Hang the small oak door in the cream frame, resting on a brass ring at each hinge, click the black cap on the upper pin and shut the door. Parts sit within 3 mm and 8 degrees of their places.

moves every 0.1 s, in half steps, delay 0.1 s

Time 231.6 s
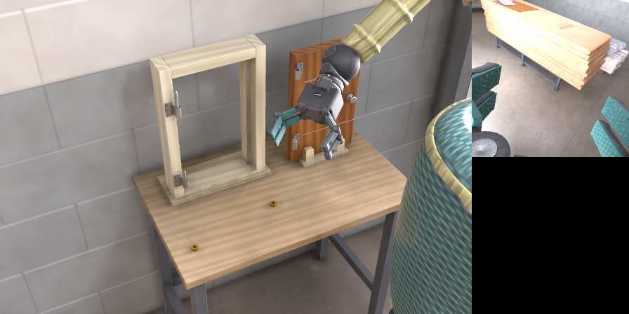C539 R532694489453540421416508554112e651597556

hold
B505500500
B518500500
B533500500
B543500500
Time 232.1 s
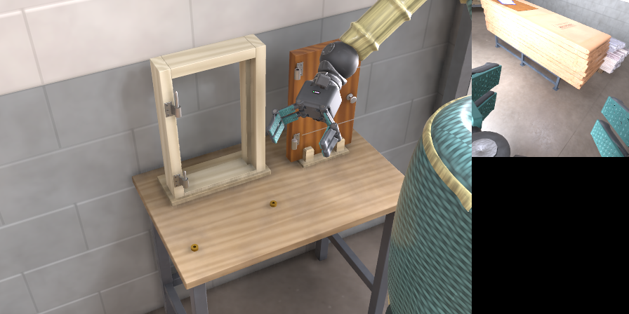C539 R530693493453541422416508554112e650597559

B546500500
B540500500
B528500500
B514500500
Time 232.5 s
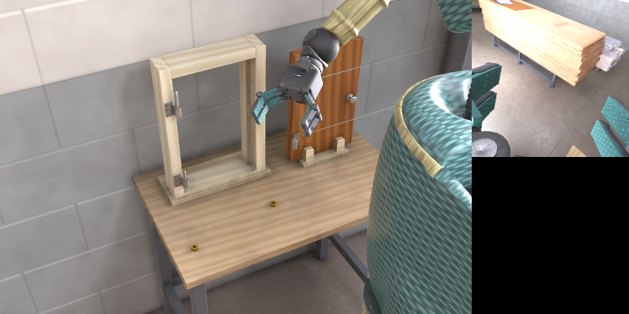C539 R523694510453540421416508554112e643597576

hold
hold
hold
hold
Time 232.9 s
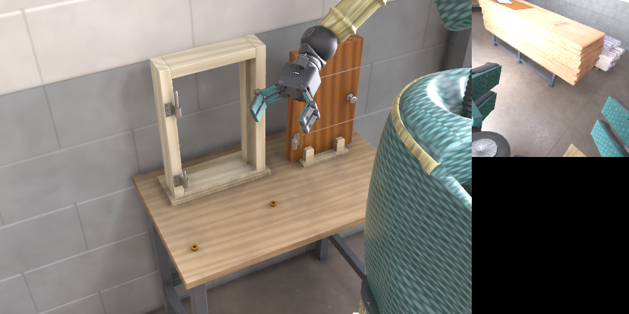C539 R522694512453540421416508554112e641597580

R493508507500504500468
R487516512500512500500
R479530523502520502500
R470540534502528502500
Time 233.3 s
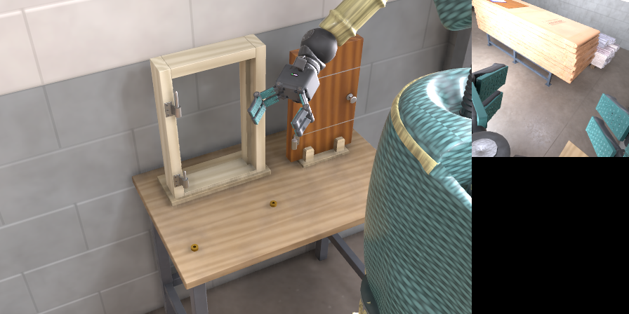C539 R520696514448540425420508559094e641598581

R467548541500532502500
R469550538502534502500
R478540531502528502500e522598574
R485528522502520502500
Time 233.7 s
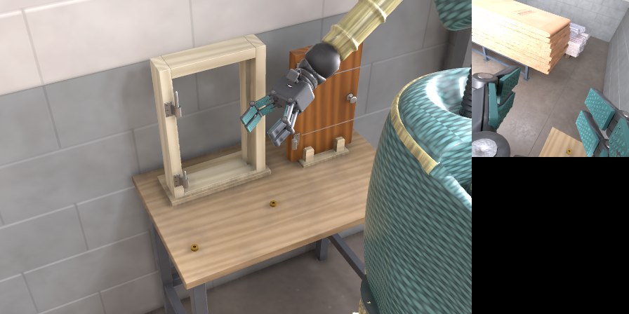C539 R513706523432540439435506576080e644614595

R488524516502514500500
R490524513500514500500
R490524515500514502500
R492524519500514502500e530658561
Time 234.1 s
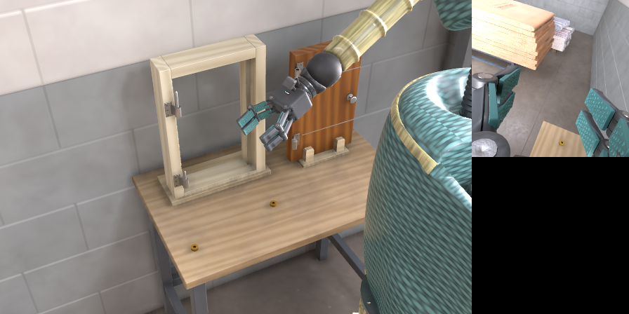C539 R510712526425540448445505583080e649635608

R490524519500516500500e524642545
R488524516500516500500e514636532
R488526516502516502500e513616524
R489534524502520502500e506612515
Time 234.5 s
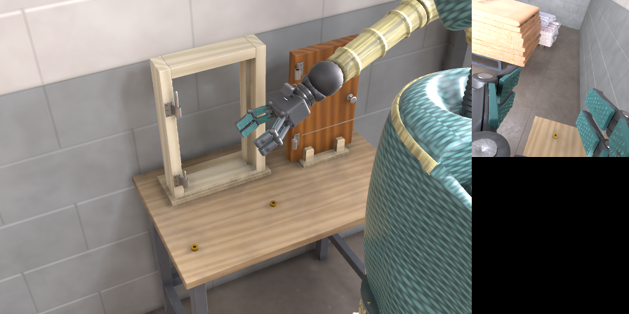C539 R508717530419540457454504589080e653665619

R486546532500526502500e508624513
R485556536501532504500
R487560536502536504500e500640498
R491562538502536502500e497624490
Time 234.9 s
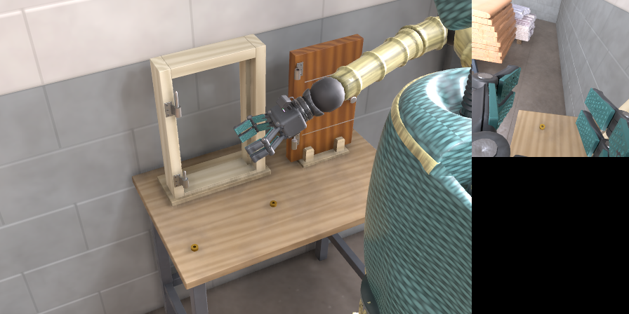C539 R506726537413539472471503596080e655693621

R494562535502534502500
R496564535502534502500
R500564534502534504500
R504566532502536504500
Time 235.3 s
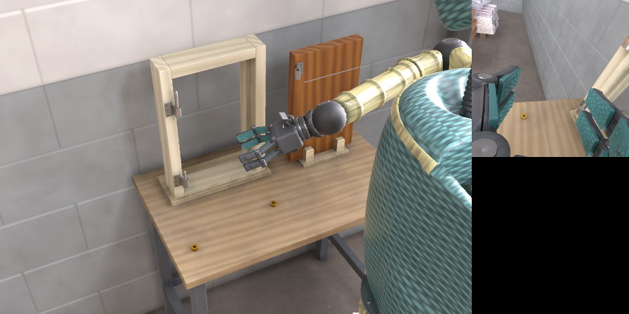C539 R504741547408538499500501600080e655718618

R508564531502536502500
R512564531502534502500
R514564528502534502500
R518564528504534501500e503588459
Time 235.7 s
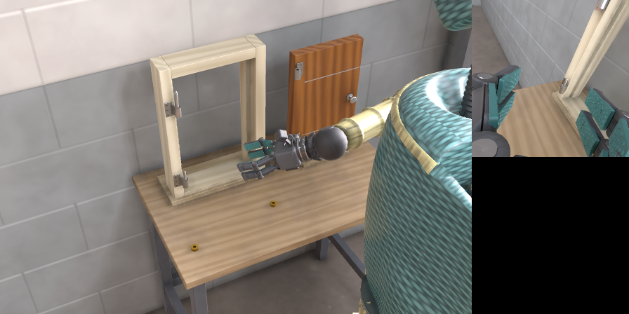C539 R506755554410536523525501597080e656740612

R520564528504536501500
R523564525502536502500
R525564523502534502500
R527564521502534502500
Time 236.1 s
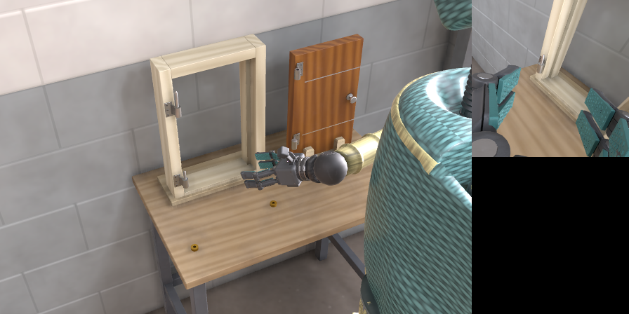C539 R511768561419534547550500587080e657757603

R529562520502534502500
R531562520504534501500
R533562520504534501500
R534560516502532502500
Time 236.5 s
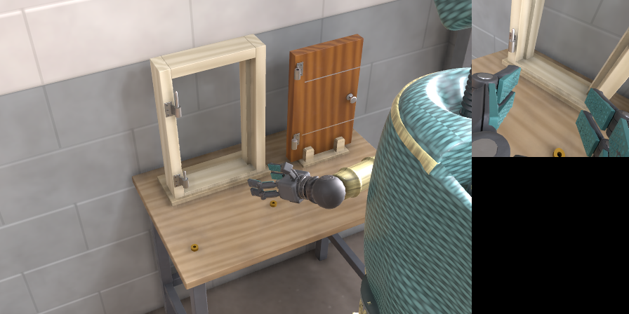C539 R518782566433532566570500571080e658770594

R534560516502528500500
R532560514502520500500e516536468
R526558513500512500500
R520548512500506500500
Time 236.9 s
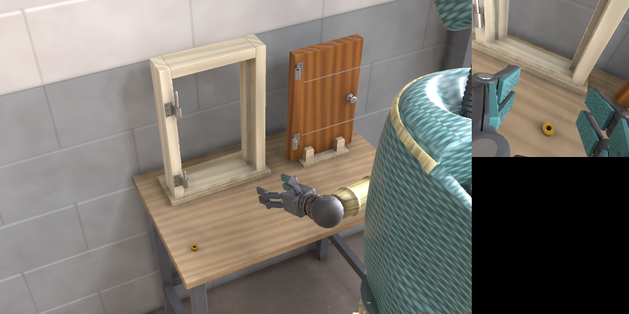C539 R526795570446531578582500557080e660780586

R511528509
R504518503
hold
hold
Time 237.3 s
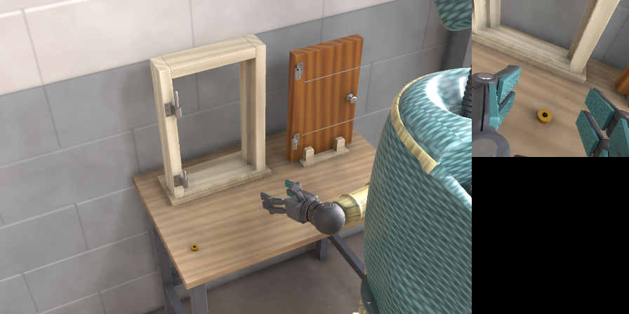C539 R528801571447531579583500556080e664781584

hold
hold
R499504504500500500460
R497510510500500500460
R494520517500500500460
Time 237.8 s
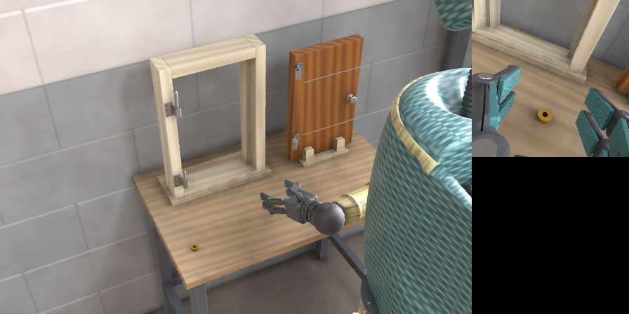C539 R528801571447531579583500556080e664781584

R494526519500500500473
R496528515
R497524508
R497516504
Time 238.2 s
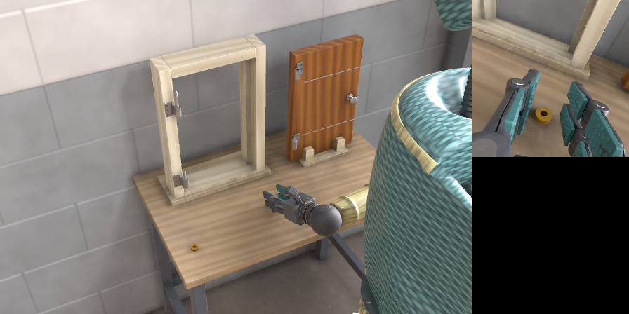C539 R527807575447531579583500556038e664781584

R498508502
hold
hold
R500500498500500500462
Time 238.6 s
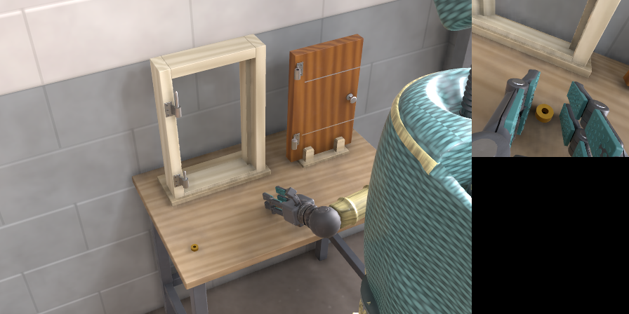C539 R526809576447531579583500556038e664782584

hold
R500500500
hold
R500500500
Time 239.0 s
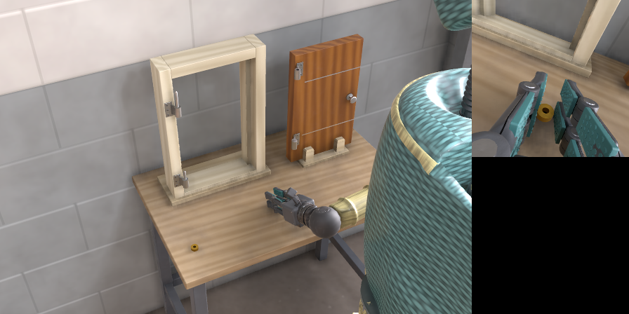C539 R526809576447531579583500556021e664782584

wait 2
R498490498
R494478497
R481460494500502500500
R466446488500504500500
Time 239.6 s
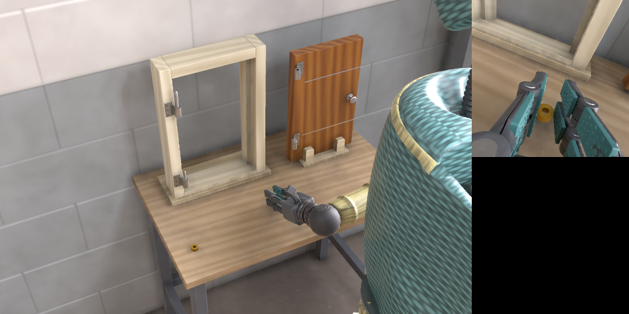C539 R525805575447531579583500556021e664781585

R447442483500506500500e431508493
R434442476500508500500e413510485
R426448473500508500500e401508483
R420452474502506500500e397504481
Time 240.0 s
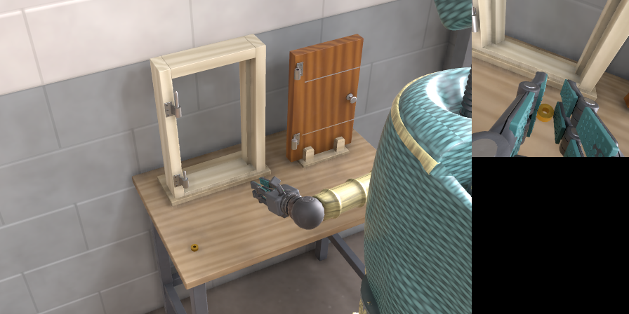C539 R513793571451531581586500552021e649782584

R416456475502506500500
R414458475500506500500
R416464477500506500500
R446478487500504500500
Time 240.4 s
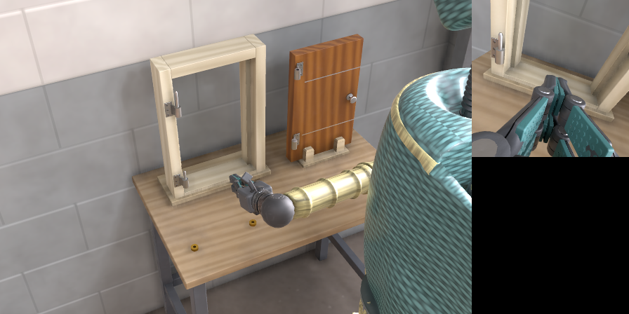C539 R495784566455531584588500547000e627782579

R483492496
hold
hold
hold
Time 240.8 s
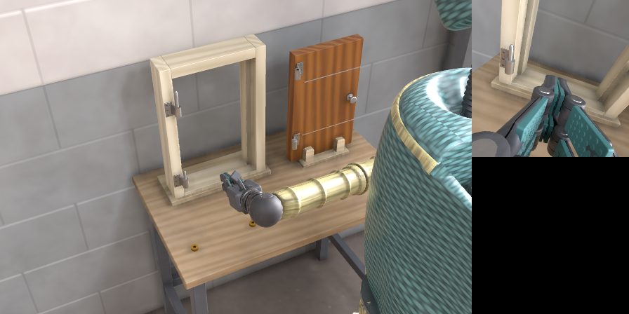C539 R491782565456531584589500546000e619781577

R510504499496498499540
R528506498491496495540
R550512498487492492540
R566518495482490488540
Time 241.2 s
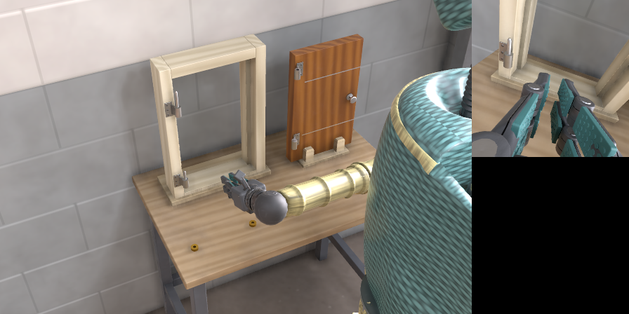C539 R495783564455536582587500548025e622782578

R572520495480490486540
R570518495480490488538
R554514495485494492500
R534510498491496495500
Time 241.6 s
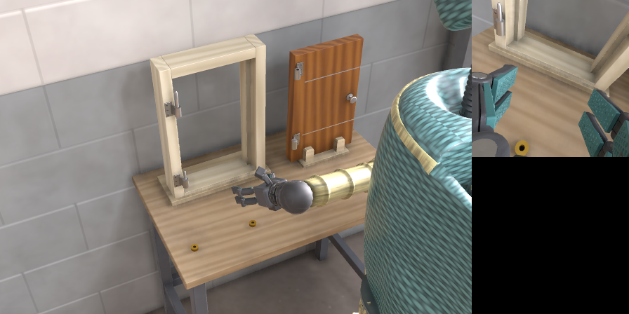C539 R510787563453550572583500555089e637783581

R516506500
hold
hold
hold
R499504494502498502490
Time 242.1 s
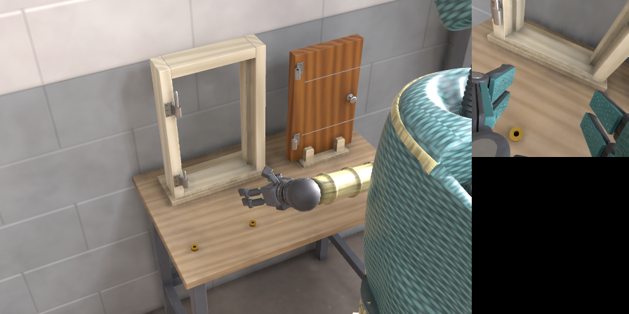C539 R513788563452553570583500556090e642783582

R500508488504496503500
R501516480509492507500
R502522471511488511500
R502526467514486512500e527512490
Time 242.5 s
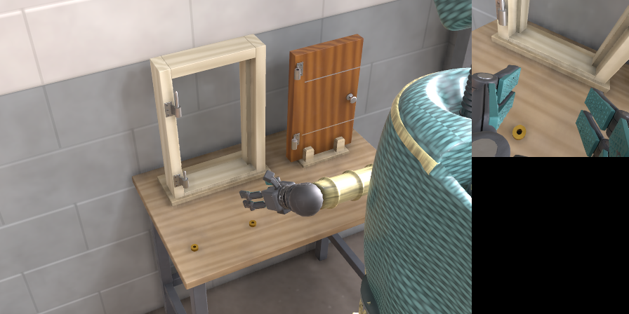C539 R513790561449549571581500559080e644783582

R502528466516486512500
R502532467514486512500
R499532476511488511500
R498526486509492507500
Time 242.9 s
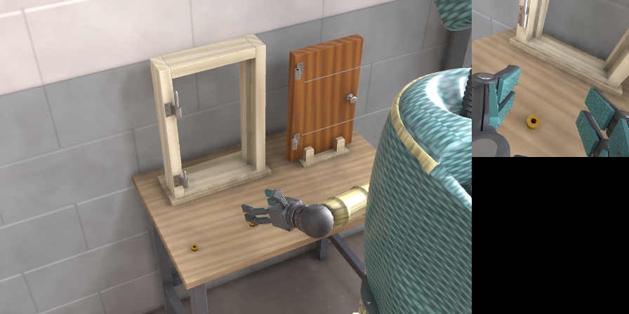C539 R513796554438536569574500567080e649786580

R497516494504496503500
R498508498
hold
hold
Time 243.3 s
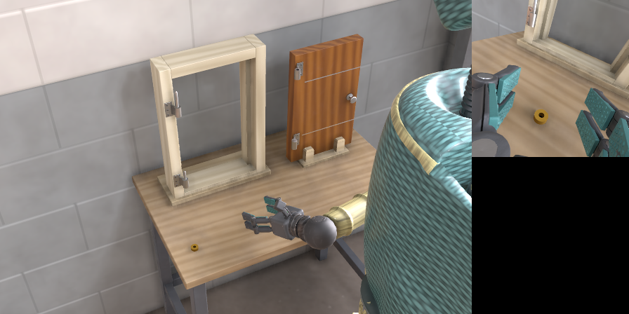C539 R513800552434531569572500569080e651786580

hold
R498504502500500500460
R495512507500500500460
R489522511500500500460
R488528514500500500471
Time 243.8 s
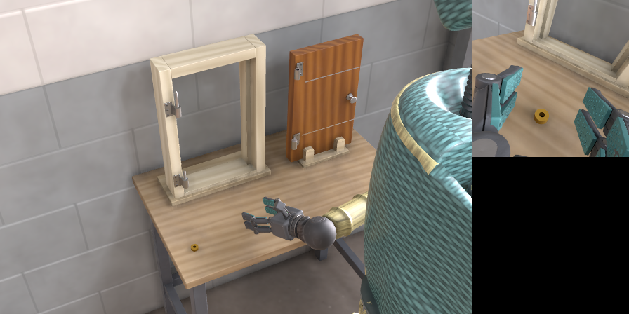C539 R512801553434531568572500569067e651786580

R489530511
R493526507
R496518502
R500510500
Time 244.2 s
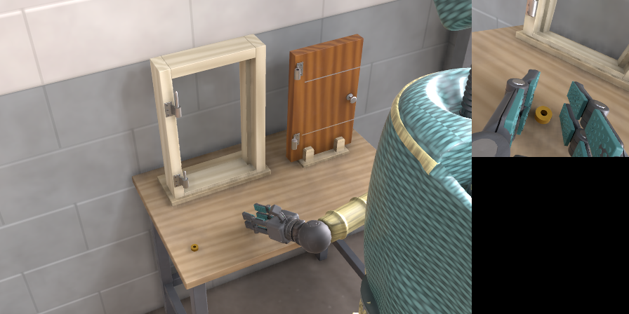C539 R510807555434531569572500569038e650787579

hold
hold
R500500500500500500462
hold
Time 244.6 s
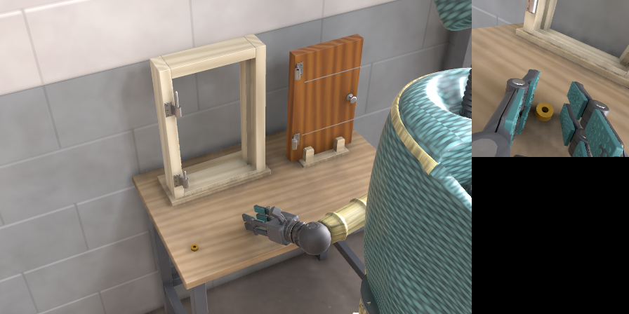C539 R510809555434531569572500569038e651787579

hold
hold
hold
hold
R498490498
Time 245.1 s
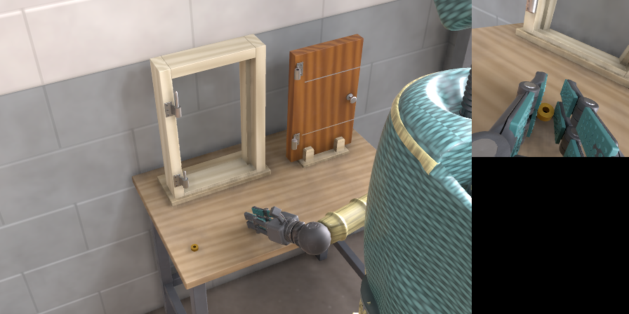C539 R510809555434531569572500569021e651787579

R496478499500502500500
R486460500500506500500
R474446501500510500500
R458438501500512500500
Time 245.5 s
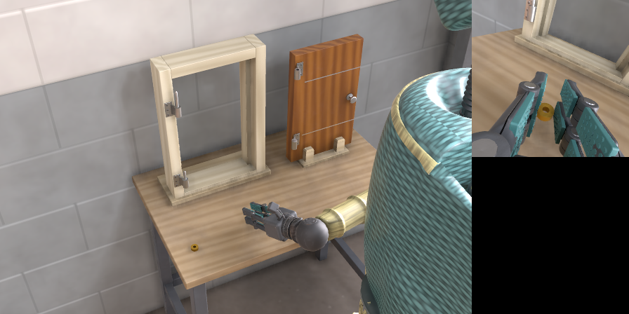C539 R509804555435531570573500568021e648786579

R443436499500514500500e419504480
R432438501502516500500
R426442502502518500500
R420446506500518500500
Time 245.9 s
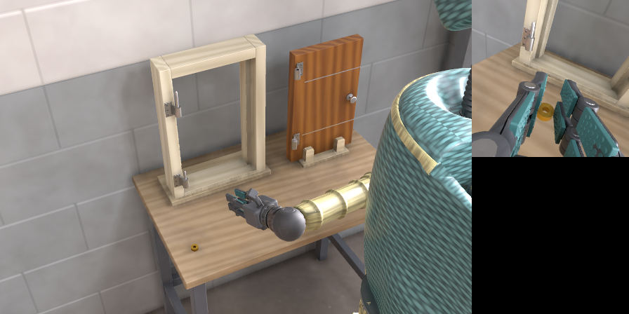C539 R497791555443531576580500560021e631787576

R419450511500516500500
R419454515500516500500
R422458518500516500500
R427462528500514500500
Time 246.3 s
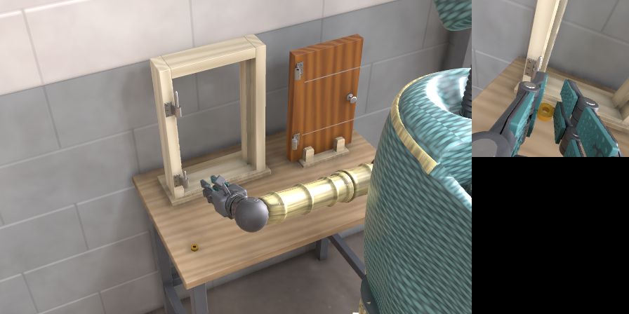C539 R478778558455531584588500548021e609783570

R434466535500510500500
R447474543500506502500e459478493
R460484546e476482499
R470492546502500500500e489484507
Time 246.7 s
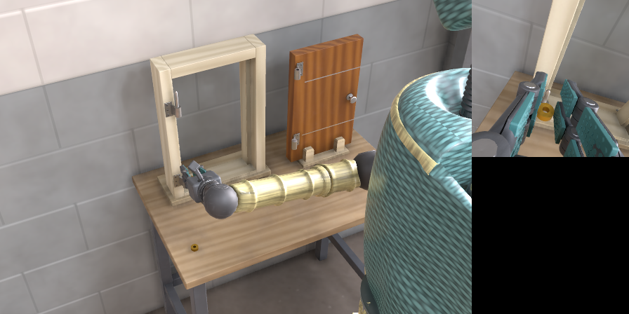C539 R464772566461531587591500541021e594777566

R477494541
R486498532
R492498519
R497500508
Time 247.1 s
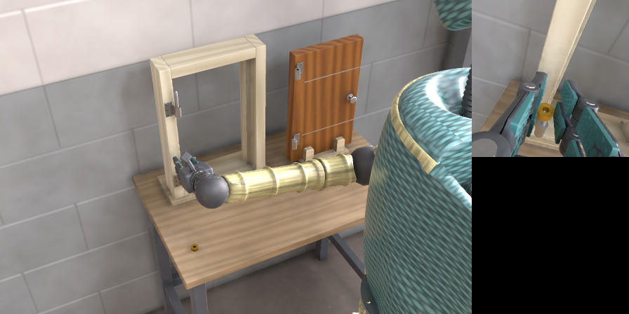C539 R460771574461531587591499541021e592774568

hold
R500500500
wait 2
R501502504
R501504508
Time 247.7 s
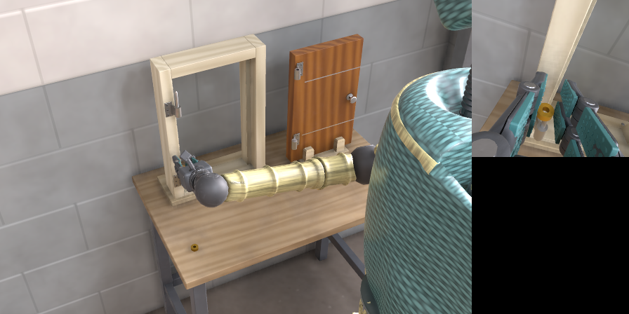C539 R460771575461531587591499541021e592774568

R502506514
R502508516
R502510512
R503510506
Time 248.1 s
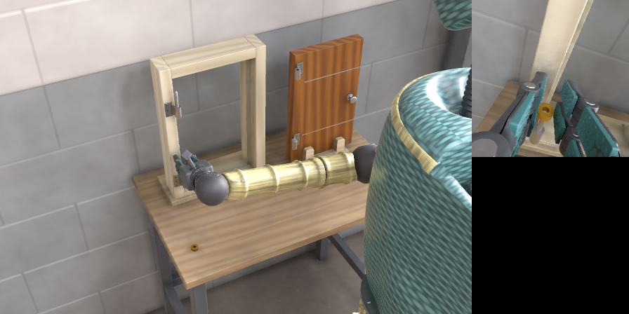C539 R460772578461531587591499541021e594774569

R502512502
R500514500
R500518500
R500522500
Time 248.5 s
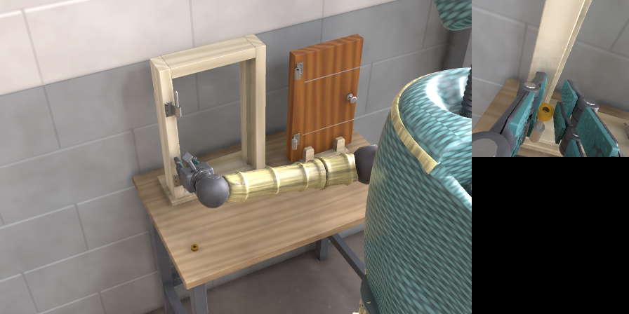C539 R460775578461531587591499541021e594775569

R500528500
R500528500
R500522500
R502514500498500500513
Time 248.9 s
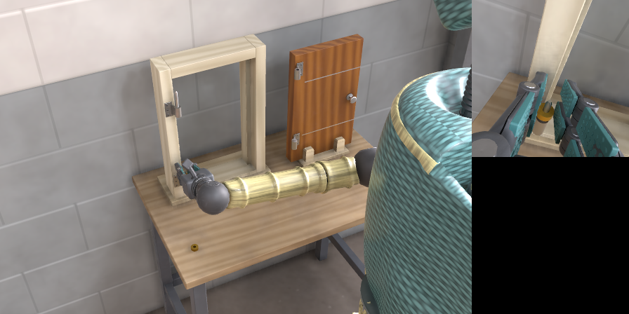C539 R460781578461531587591499541021e595776568

hold
hold
hold
hold
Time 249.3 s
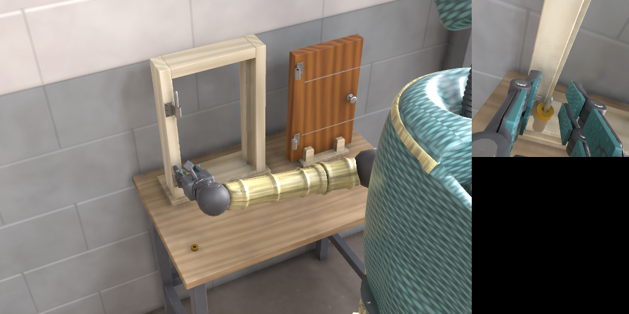C539 R460782578461531587591500541034e596777568

hold
R505500489500500500512
R509500477
R518500455500496500500
R524502436500492500535e517522488
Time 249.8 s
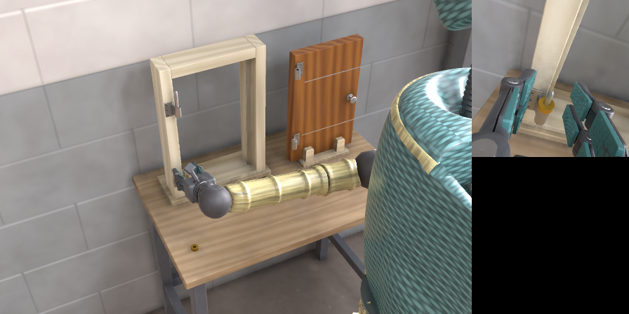C539 R462782575461531587591500541046e596777567

R526504422500488500500
R525506414500484500500
R522512408500482500500
R518516409500480500500
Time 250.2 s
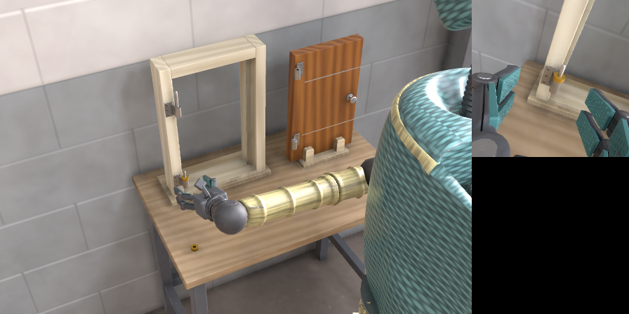C539 R467784557452531582586500551081e600782565

R515522411500480500500
R511528414500480500500
R508536422500482500500e512522482
R503540433500484500500e512520482
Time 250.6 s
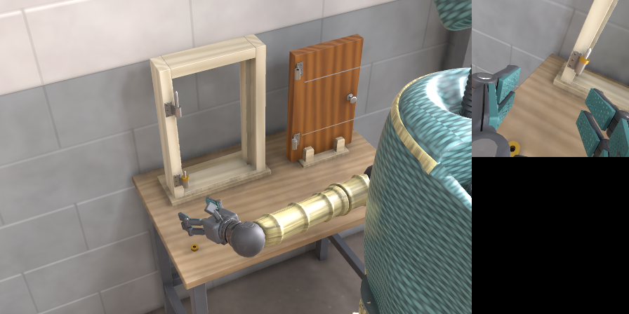C539 R470788540442531575579500561081e603785563

R500544454500486500500e510514487
R496542470500490500500
R496534486
R497520494
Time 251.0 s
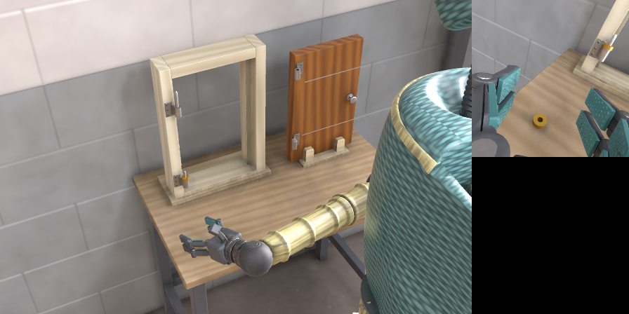C539 R470798529434531569572500569081e605789560

R498508500
hold
hold
hold
R499504504500500500460
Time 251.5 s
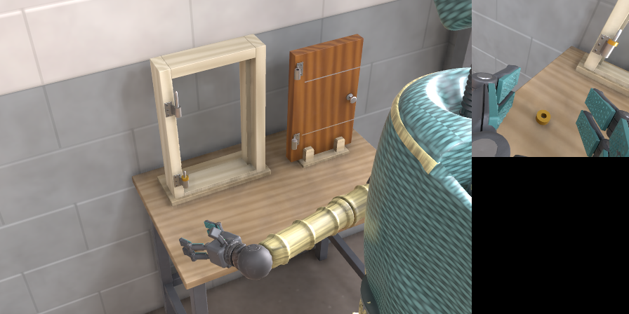C539 R470800529434531569572500569081e605789559

R497512508500500500460
R494522513500500500460
R490530515
R492530513
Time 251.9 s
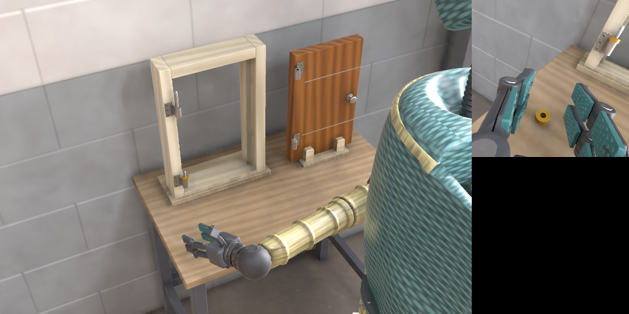C539 R469803531434531569572500569040e606790559

R495526511
R499516504
R500510500
hold
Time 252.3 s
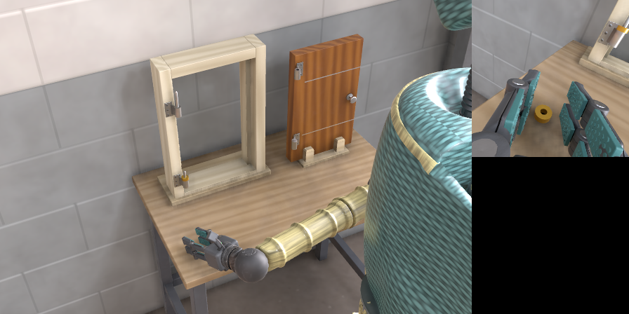C539 R468808533434531569572500569038e606790559

R500502500
R500500500500500500462
hold
hold
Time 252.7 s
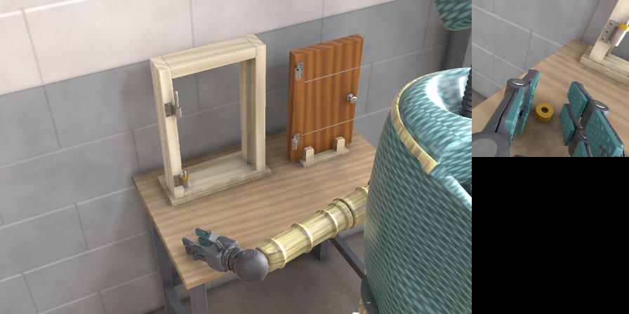C539 R468809533434531569572500569038e606790559

hold
hold
hold
R500490500
R500478502
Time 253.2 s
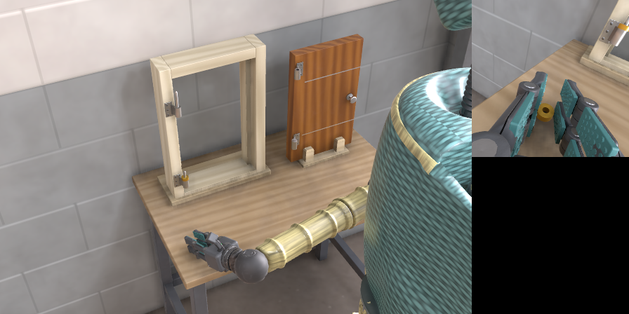C539 R468809533434531569572500569021e606790559

R499456506500502500500
R499436508500506500500
R500416512500508500500
R500410516500510500500e478484505
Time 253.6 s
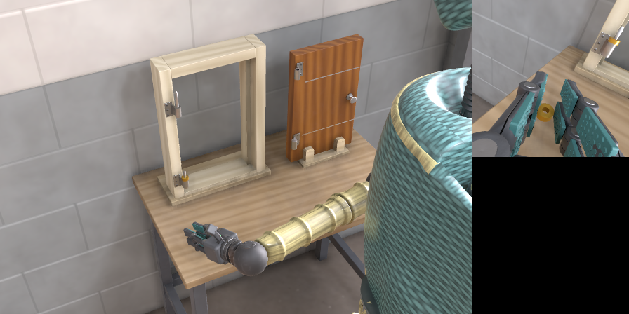C539 R468802534435531569573500569021e605788561

R501406520500510500500e476484505
R501406522502510500500
R501406524502510500500
R501406524500512502500
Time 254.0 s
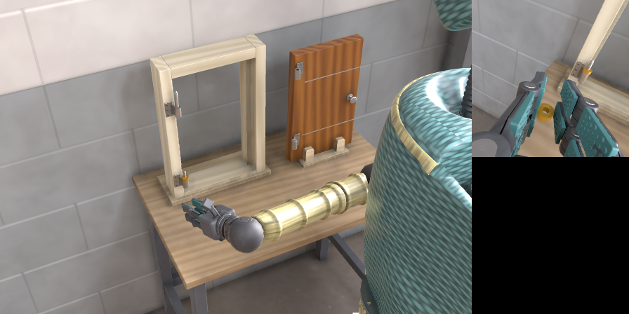C539 R468782537440532573577500564021e600783563

R499410524500512502500
R499418522500510500500
R500438518502506500500
R500462512502504500500
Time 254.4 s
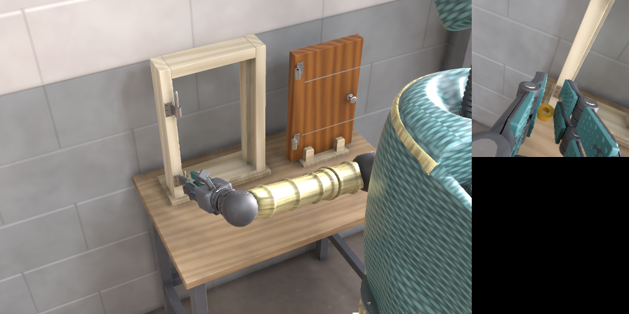C539 R468762543445531578582500557021e593777565

R501482504
hold
R500500500
hold
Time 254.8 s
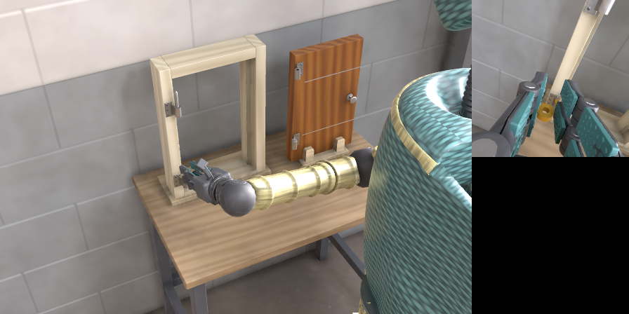C539 R468755545447531579583500555021e591775566

hold
Re496482517
Re489456536
Re486442544
Re485440542
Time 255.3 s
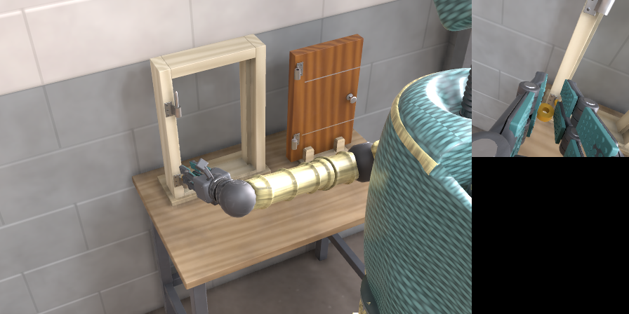C539 R468755545447530579583500555021e590770570

Re483438541
Re483436537
R500500502e482436533
Re484436530
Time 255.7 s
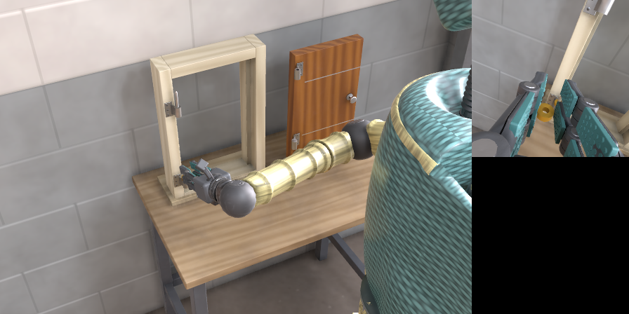C539 R468755544447530579583500555021e586757579

Re481434527
Re481432525
R500498500e481432521
Re480430519
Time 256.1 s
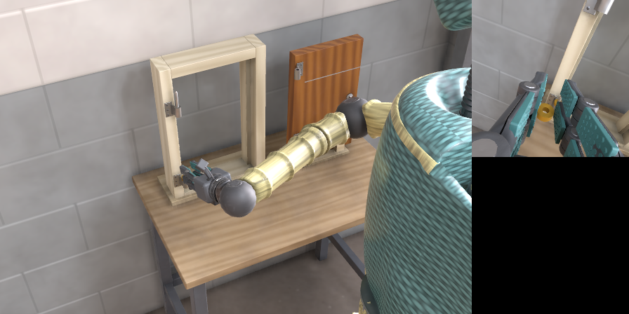C539 R468755545447530579583500556021e582742585

Re480430515
Re481434512
Re479430509
R500498502e479426507
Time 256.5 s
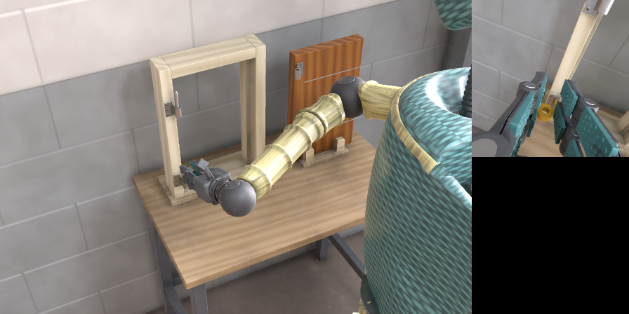C539 R468755544447530579583500556021e578727589

Re478426503
Re480432499
Re479434495
Re477428491
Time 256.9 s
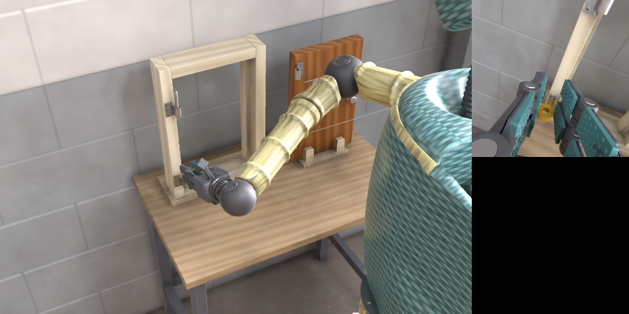C539 R468755545447530579583500556021e574711589

R500500500e478436489
Re489464493
hold
hold
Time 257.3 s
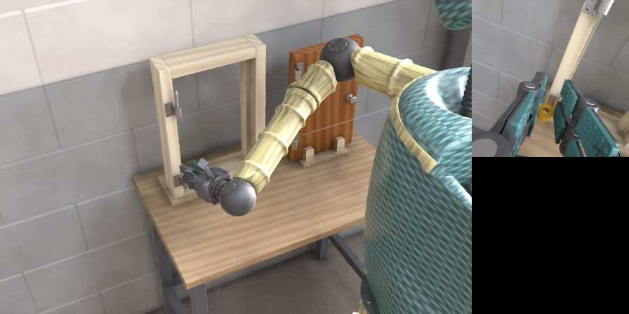C539 R468755545447530579583500556021e570699588

R502498500500502500500
hold
R500500500500500500500
R497494506
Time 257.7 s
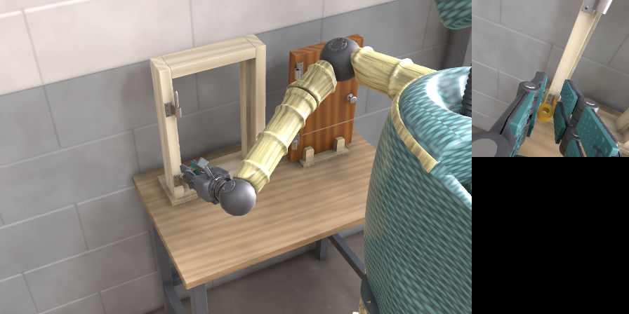C539 R468755545448531579583500555021e570699588

R494484515
R491464527
R489442538
R491426541
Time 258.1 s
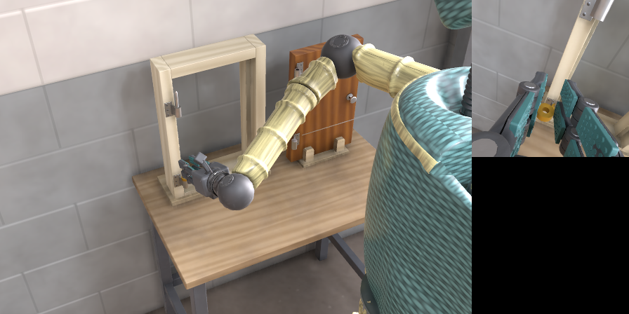C539 R467751548448531579583500555021e571696589

R495416537500502500500
R498412531500504500500e518442512
R499410526500508502500
R501410526500512502500
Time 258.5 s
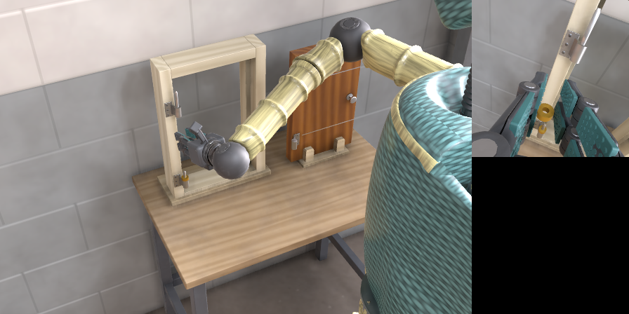C539 R466733556449531580584500554021e576685594

R502410528502514500500
R499414526502512500500
R496416529500512500500
R492430533500510500500
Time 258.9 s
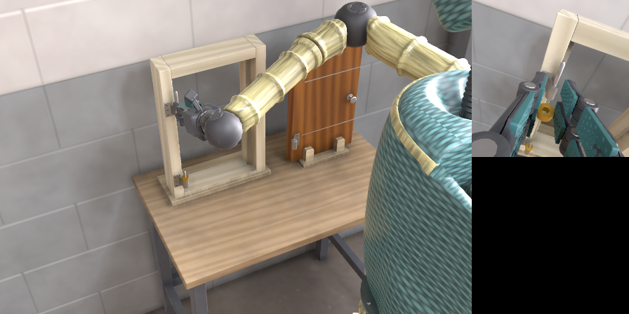C539 R466716561455531584588500547021e578676594

R487448536502508500500
R481470541
R479486543500502502500
R483496537
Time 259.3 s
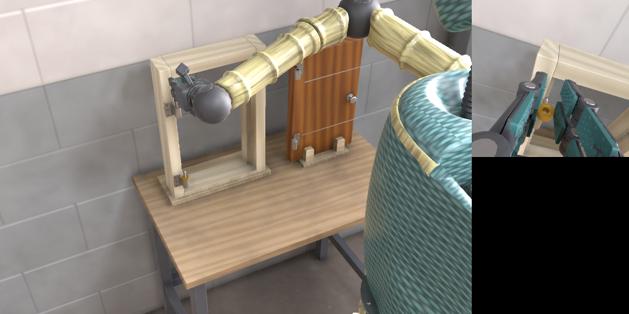C539 R463702570461531587591499541021e579670594

R489498526
R493498511
hold
hold
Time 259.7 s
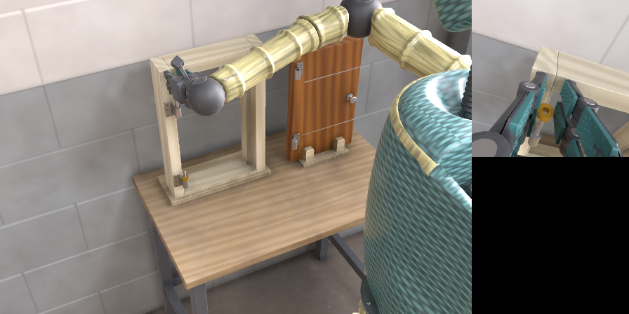C539 R460702576461531587591500541021e580670595

R501502504
R499506508
R499508508
R499510508
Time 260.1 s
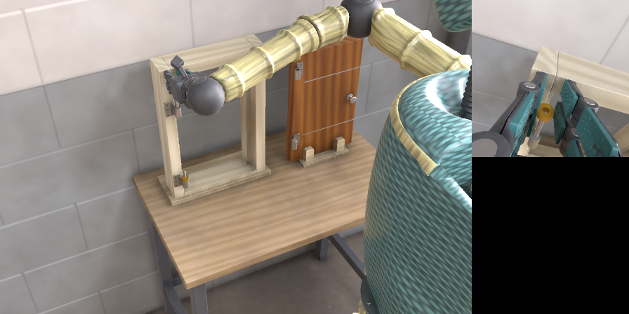C539 R460702576461531587591500541021e581671595

R499512504
R500514502
R500520500
R500524498
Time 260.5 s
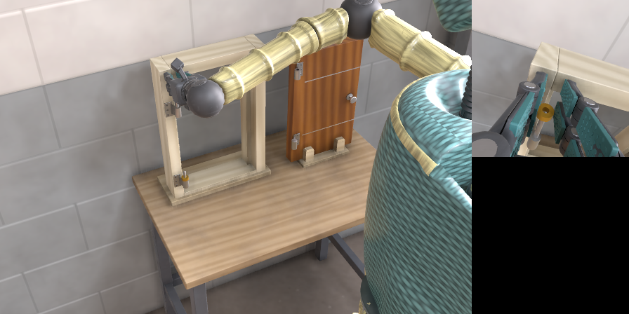C539 R460705578461531587591500541021e581672595

R500530498
R500536500
R500536500
R500536500
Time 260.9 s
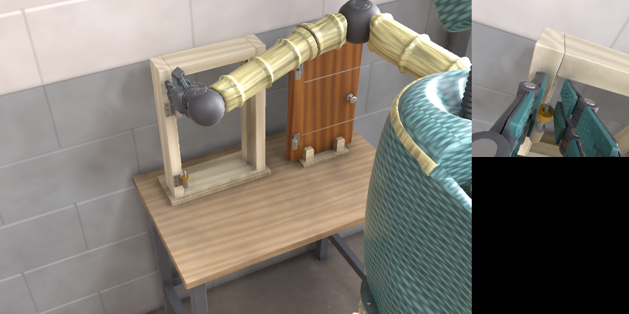C539 R460710578461531587591500541021e580676595

R500528500
R500516500500500498513
R500506500
R500502500500500500500
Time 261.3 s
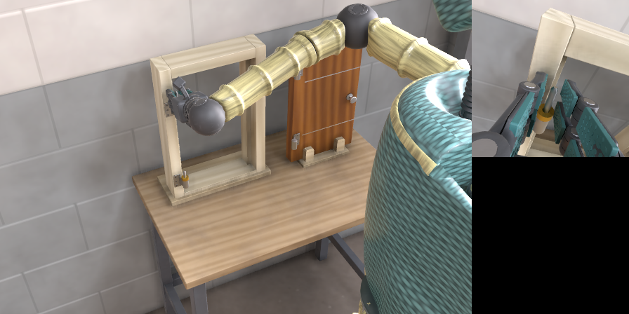C539 R460717578461531587591500541022e580679595

hold
hold
hold
R507496489500500500516
R513494478500498500532
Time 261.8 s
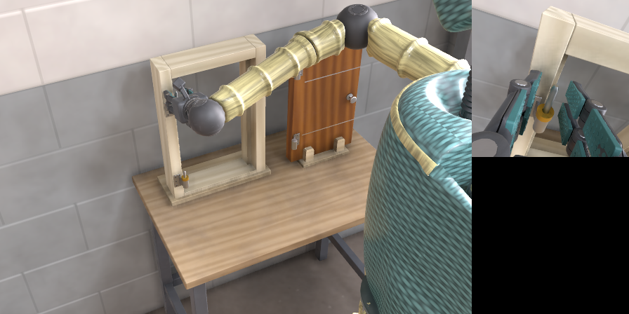C539 R460717578461531587591500541034e580679595

R527488474500494498500
R542482478497490494500
R558476495497482490500e563466538
R570474509494474489500
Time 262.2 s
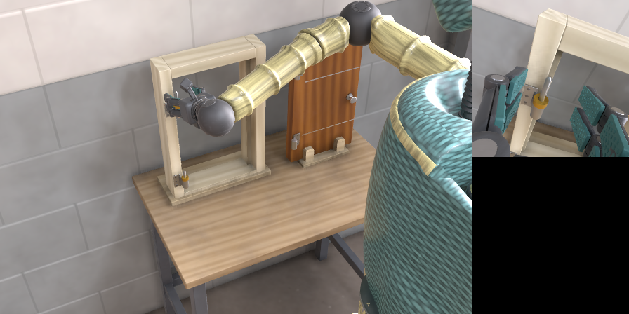C539 R464716573459532586590499544066e583677598

R575472520494472489500
R578472524494470487500
R576472526494468485500
R578472528494468485500
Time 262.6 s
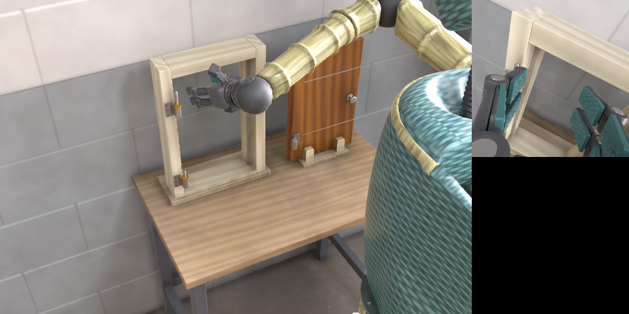C539 R481709576445539574578493562066e605669609

R581474530492468487500
R581476532492468487500
R579476536494468485500
R578478538494468485500
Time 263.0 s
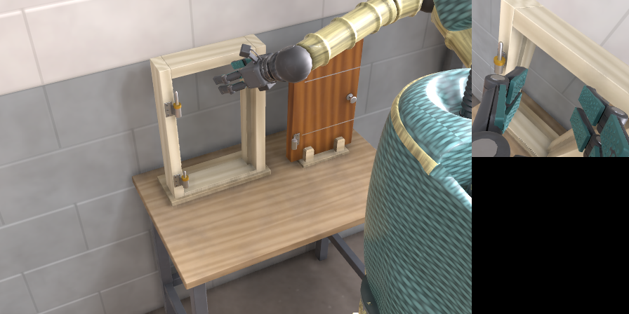C539 R498704582434548557560488579066e636664617

R578480538492468485500
R578480542492468487500
R576482543492468487500e633492487
R574484545494468485500e623494482
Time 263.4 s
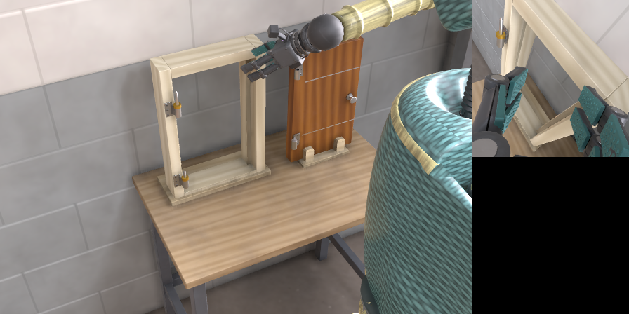C539 R513700590429557541541486590066e667660617

R573488549494468485500e612496477
R571492551492468487500e604504476
R570492555492468487500e588512478
R570496559494468485500e572522483
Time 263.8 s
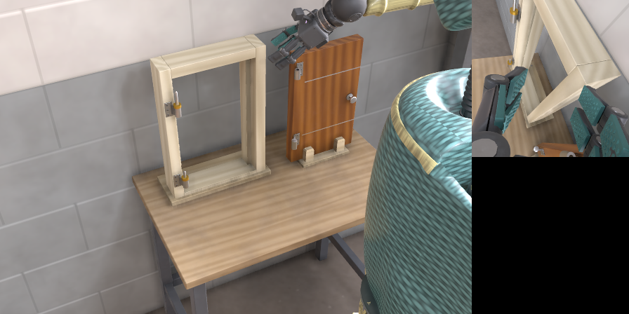C539 R530697599428566521517487598066e691660612

R567500562494468485500
R563502564494468487500
R559508567494468485500
R555512567494468485500
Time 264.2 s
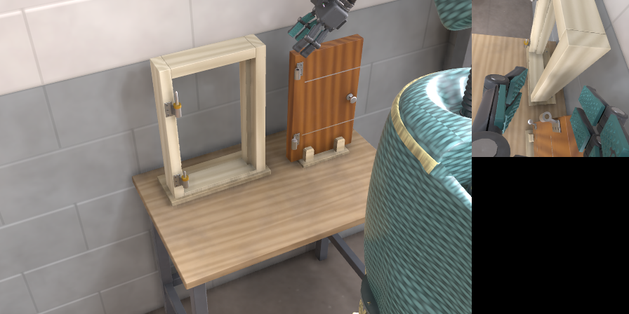C539 R547696614433574499489491599066e705666609

R549512566494470487500
R542514563494474489500
R533514554497480490500
R526514545499486492500
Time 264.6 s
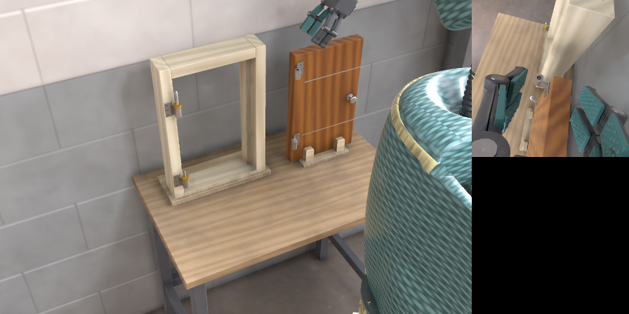C539 R557698627442579483468497595066e706671610

R516510532
R509508519499498496500
hold
R500500502
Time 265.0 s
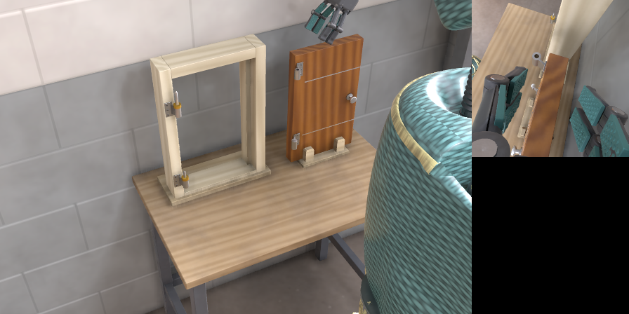C539 R562701636447582477460500592066e705673610

hold
hold
R504506503502500498500
R511512507503500494500e502504500
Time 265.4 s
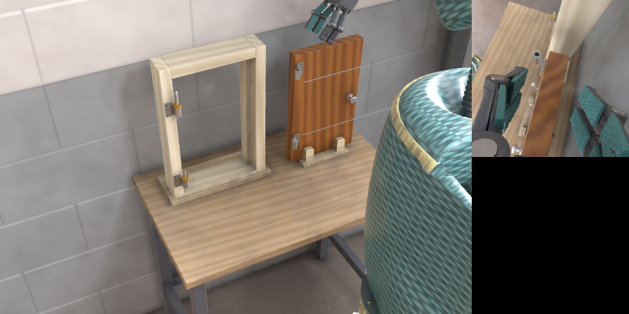C539 R563701636448582477460500592066e705672610

R522524513505498491500
R528534514505498489486
R524544513505500489500
R513550508503500492500
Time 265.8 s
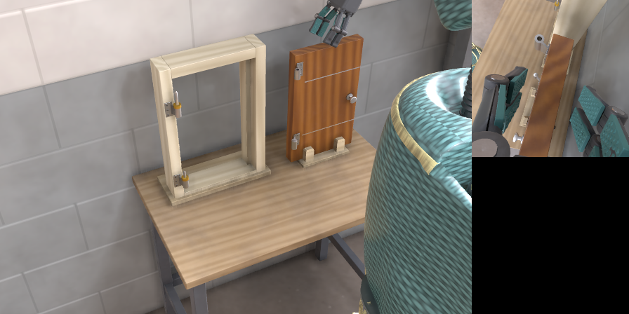C539 R567706639453586479459500591065e706673610

R504548503
R500540500
R500526498
R500514498
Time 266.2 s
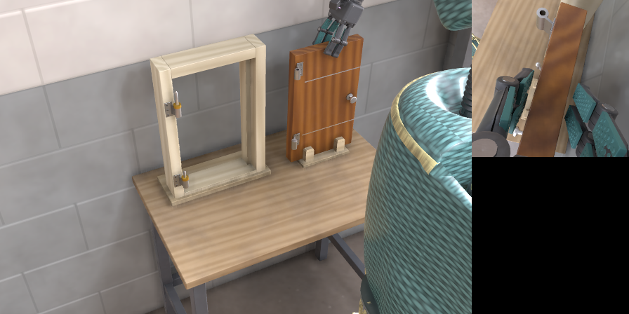C539 R569716640456587480459500591052e707676610

hold
hold
R500500498500500500460
R500500498500500500460
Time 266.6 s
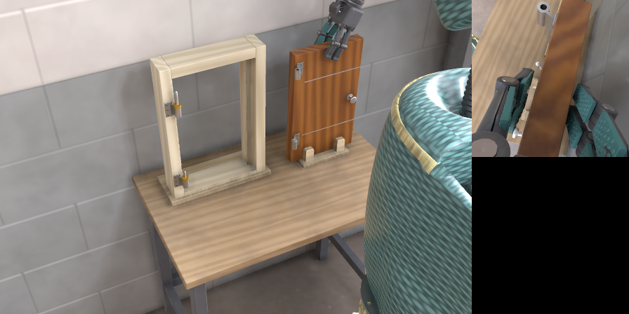C539 R569718640456587480459500591052e707677610

R500500500500500500460
R498500500500500500462
hold
hold
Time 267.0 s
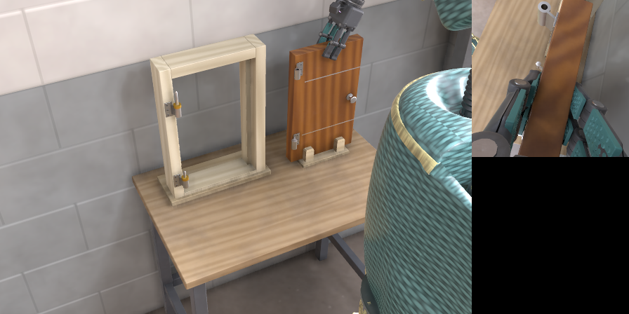C539 R569718640456587480459500591035e707677610

R498496498
R498490498
R498478498
R500462498
R499442494
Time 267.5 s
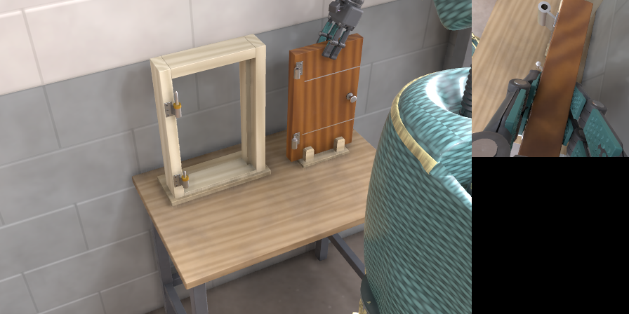C539 R569717640456588480459501591035e707676610

R498428488
R493430475500502502500
R487442459500506502500e498484498
R478456442500510500500e498484498
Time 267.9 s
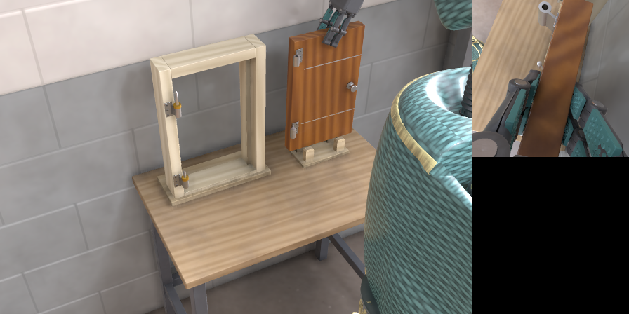C539 R568705637456588481461500592035e706671609

R473470431500516502500e499480496
R470478421500522502500e501474494
R467482418500528500500e495466495
R465484418500530500500
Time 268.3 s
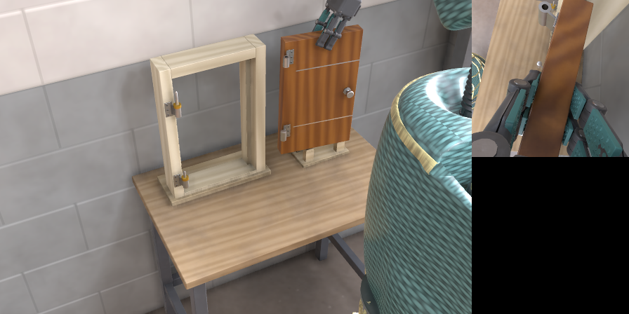C539 R561700621453588488475500597035e706667609

R461486418498532500500
R457486421498532500500
R455486421500532500500
R454488423502532500500
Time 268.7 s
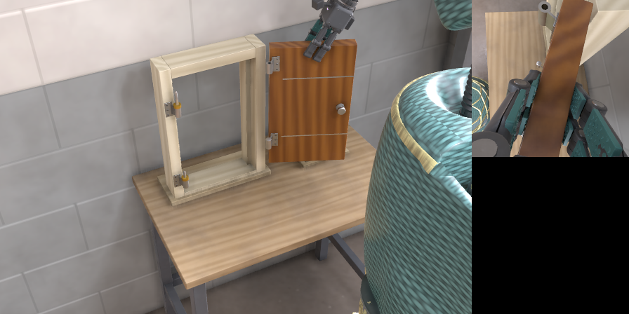C539 R553699606451587498497501600035e701658608

R454488423500532500500e436450502
R450488426500532500500
R447490430500532500500
R443488433500532500500
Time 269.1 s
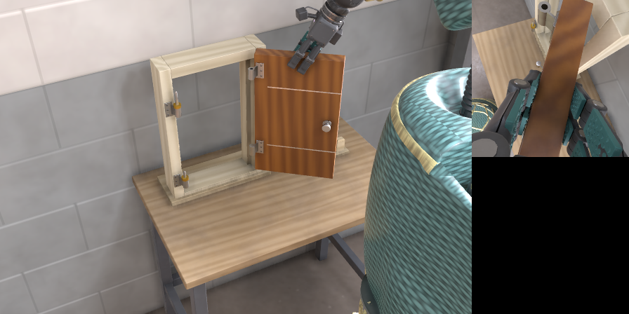C539 R543699590453587511523501597035e688646609

R441488433500532500500e398444491
R439490437500532500500
R436492444500532500500
R433492448500532500500
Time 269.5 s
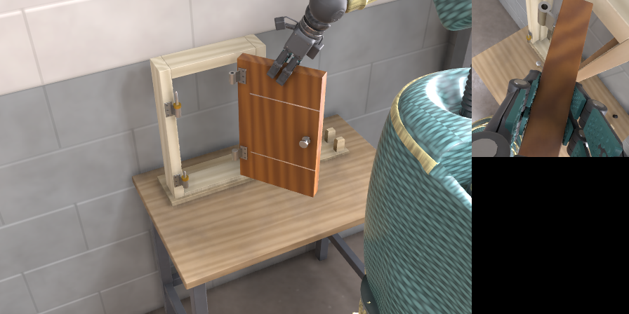C539 R529698576457587522547501588035e665633607

R429492451500532500500
R426492457502532500500e383464467
R427492463502530500500e386474464
R430494471500526502500e401480465
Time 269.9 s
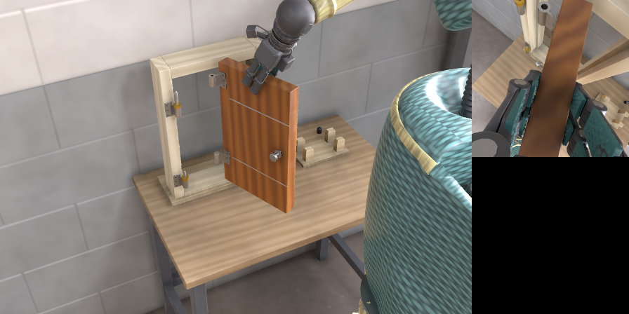C539 R511698565465588533570501571035e639623601

R434494476500522502500e413484465
R443494483502516502500e428490471
R452494488502512500500e442494475
R463494495e459498483
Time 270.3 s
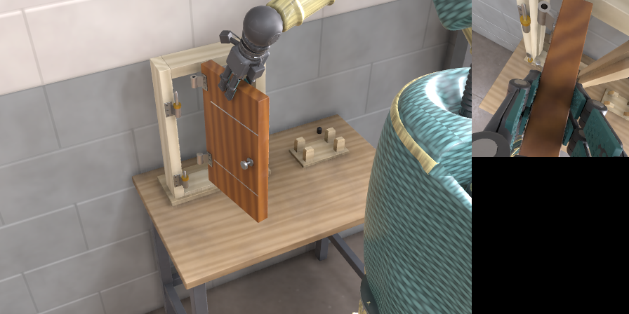C539 R497699561471588539581501559035e619620594

R471492498500502502500e472502489
R480492501500502502500e481500490
R486492502e487500494
R492492499e491500495
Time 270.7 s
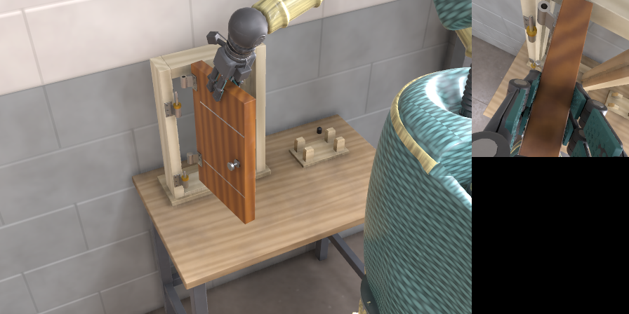C539 R491699561472588539582501557035e612621591

R494492499e496498497
Re500498498
hold
hold
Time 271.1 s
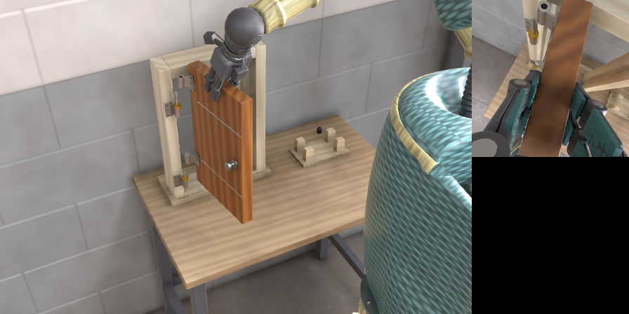C539 R489699561472588539582501557035e610621591

hold
R502492498502500502500
hold
R502492498
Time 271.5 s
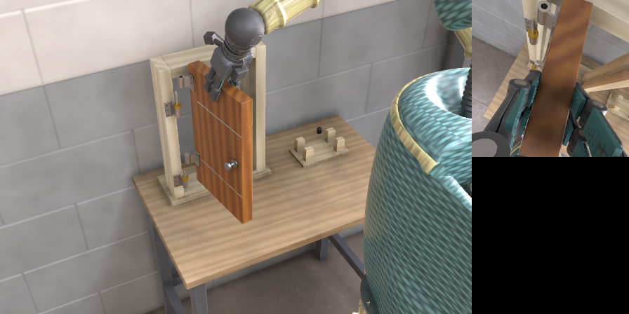C539 R489699561471587540582501557035e610621591

R497492494
R493492493
R489492491
R487492492
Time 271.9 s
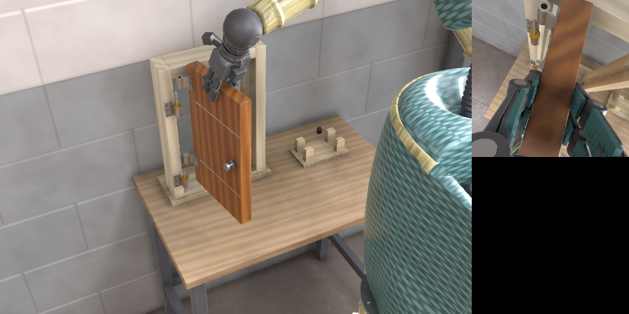C539 R488700561472587539582501557035e609621591

R487494492
R491496493
R495498495502500502500
R501500496
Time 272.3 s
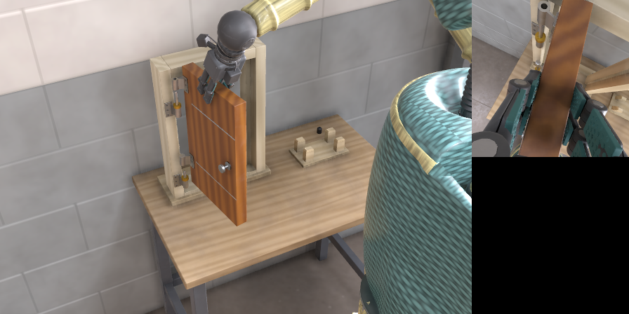C539 R485700559471587540582501557035e606622589

R502502498
R502504498
R502506498
R504504498
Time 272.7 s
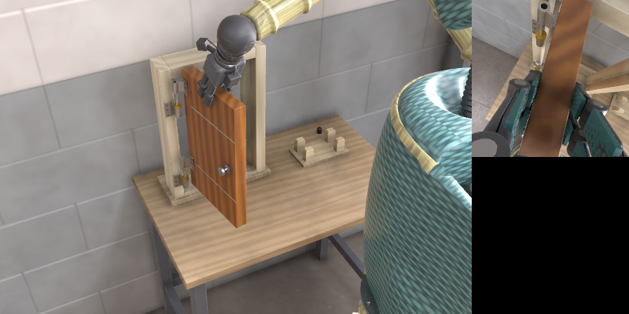C539 R485703559472587540582501557035e605623589

R502502498
R500500498
R502498498
R502494498
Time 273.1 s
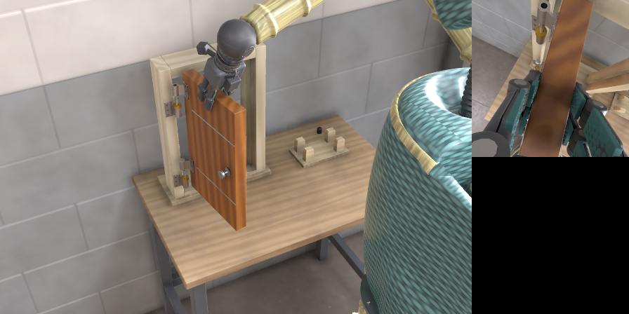C539 R485705559472587540582501557035e605624590

hold
hold
hold
R502490498
R502490498500500500500
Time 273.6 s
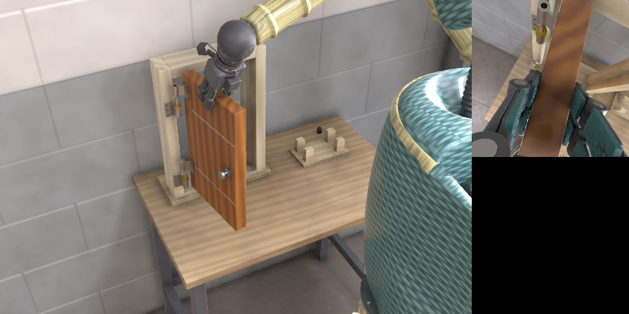C539 R485705559472587540582501557035e605624590

hold
R502490498500500500500
R502490498500500500500
hold
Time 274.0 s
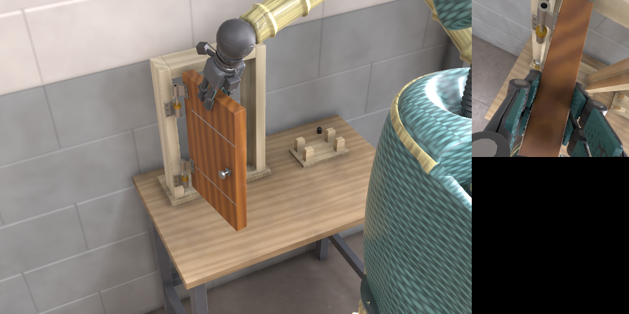C539 R485705559473588539582500557035e604624590

R502492498500500500500
hold
hold
hold
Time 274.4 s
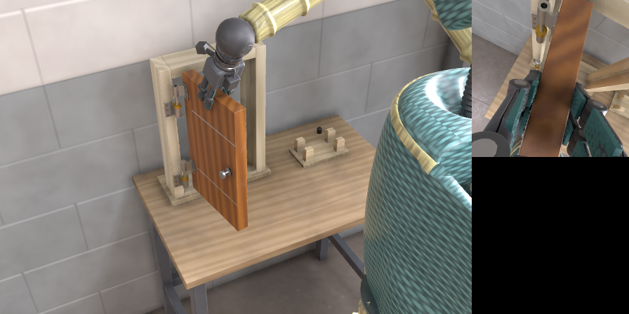C539 R485705560473588539582500557035e604624590

hold
R501490496
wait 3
R504492498
R504494498
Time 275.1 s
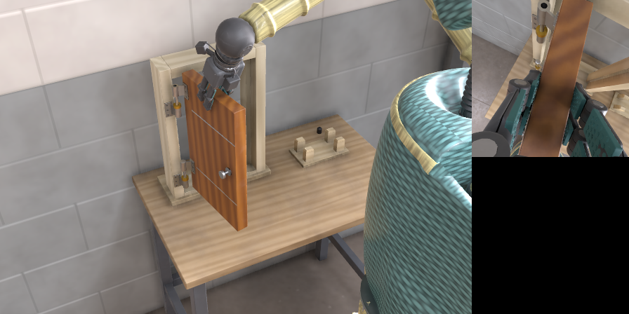C539 R485705559473588539582500557035e604624590

R502500498
R502504498
R502508498
R502510498500500498500
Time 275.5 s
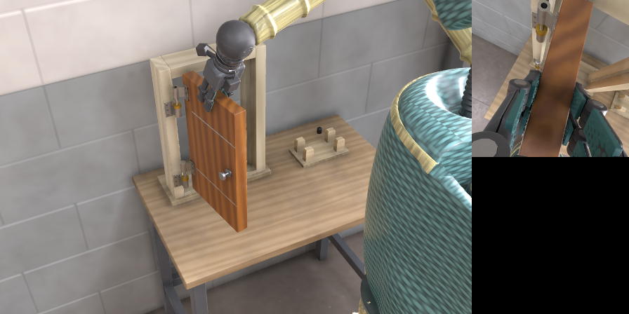C539 R485706559473588539582500557035e604625590

R502512498
R502514498
R501508496
R503502496
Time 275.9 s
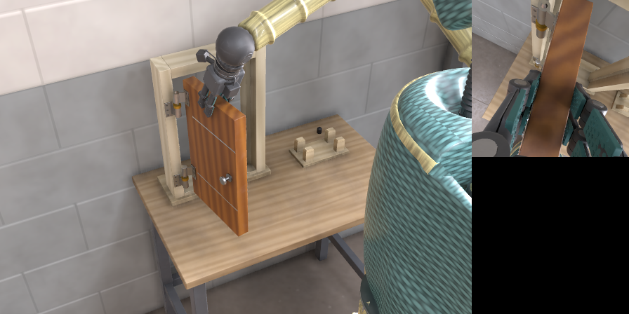C539 R485710559474588539582500557035e603626590

hold
hold
R502492498
hold
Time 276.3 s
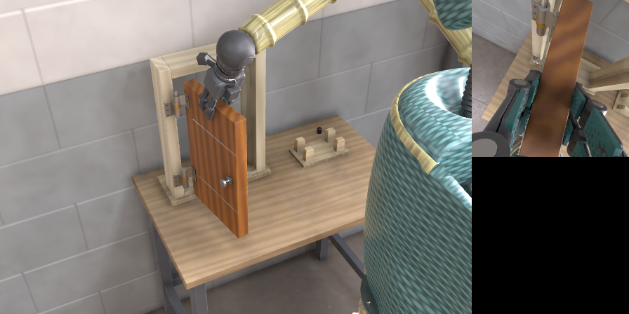C539 R485712559473588539582500557035e602627591

R500500500500500500510
R500498500500500500505
R502500498
hold
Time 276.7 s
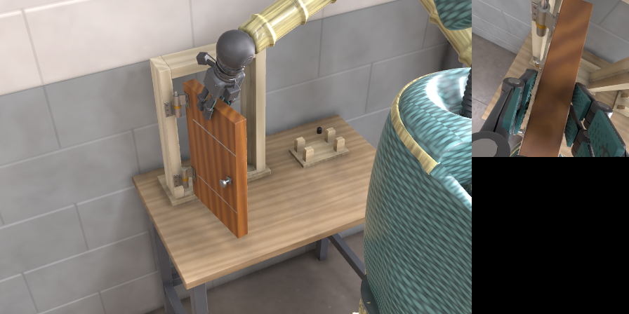C539 R485712559473588539582500557041e602627591

R500502500
R502500504500496500500
R507500509500490500500
R515500520500480500500
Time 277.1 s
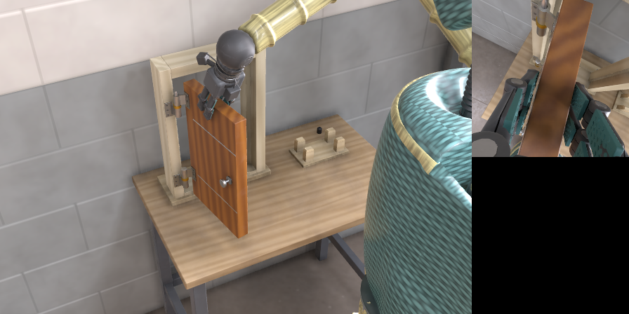C539 R485712559473588539582500557040e603627591

R518500528500472500500
R519500534500466500500
R517500536500466500500
R513500537500466500500
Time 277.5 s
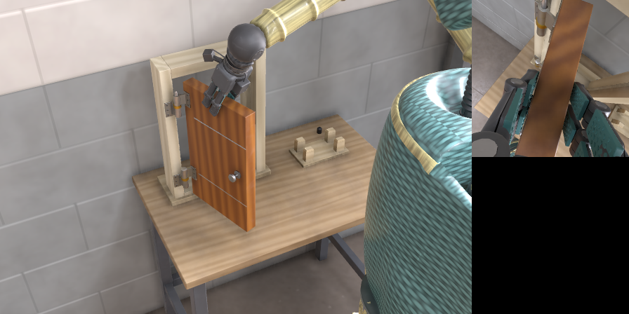C539 R488712565466588533569500572040e612630597

R511500537500464500500
R509500537500464500500
R507500539498466500500
R503500538498468500500
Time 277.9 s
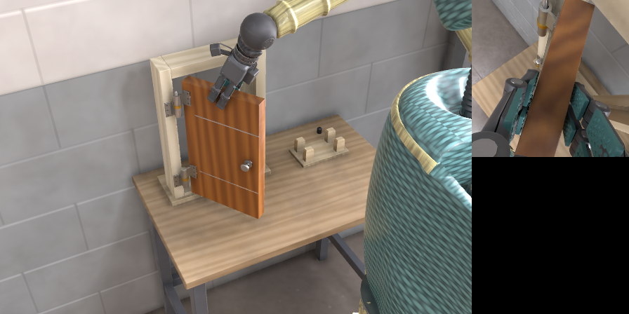C539 R491712573459588522547500588040e624636604

R500500534500470500500
R499500526500478502500
R500500516500486500500
R499498506502492500500
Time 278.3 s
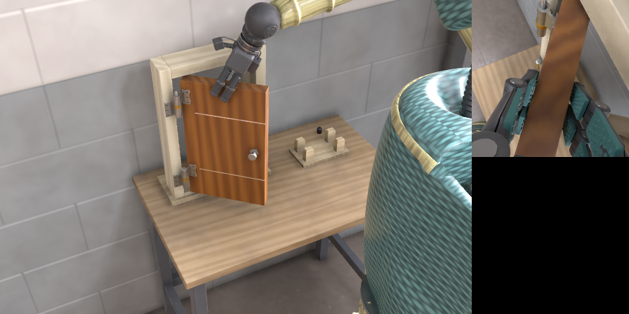C539 R491712580455588513529500596040e631643609

hold
hold
hold
hold
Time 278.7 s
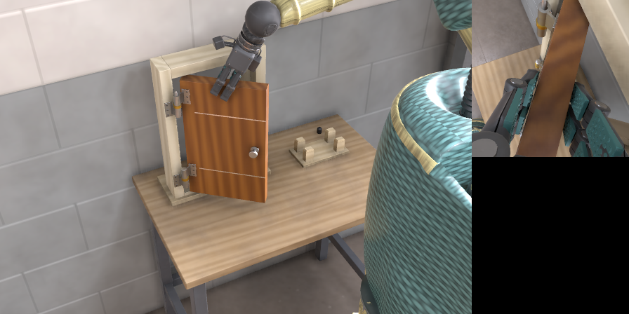C539 R491712582455588512524499597040e631644610

hold
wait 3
R498486500500500500506
R500468500
R504446499498502500500
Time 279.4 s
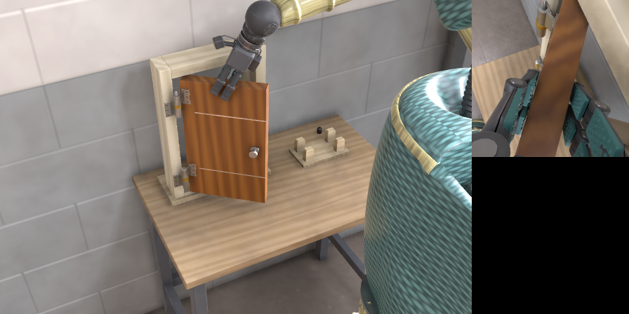C539 R491711582455588512524500597040e631643610

R510430501498506500500
R526434501498514500500
R543450503496522499500e537466491
R558470511496528499500e548474494
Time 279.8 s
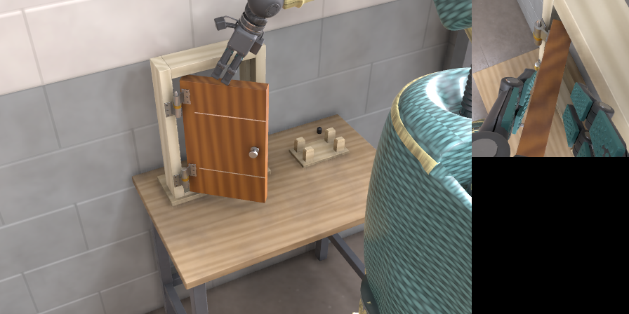C539 R494698582455588513529501596046e635637607

R567484520496532499500e554476495
R568500525494534499500
R565512532494536499500
R561524536494536499500
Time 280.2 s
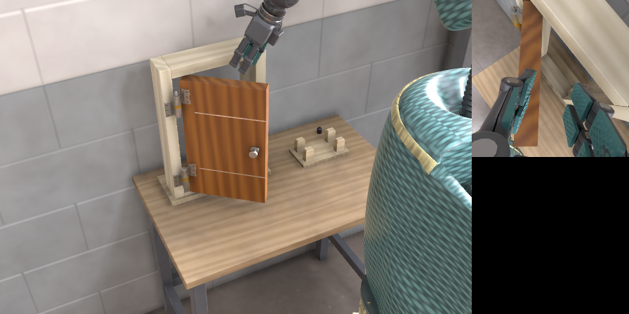C539 R508694585459589519551504586046e647632606

R557530539494534497500
R554534541496534497500
R548538544496536499500e531510506
R544542543494536499500
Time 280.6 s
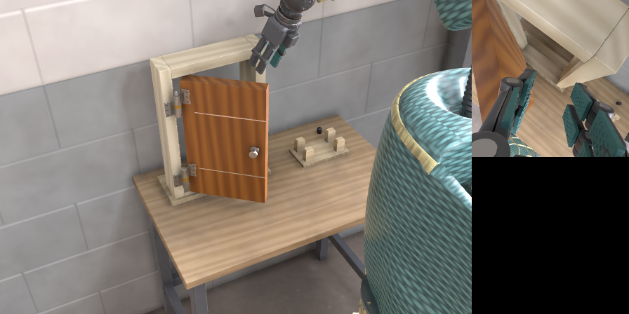C539 R521700594466590525572507569046e656631606

R544546545494534499500
R542548545496534499500
R540550543496536499500
R536550544494536499500
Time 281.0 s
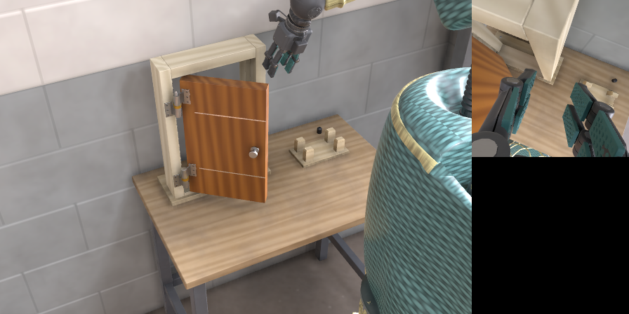C539 R530710604473592529587510548046e662634608

R534550544494534499500
R534552544496534497500
R534552544496536497500
R532552542496536499500e506528511
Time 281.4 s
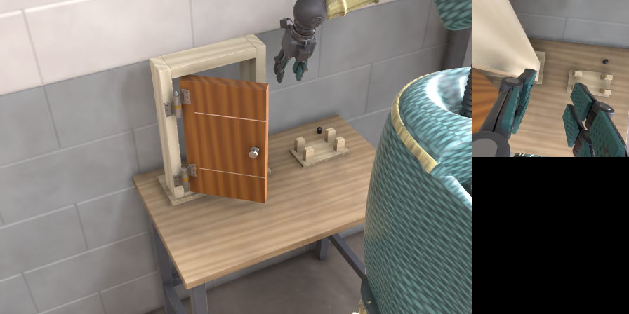C539 R538721614482593531597511522046e664638610

R530554543494534499500
R530554545494534499500
R530554543496534499500
R527556541496534499500
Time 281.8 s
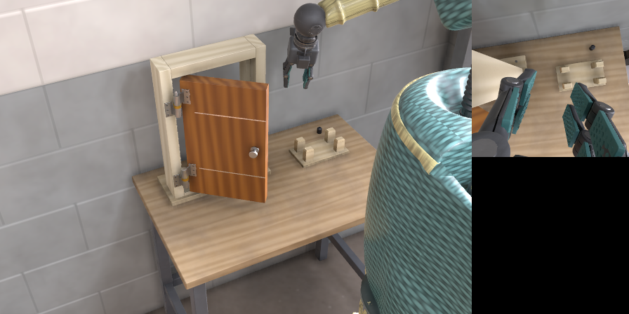C539 R544732623490595530599511499046e665644612

R526556541496534501500
R526556543496536501500
R526556541496536499500
R524556541494534499500
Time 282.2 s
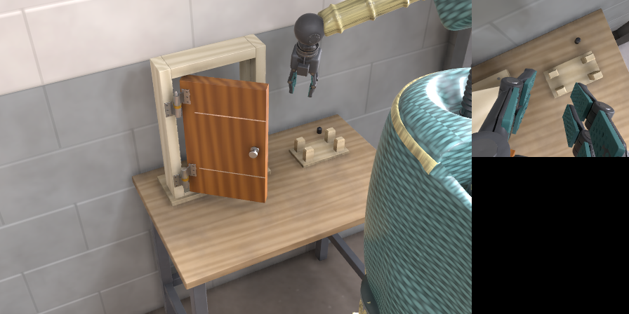C539 R551746633499596528595510469046e665651614

R522558542494534499500e496542513
R524560541496534499500
R524562541496534499500
R522560542496536499500
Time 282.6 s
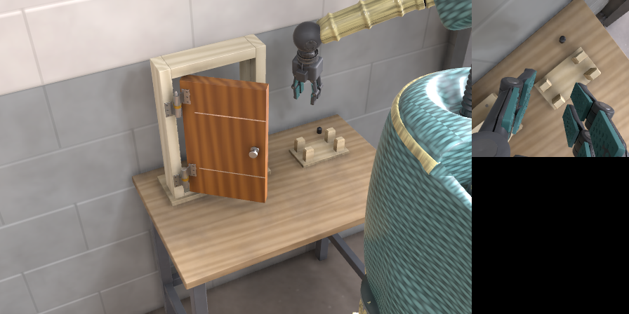C539 R556759643507597522583507445046e664659617

R520558542496536501500
R519560540496534501500
R519562540496534499500
R517564538494534499500
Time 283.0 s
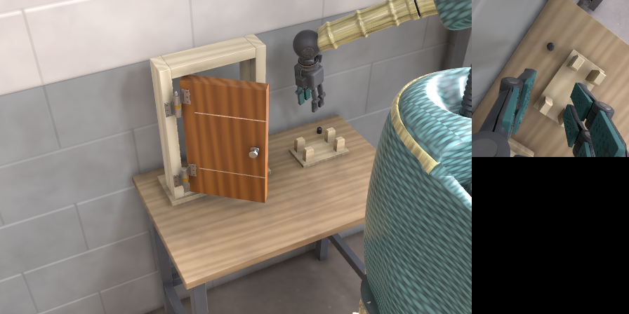C539 R560770651511598517568505427046e662668619

R515564536496532501500
R515564536498526500500
R515564534498518500500
R510562529498510500500
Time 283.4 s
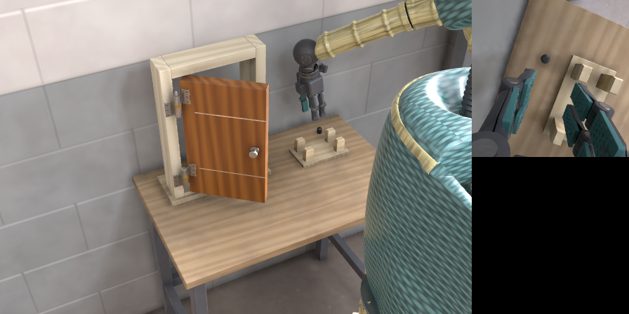C539 R565786660516598509546501411046e658677620

R505554522500504500500
R502538512e496528501
R501522504
R500508502
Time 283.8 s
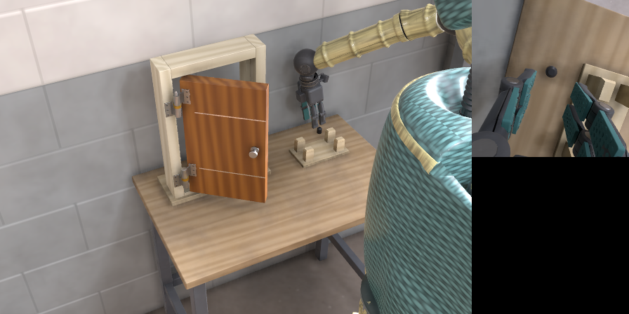C539 R566798665516598506541499409046e655686621

hold
hold
hold
R500506500500500500488
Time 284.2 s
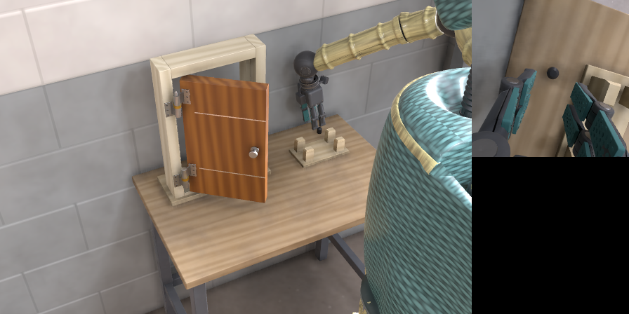C539 R566799666516598507541500409046e655687621

R502516500
R504530501
R504540503
R504540501
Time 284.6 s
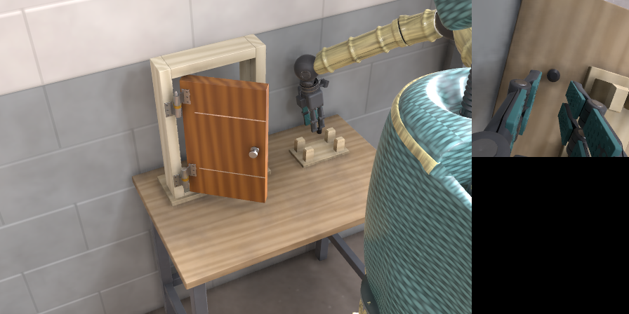C539 R567804666516598507541500409034e655689621

R502530502
R502520500
R500510500
R500504500
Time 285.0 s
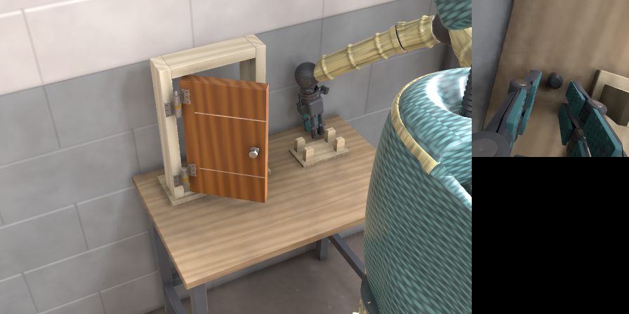C539 R567810666516598507541500409034e653693621

hold
R500498500500500500466
hold
hold
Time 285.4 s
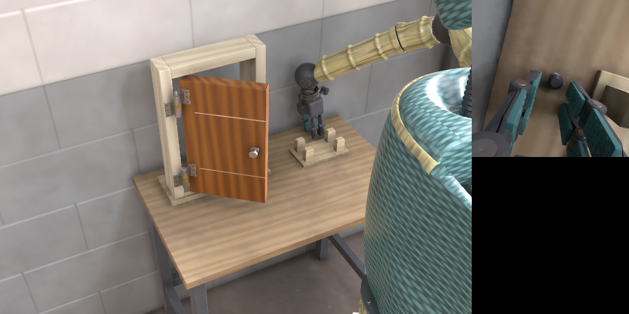C539 R567811667516598507541500409034e653693621

hold
hold
hold
hold
hold
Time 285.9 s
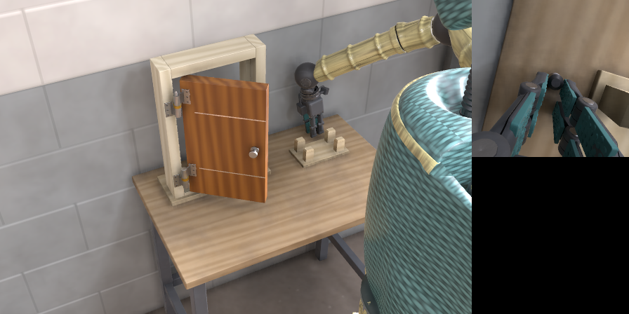C539 R567811667516598507541500409017e653693621

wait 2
R500490498
R497476494502498500500
R494452485500492500500
R492432473500488500500
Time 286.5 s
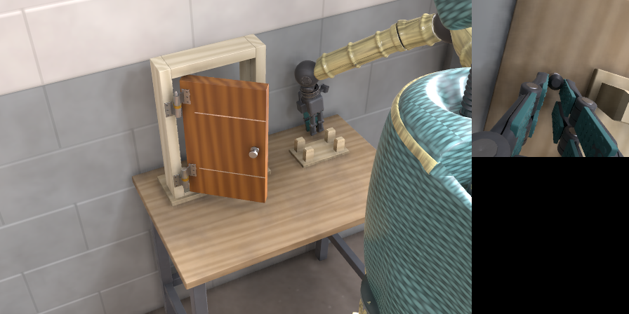C539 R567807666516598508543500410017e654691621

R487416463500486500500
R482412454498482498500
R479410448498480498500e516450496
R477410447498480500500e515450494
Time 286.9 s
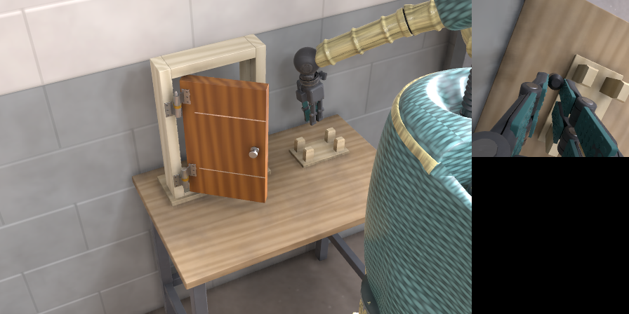C539 R564789657515598510554500416017e658680621

R477412447498482500500
R475414445498482498500
R473414445500480498500
R470414443500480500500
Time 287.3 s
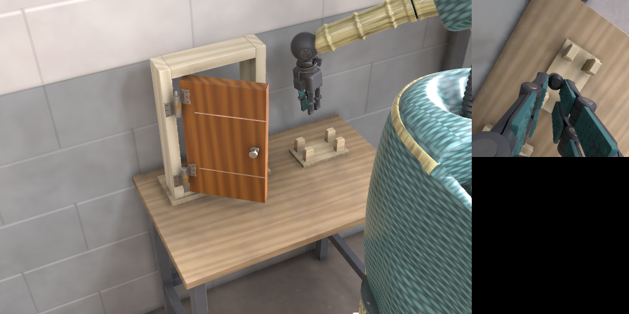C539 R560772647513598511564500423017e660668619

R470414443498482500500
R468416444498482500500
R464418442498480498500e489460489
R462416440498480498500
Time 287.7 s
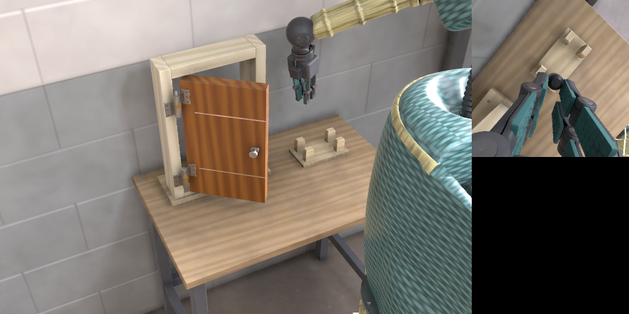C539 R552751633511598514576501435017e660656616

R462418440498482500500
R460420441500480500500
R458422439500480500500
R456424439500480500500
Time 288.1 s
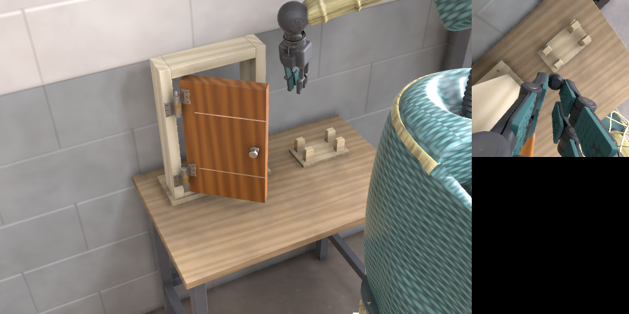C539 R545735621509598515584500445017e655647613

R452424440498482500500e466468486
R450426440498482500500
R446432440500480500500
R442434439500480500500
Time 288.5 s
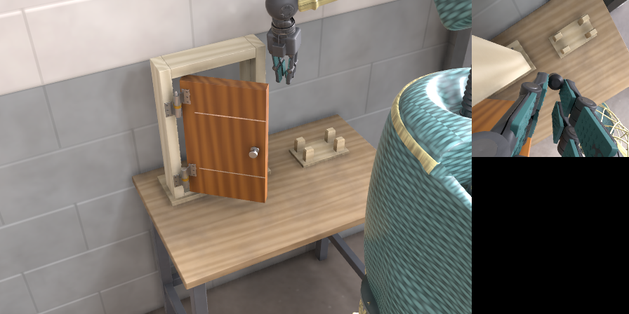C539 R535719608507598516591500458017e648638610

R435436438500480500500
R434442440500480500500
R430446441500480500500e435482478
R426452441498480500500
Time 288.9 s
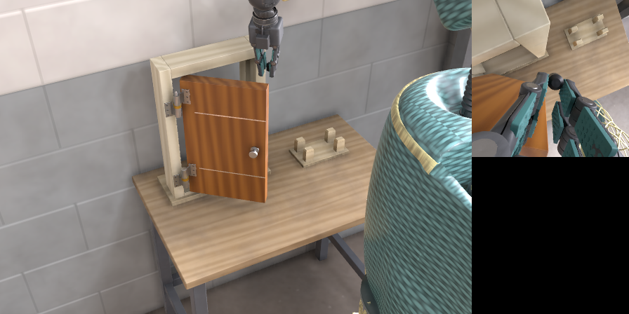C539 R521705595505598517596500472017e636631604

R420460442500482500500
R414468445500482500500
R410478445500480502500
R407486450500480502500e416508471
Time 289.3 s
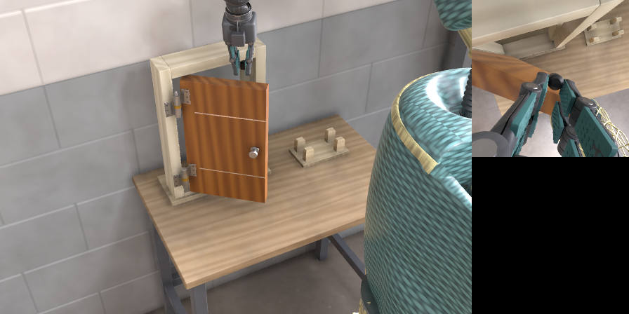C539 R502695580503598517599499488017e619628598

R406498456500480502500
R406508462500482502500
R411518467500484502500
R418522474500488502500
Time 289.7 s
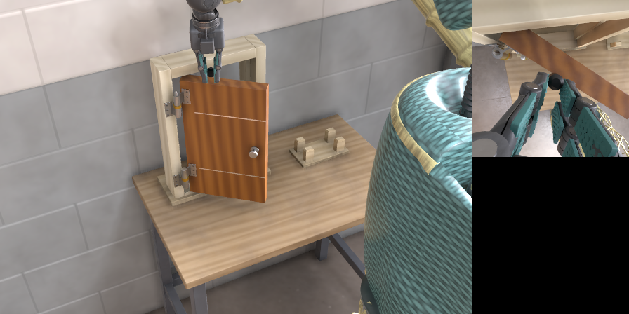C539 R481695571500599517600499503017e600630591

R431524483500492502500
R446524487
R459520491
R467518494
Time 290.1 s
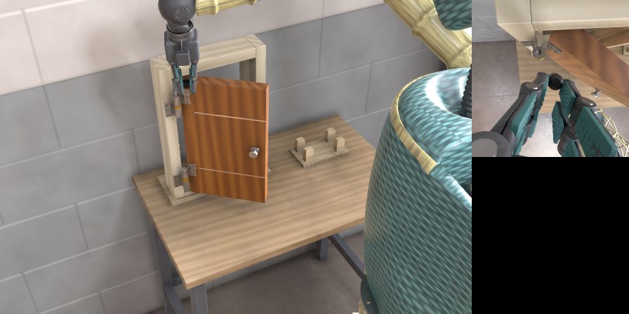C539 R468700567499599517600499507017e586635585

R471516496
R473514495
R479510497
R488508498
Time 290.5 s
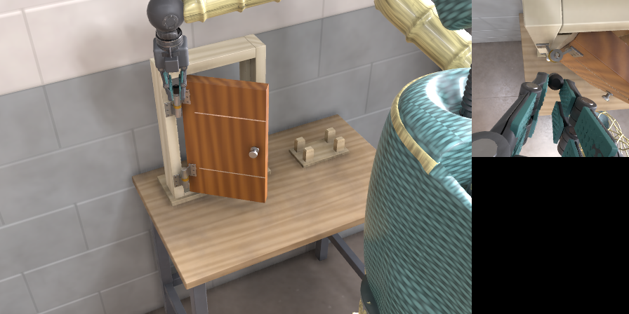C539 R461703566499599517600500507017e579638582

hold
hold
hold
hold
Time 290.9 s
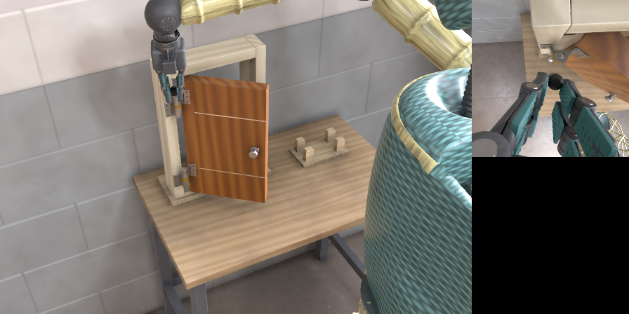C539 R459704566499599517600500507017e578639581

R499500504
R500500512
R501502522
R502502528
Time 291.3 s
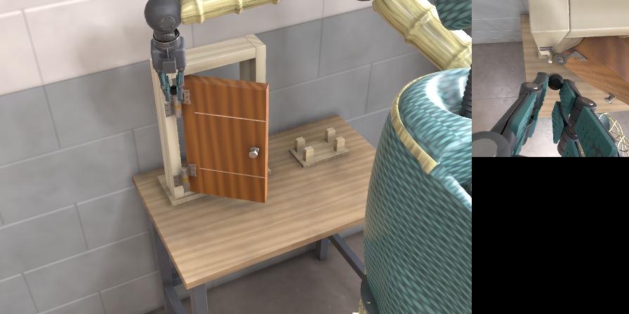C539 R459704568499599517600500507017e578639581

R502502528
R501504524
R500506516
R499508508
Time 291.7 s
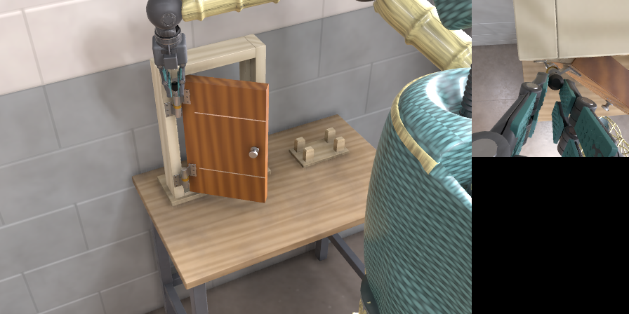C539 R460705573499599517600500507017e579641583

R500510502
R500512500
R500514498
R500514498
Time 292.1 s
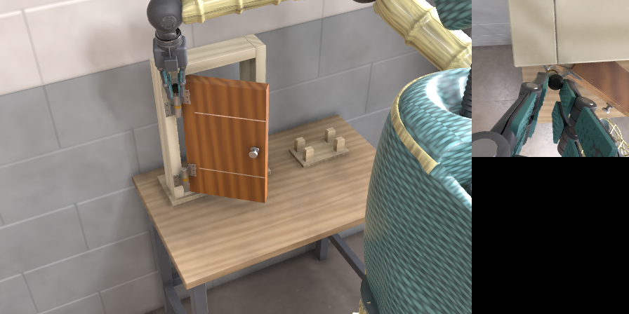C539 R460708574499599517600500507017e579642583

R500512500
R500508500500498500511
hold
hold
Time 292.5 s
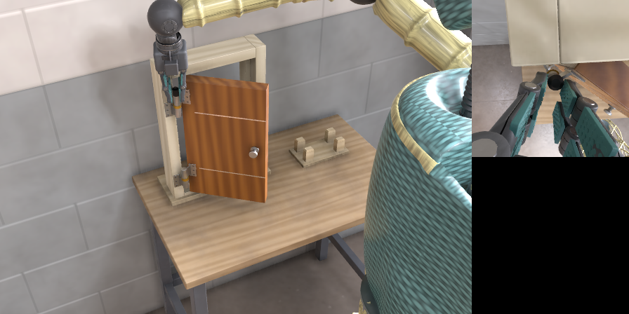C539 R459710574499599517600500508026e579643584

hold
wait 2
R500494500496500501500
R500488502490500499500
R501482506482500498500
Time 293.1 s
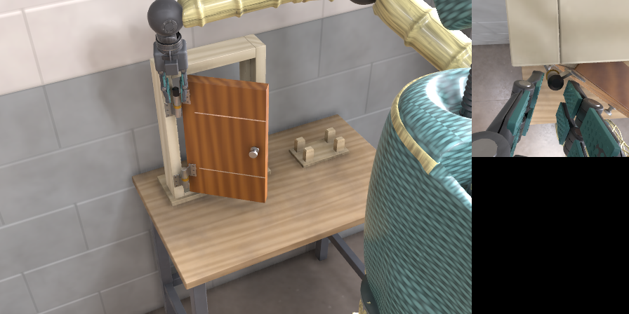C539 R459709574499599516600500508028e579643584

R499478508478502499500
R499480506482500498500
R500486502488500498500
R500494500494500499500
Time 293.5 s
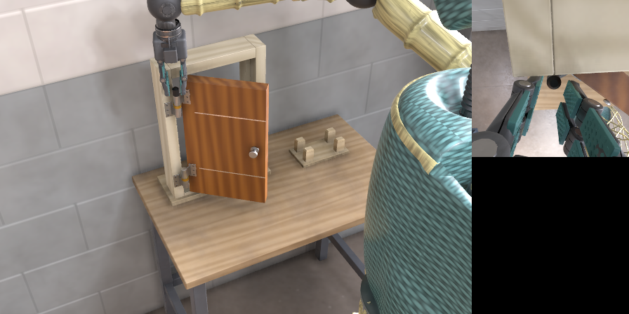C539 R459705575500600502600500508028e579647586

R500498500
hold
R500498500500500500472
R500500500
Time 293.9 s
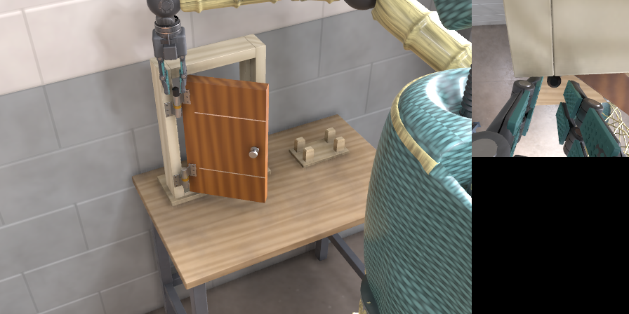C539 R459704576500600499600500508028e579647586

R500500500
hold
hold
R500504500
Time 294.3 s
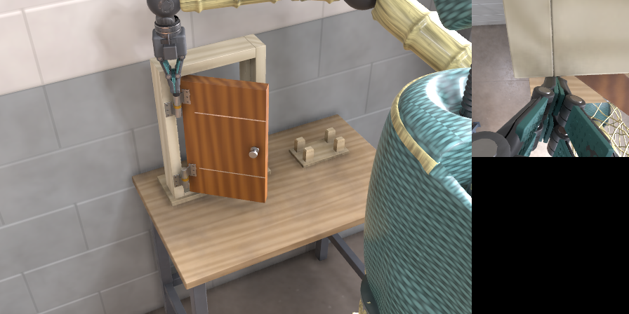C539 R459704576500600499600500508000e579647586

R500510498
R500512498
R500510500
R502506500
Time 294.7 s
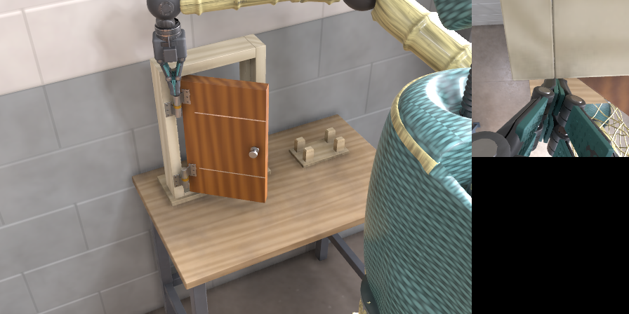C539 R459706576500600499600500508000e579648587

hold
hold
R500510500
R500516500
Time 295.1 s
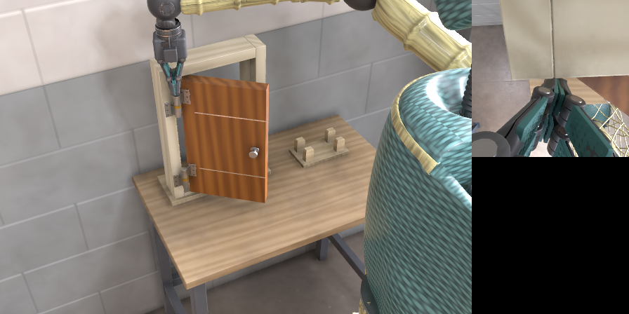C539 R459706576500600500600500508000e579648587

R500526500
R500534500
R500536500
hold
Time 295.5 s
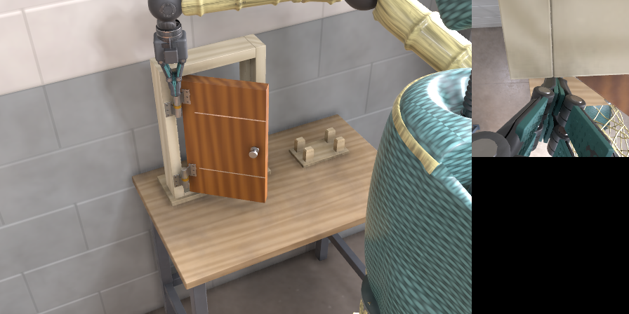C539 R460707575499600501600501508000e579648587

R498530500
R498520500
R498512500
R500506500
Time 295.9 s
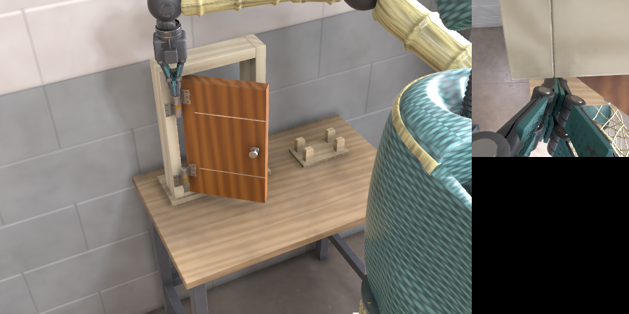C539 R459707576500600501600500508000e579648587

R500504500
hold
hold
R502500498
R507494495
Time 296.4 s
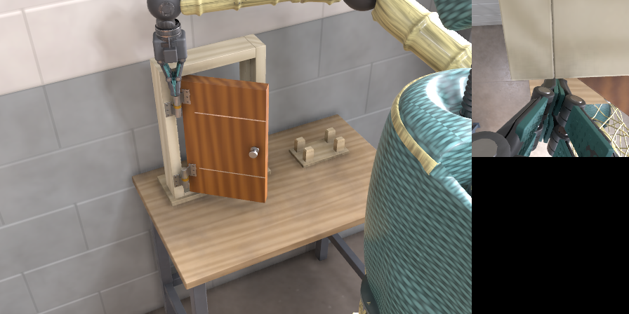C539 R459707576500600500600500508000e579648587

R523488489502502500500e522490511
R536486481508502501500
R547494476516504500500
R551502475524506499500
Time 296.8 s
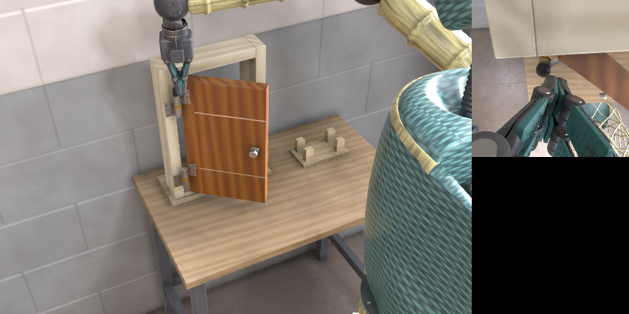C539 R465705573500600504600500507000e583645589

R551510475530508498500
R551516475532508500500
R550518477532508500500
R550520477534508498500
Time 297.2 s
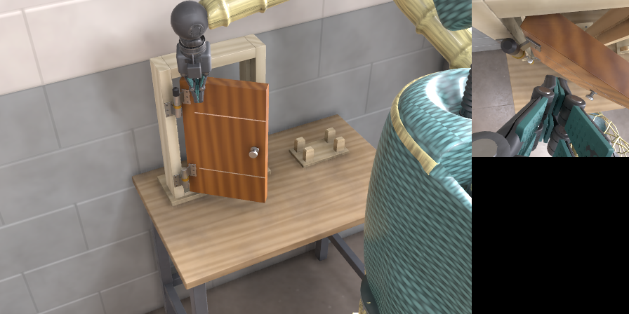C539 R476707567500596526600499501000e589634587

R548524478534510498500
R548526480532510500500
R549524488528506500500e499468474
R550522500524502499500
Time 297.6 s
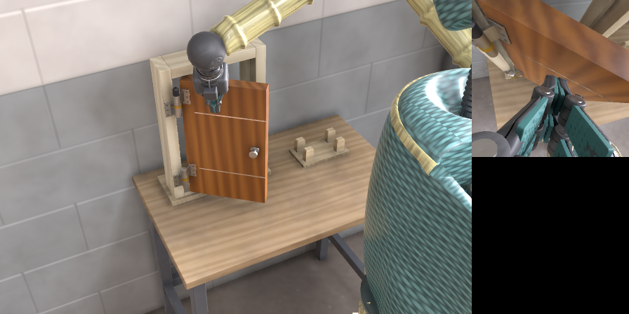C539 R487713563503587549600500494000e590623580

R551520520514496498500
R547514536506488499500
R537508554502480500500
R526504561500474498500
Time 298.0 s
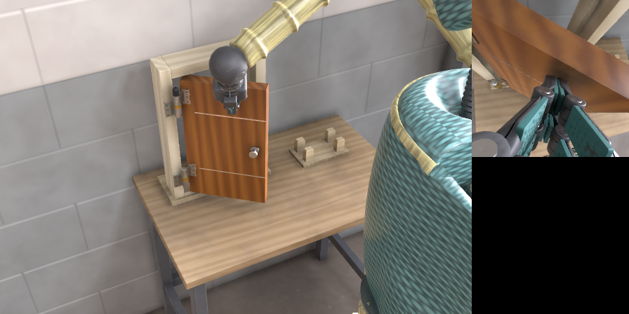C539 R497716568500582558600500500000e595619580

R511504567498470498500
R499502569498468500500
R492500566500468500500
R489500556500470500500
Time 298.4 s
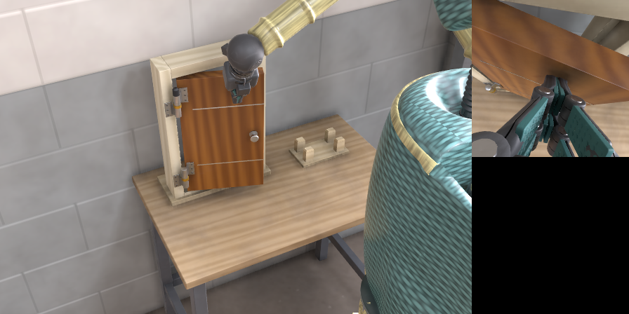C539 R499717583487582556597500523000e608620589

R488500544500476500500
R488500534500484502500
R491500523500488502500
R494500517500490500500
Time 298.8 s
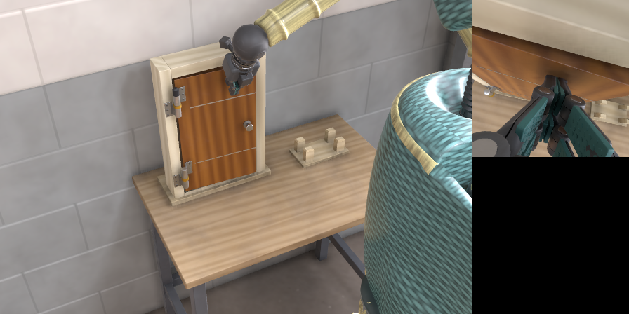C539 R497717592478582553592500538000e615624594

R497500510
R499500504
hold
hold
hold
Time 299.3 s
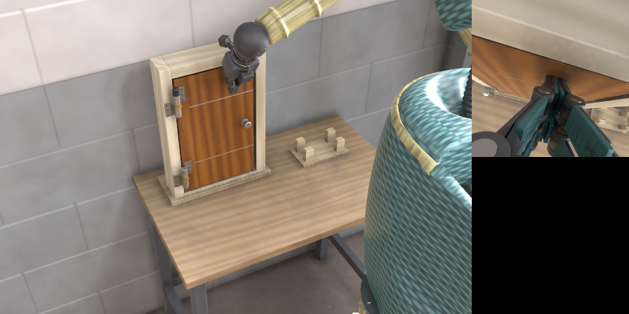C539 R496717594477582552591500541000e617625596

R501498494
R506496483500500500540
R513490464500500500540
R521486445500500500540
R527480426500500500540
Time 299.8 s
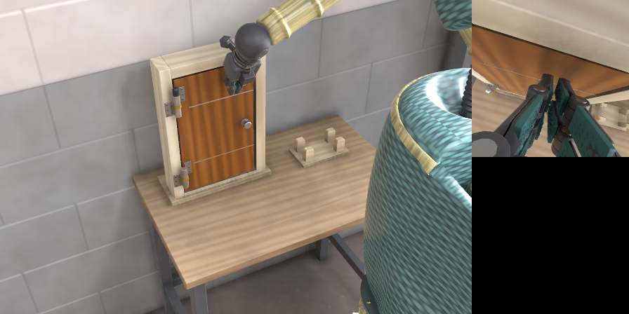C539 R497716590477582552591500541016e617623595

R529478414500500500540
R531478411500500500540e497472480
R529480416500500500540
R524486436500500498523
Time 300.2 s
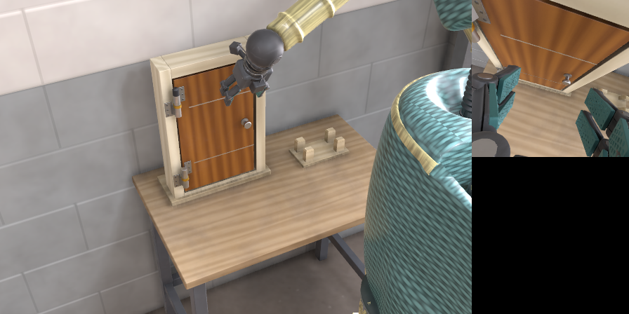C539 R504711572476582552591500541089e617616590

R515492460
R506496481
hold
hold
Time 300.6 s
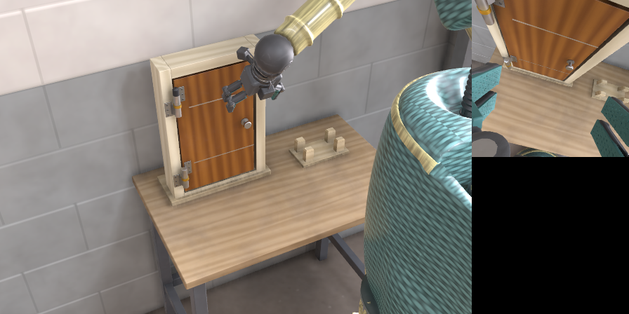C539 R507709563476582553591500542112e616613587

hold
hold
hold
hold
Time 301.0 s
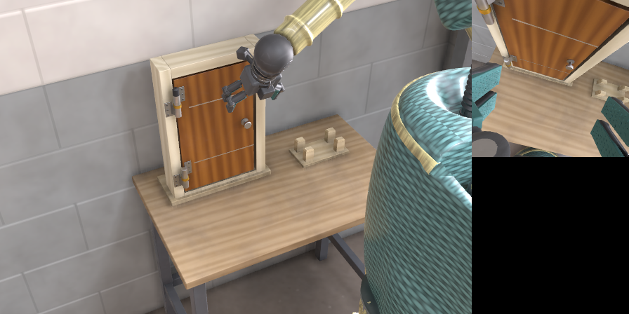C539 R507709563477582552591500541112e616613587

hold
hold
hold
hold
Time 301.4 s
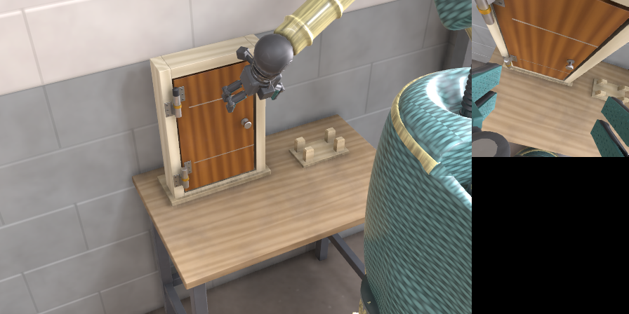C539 R507709563477582552591500541112e616613587

done
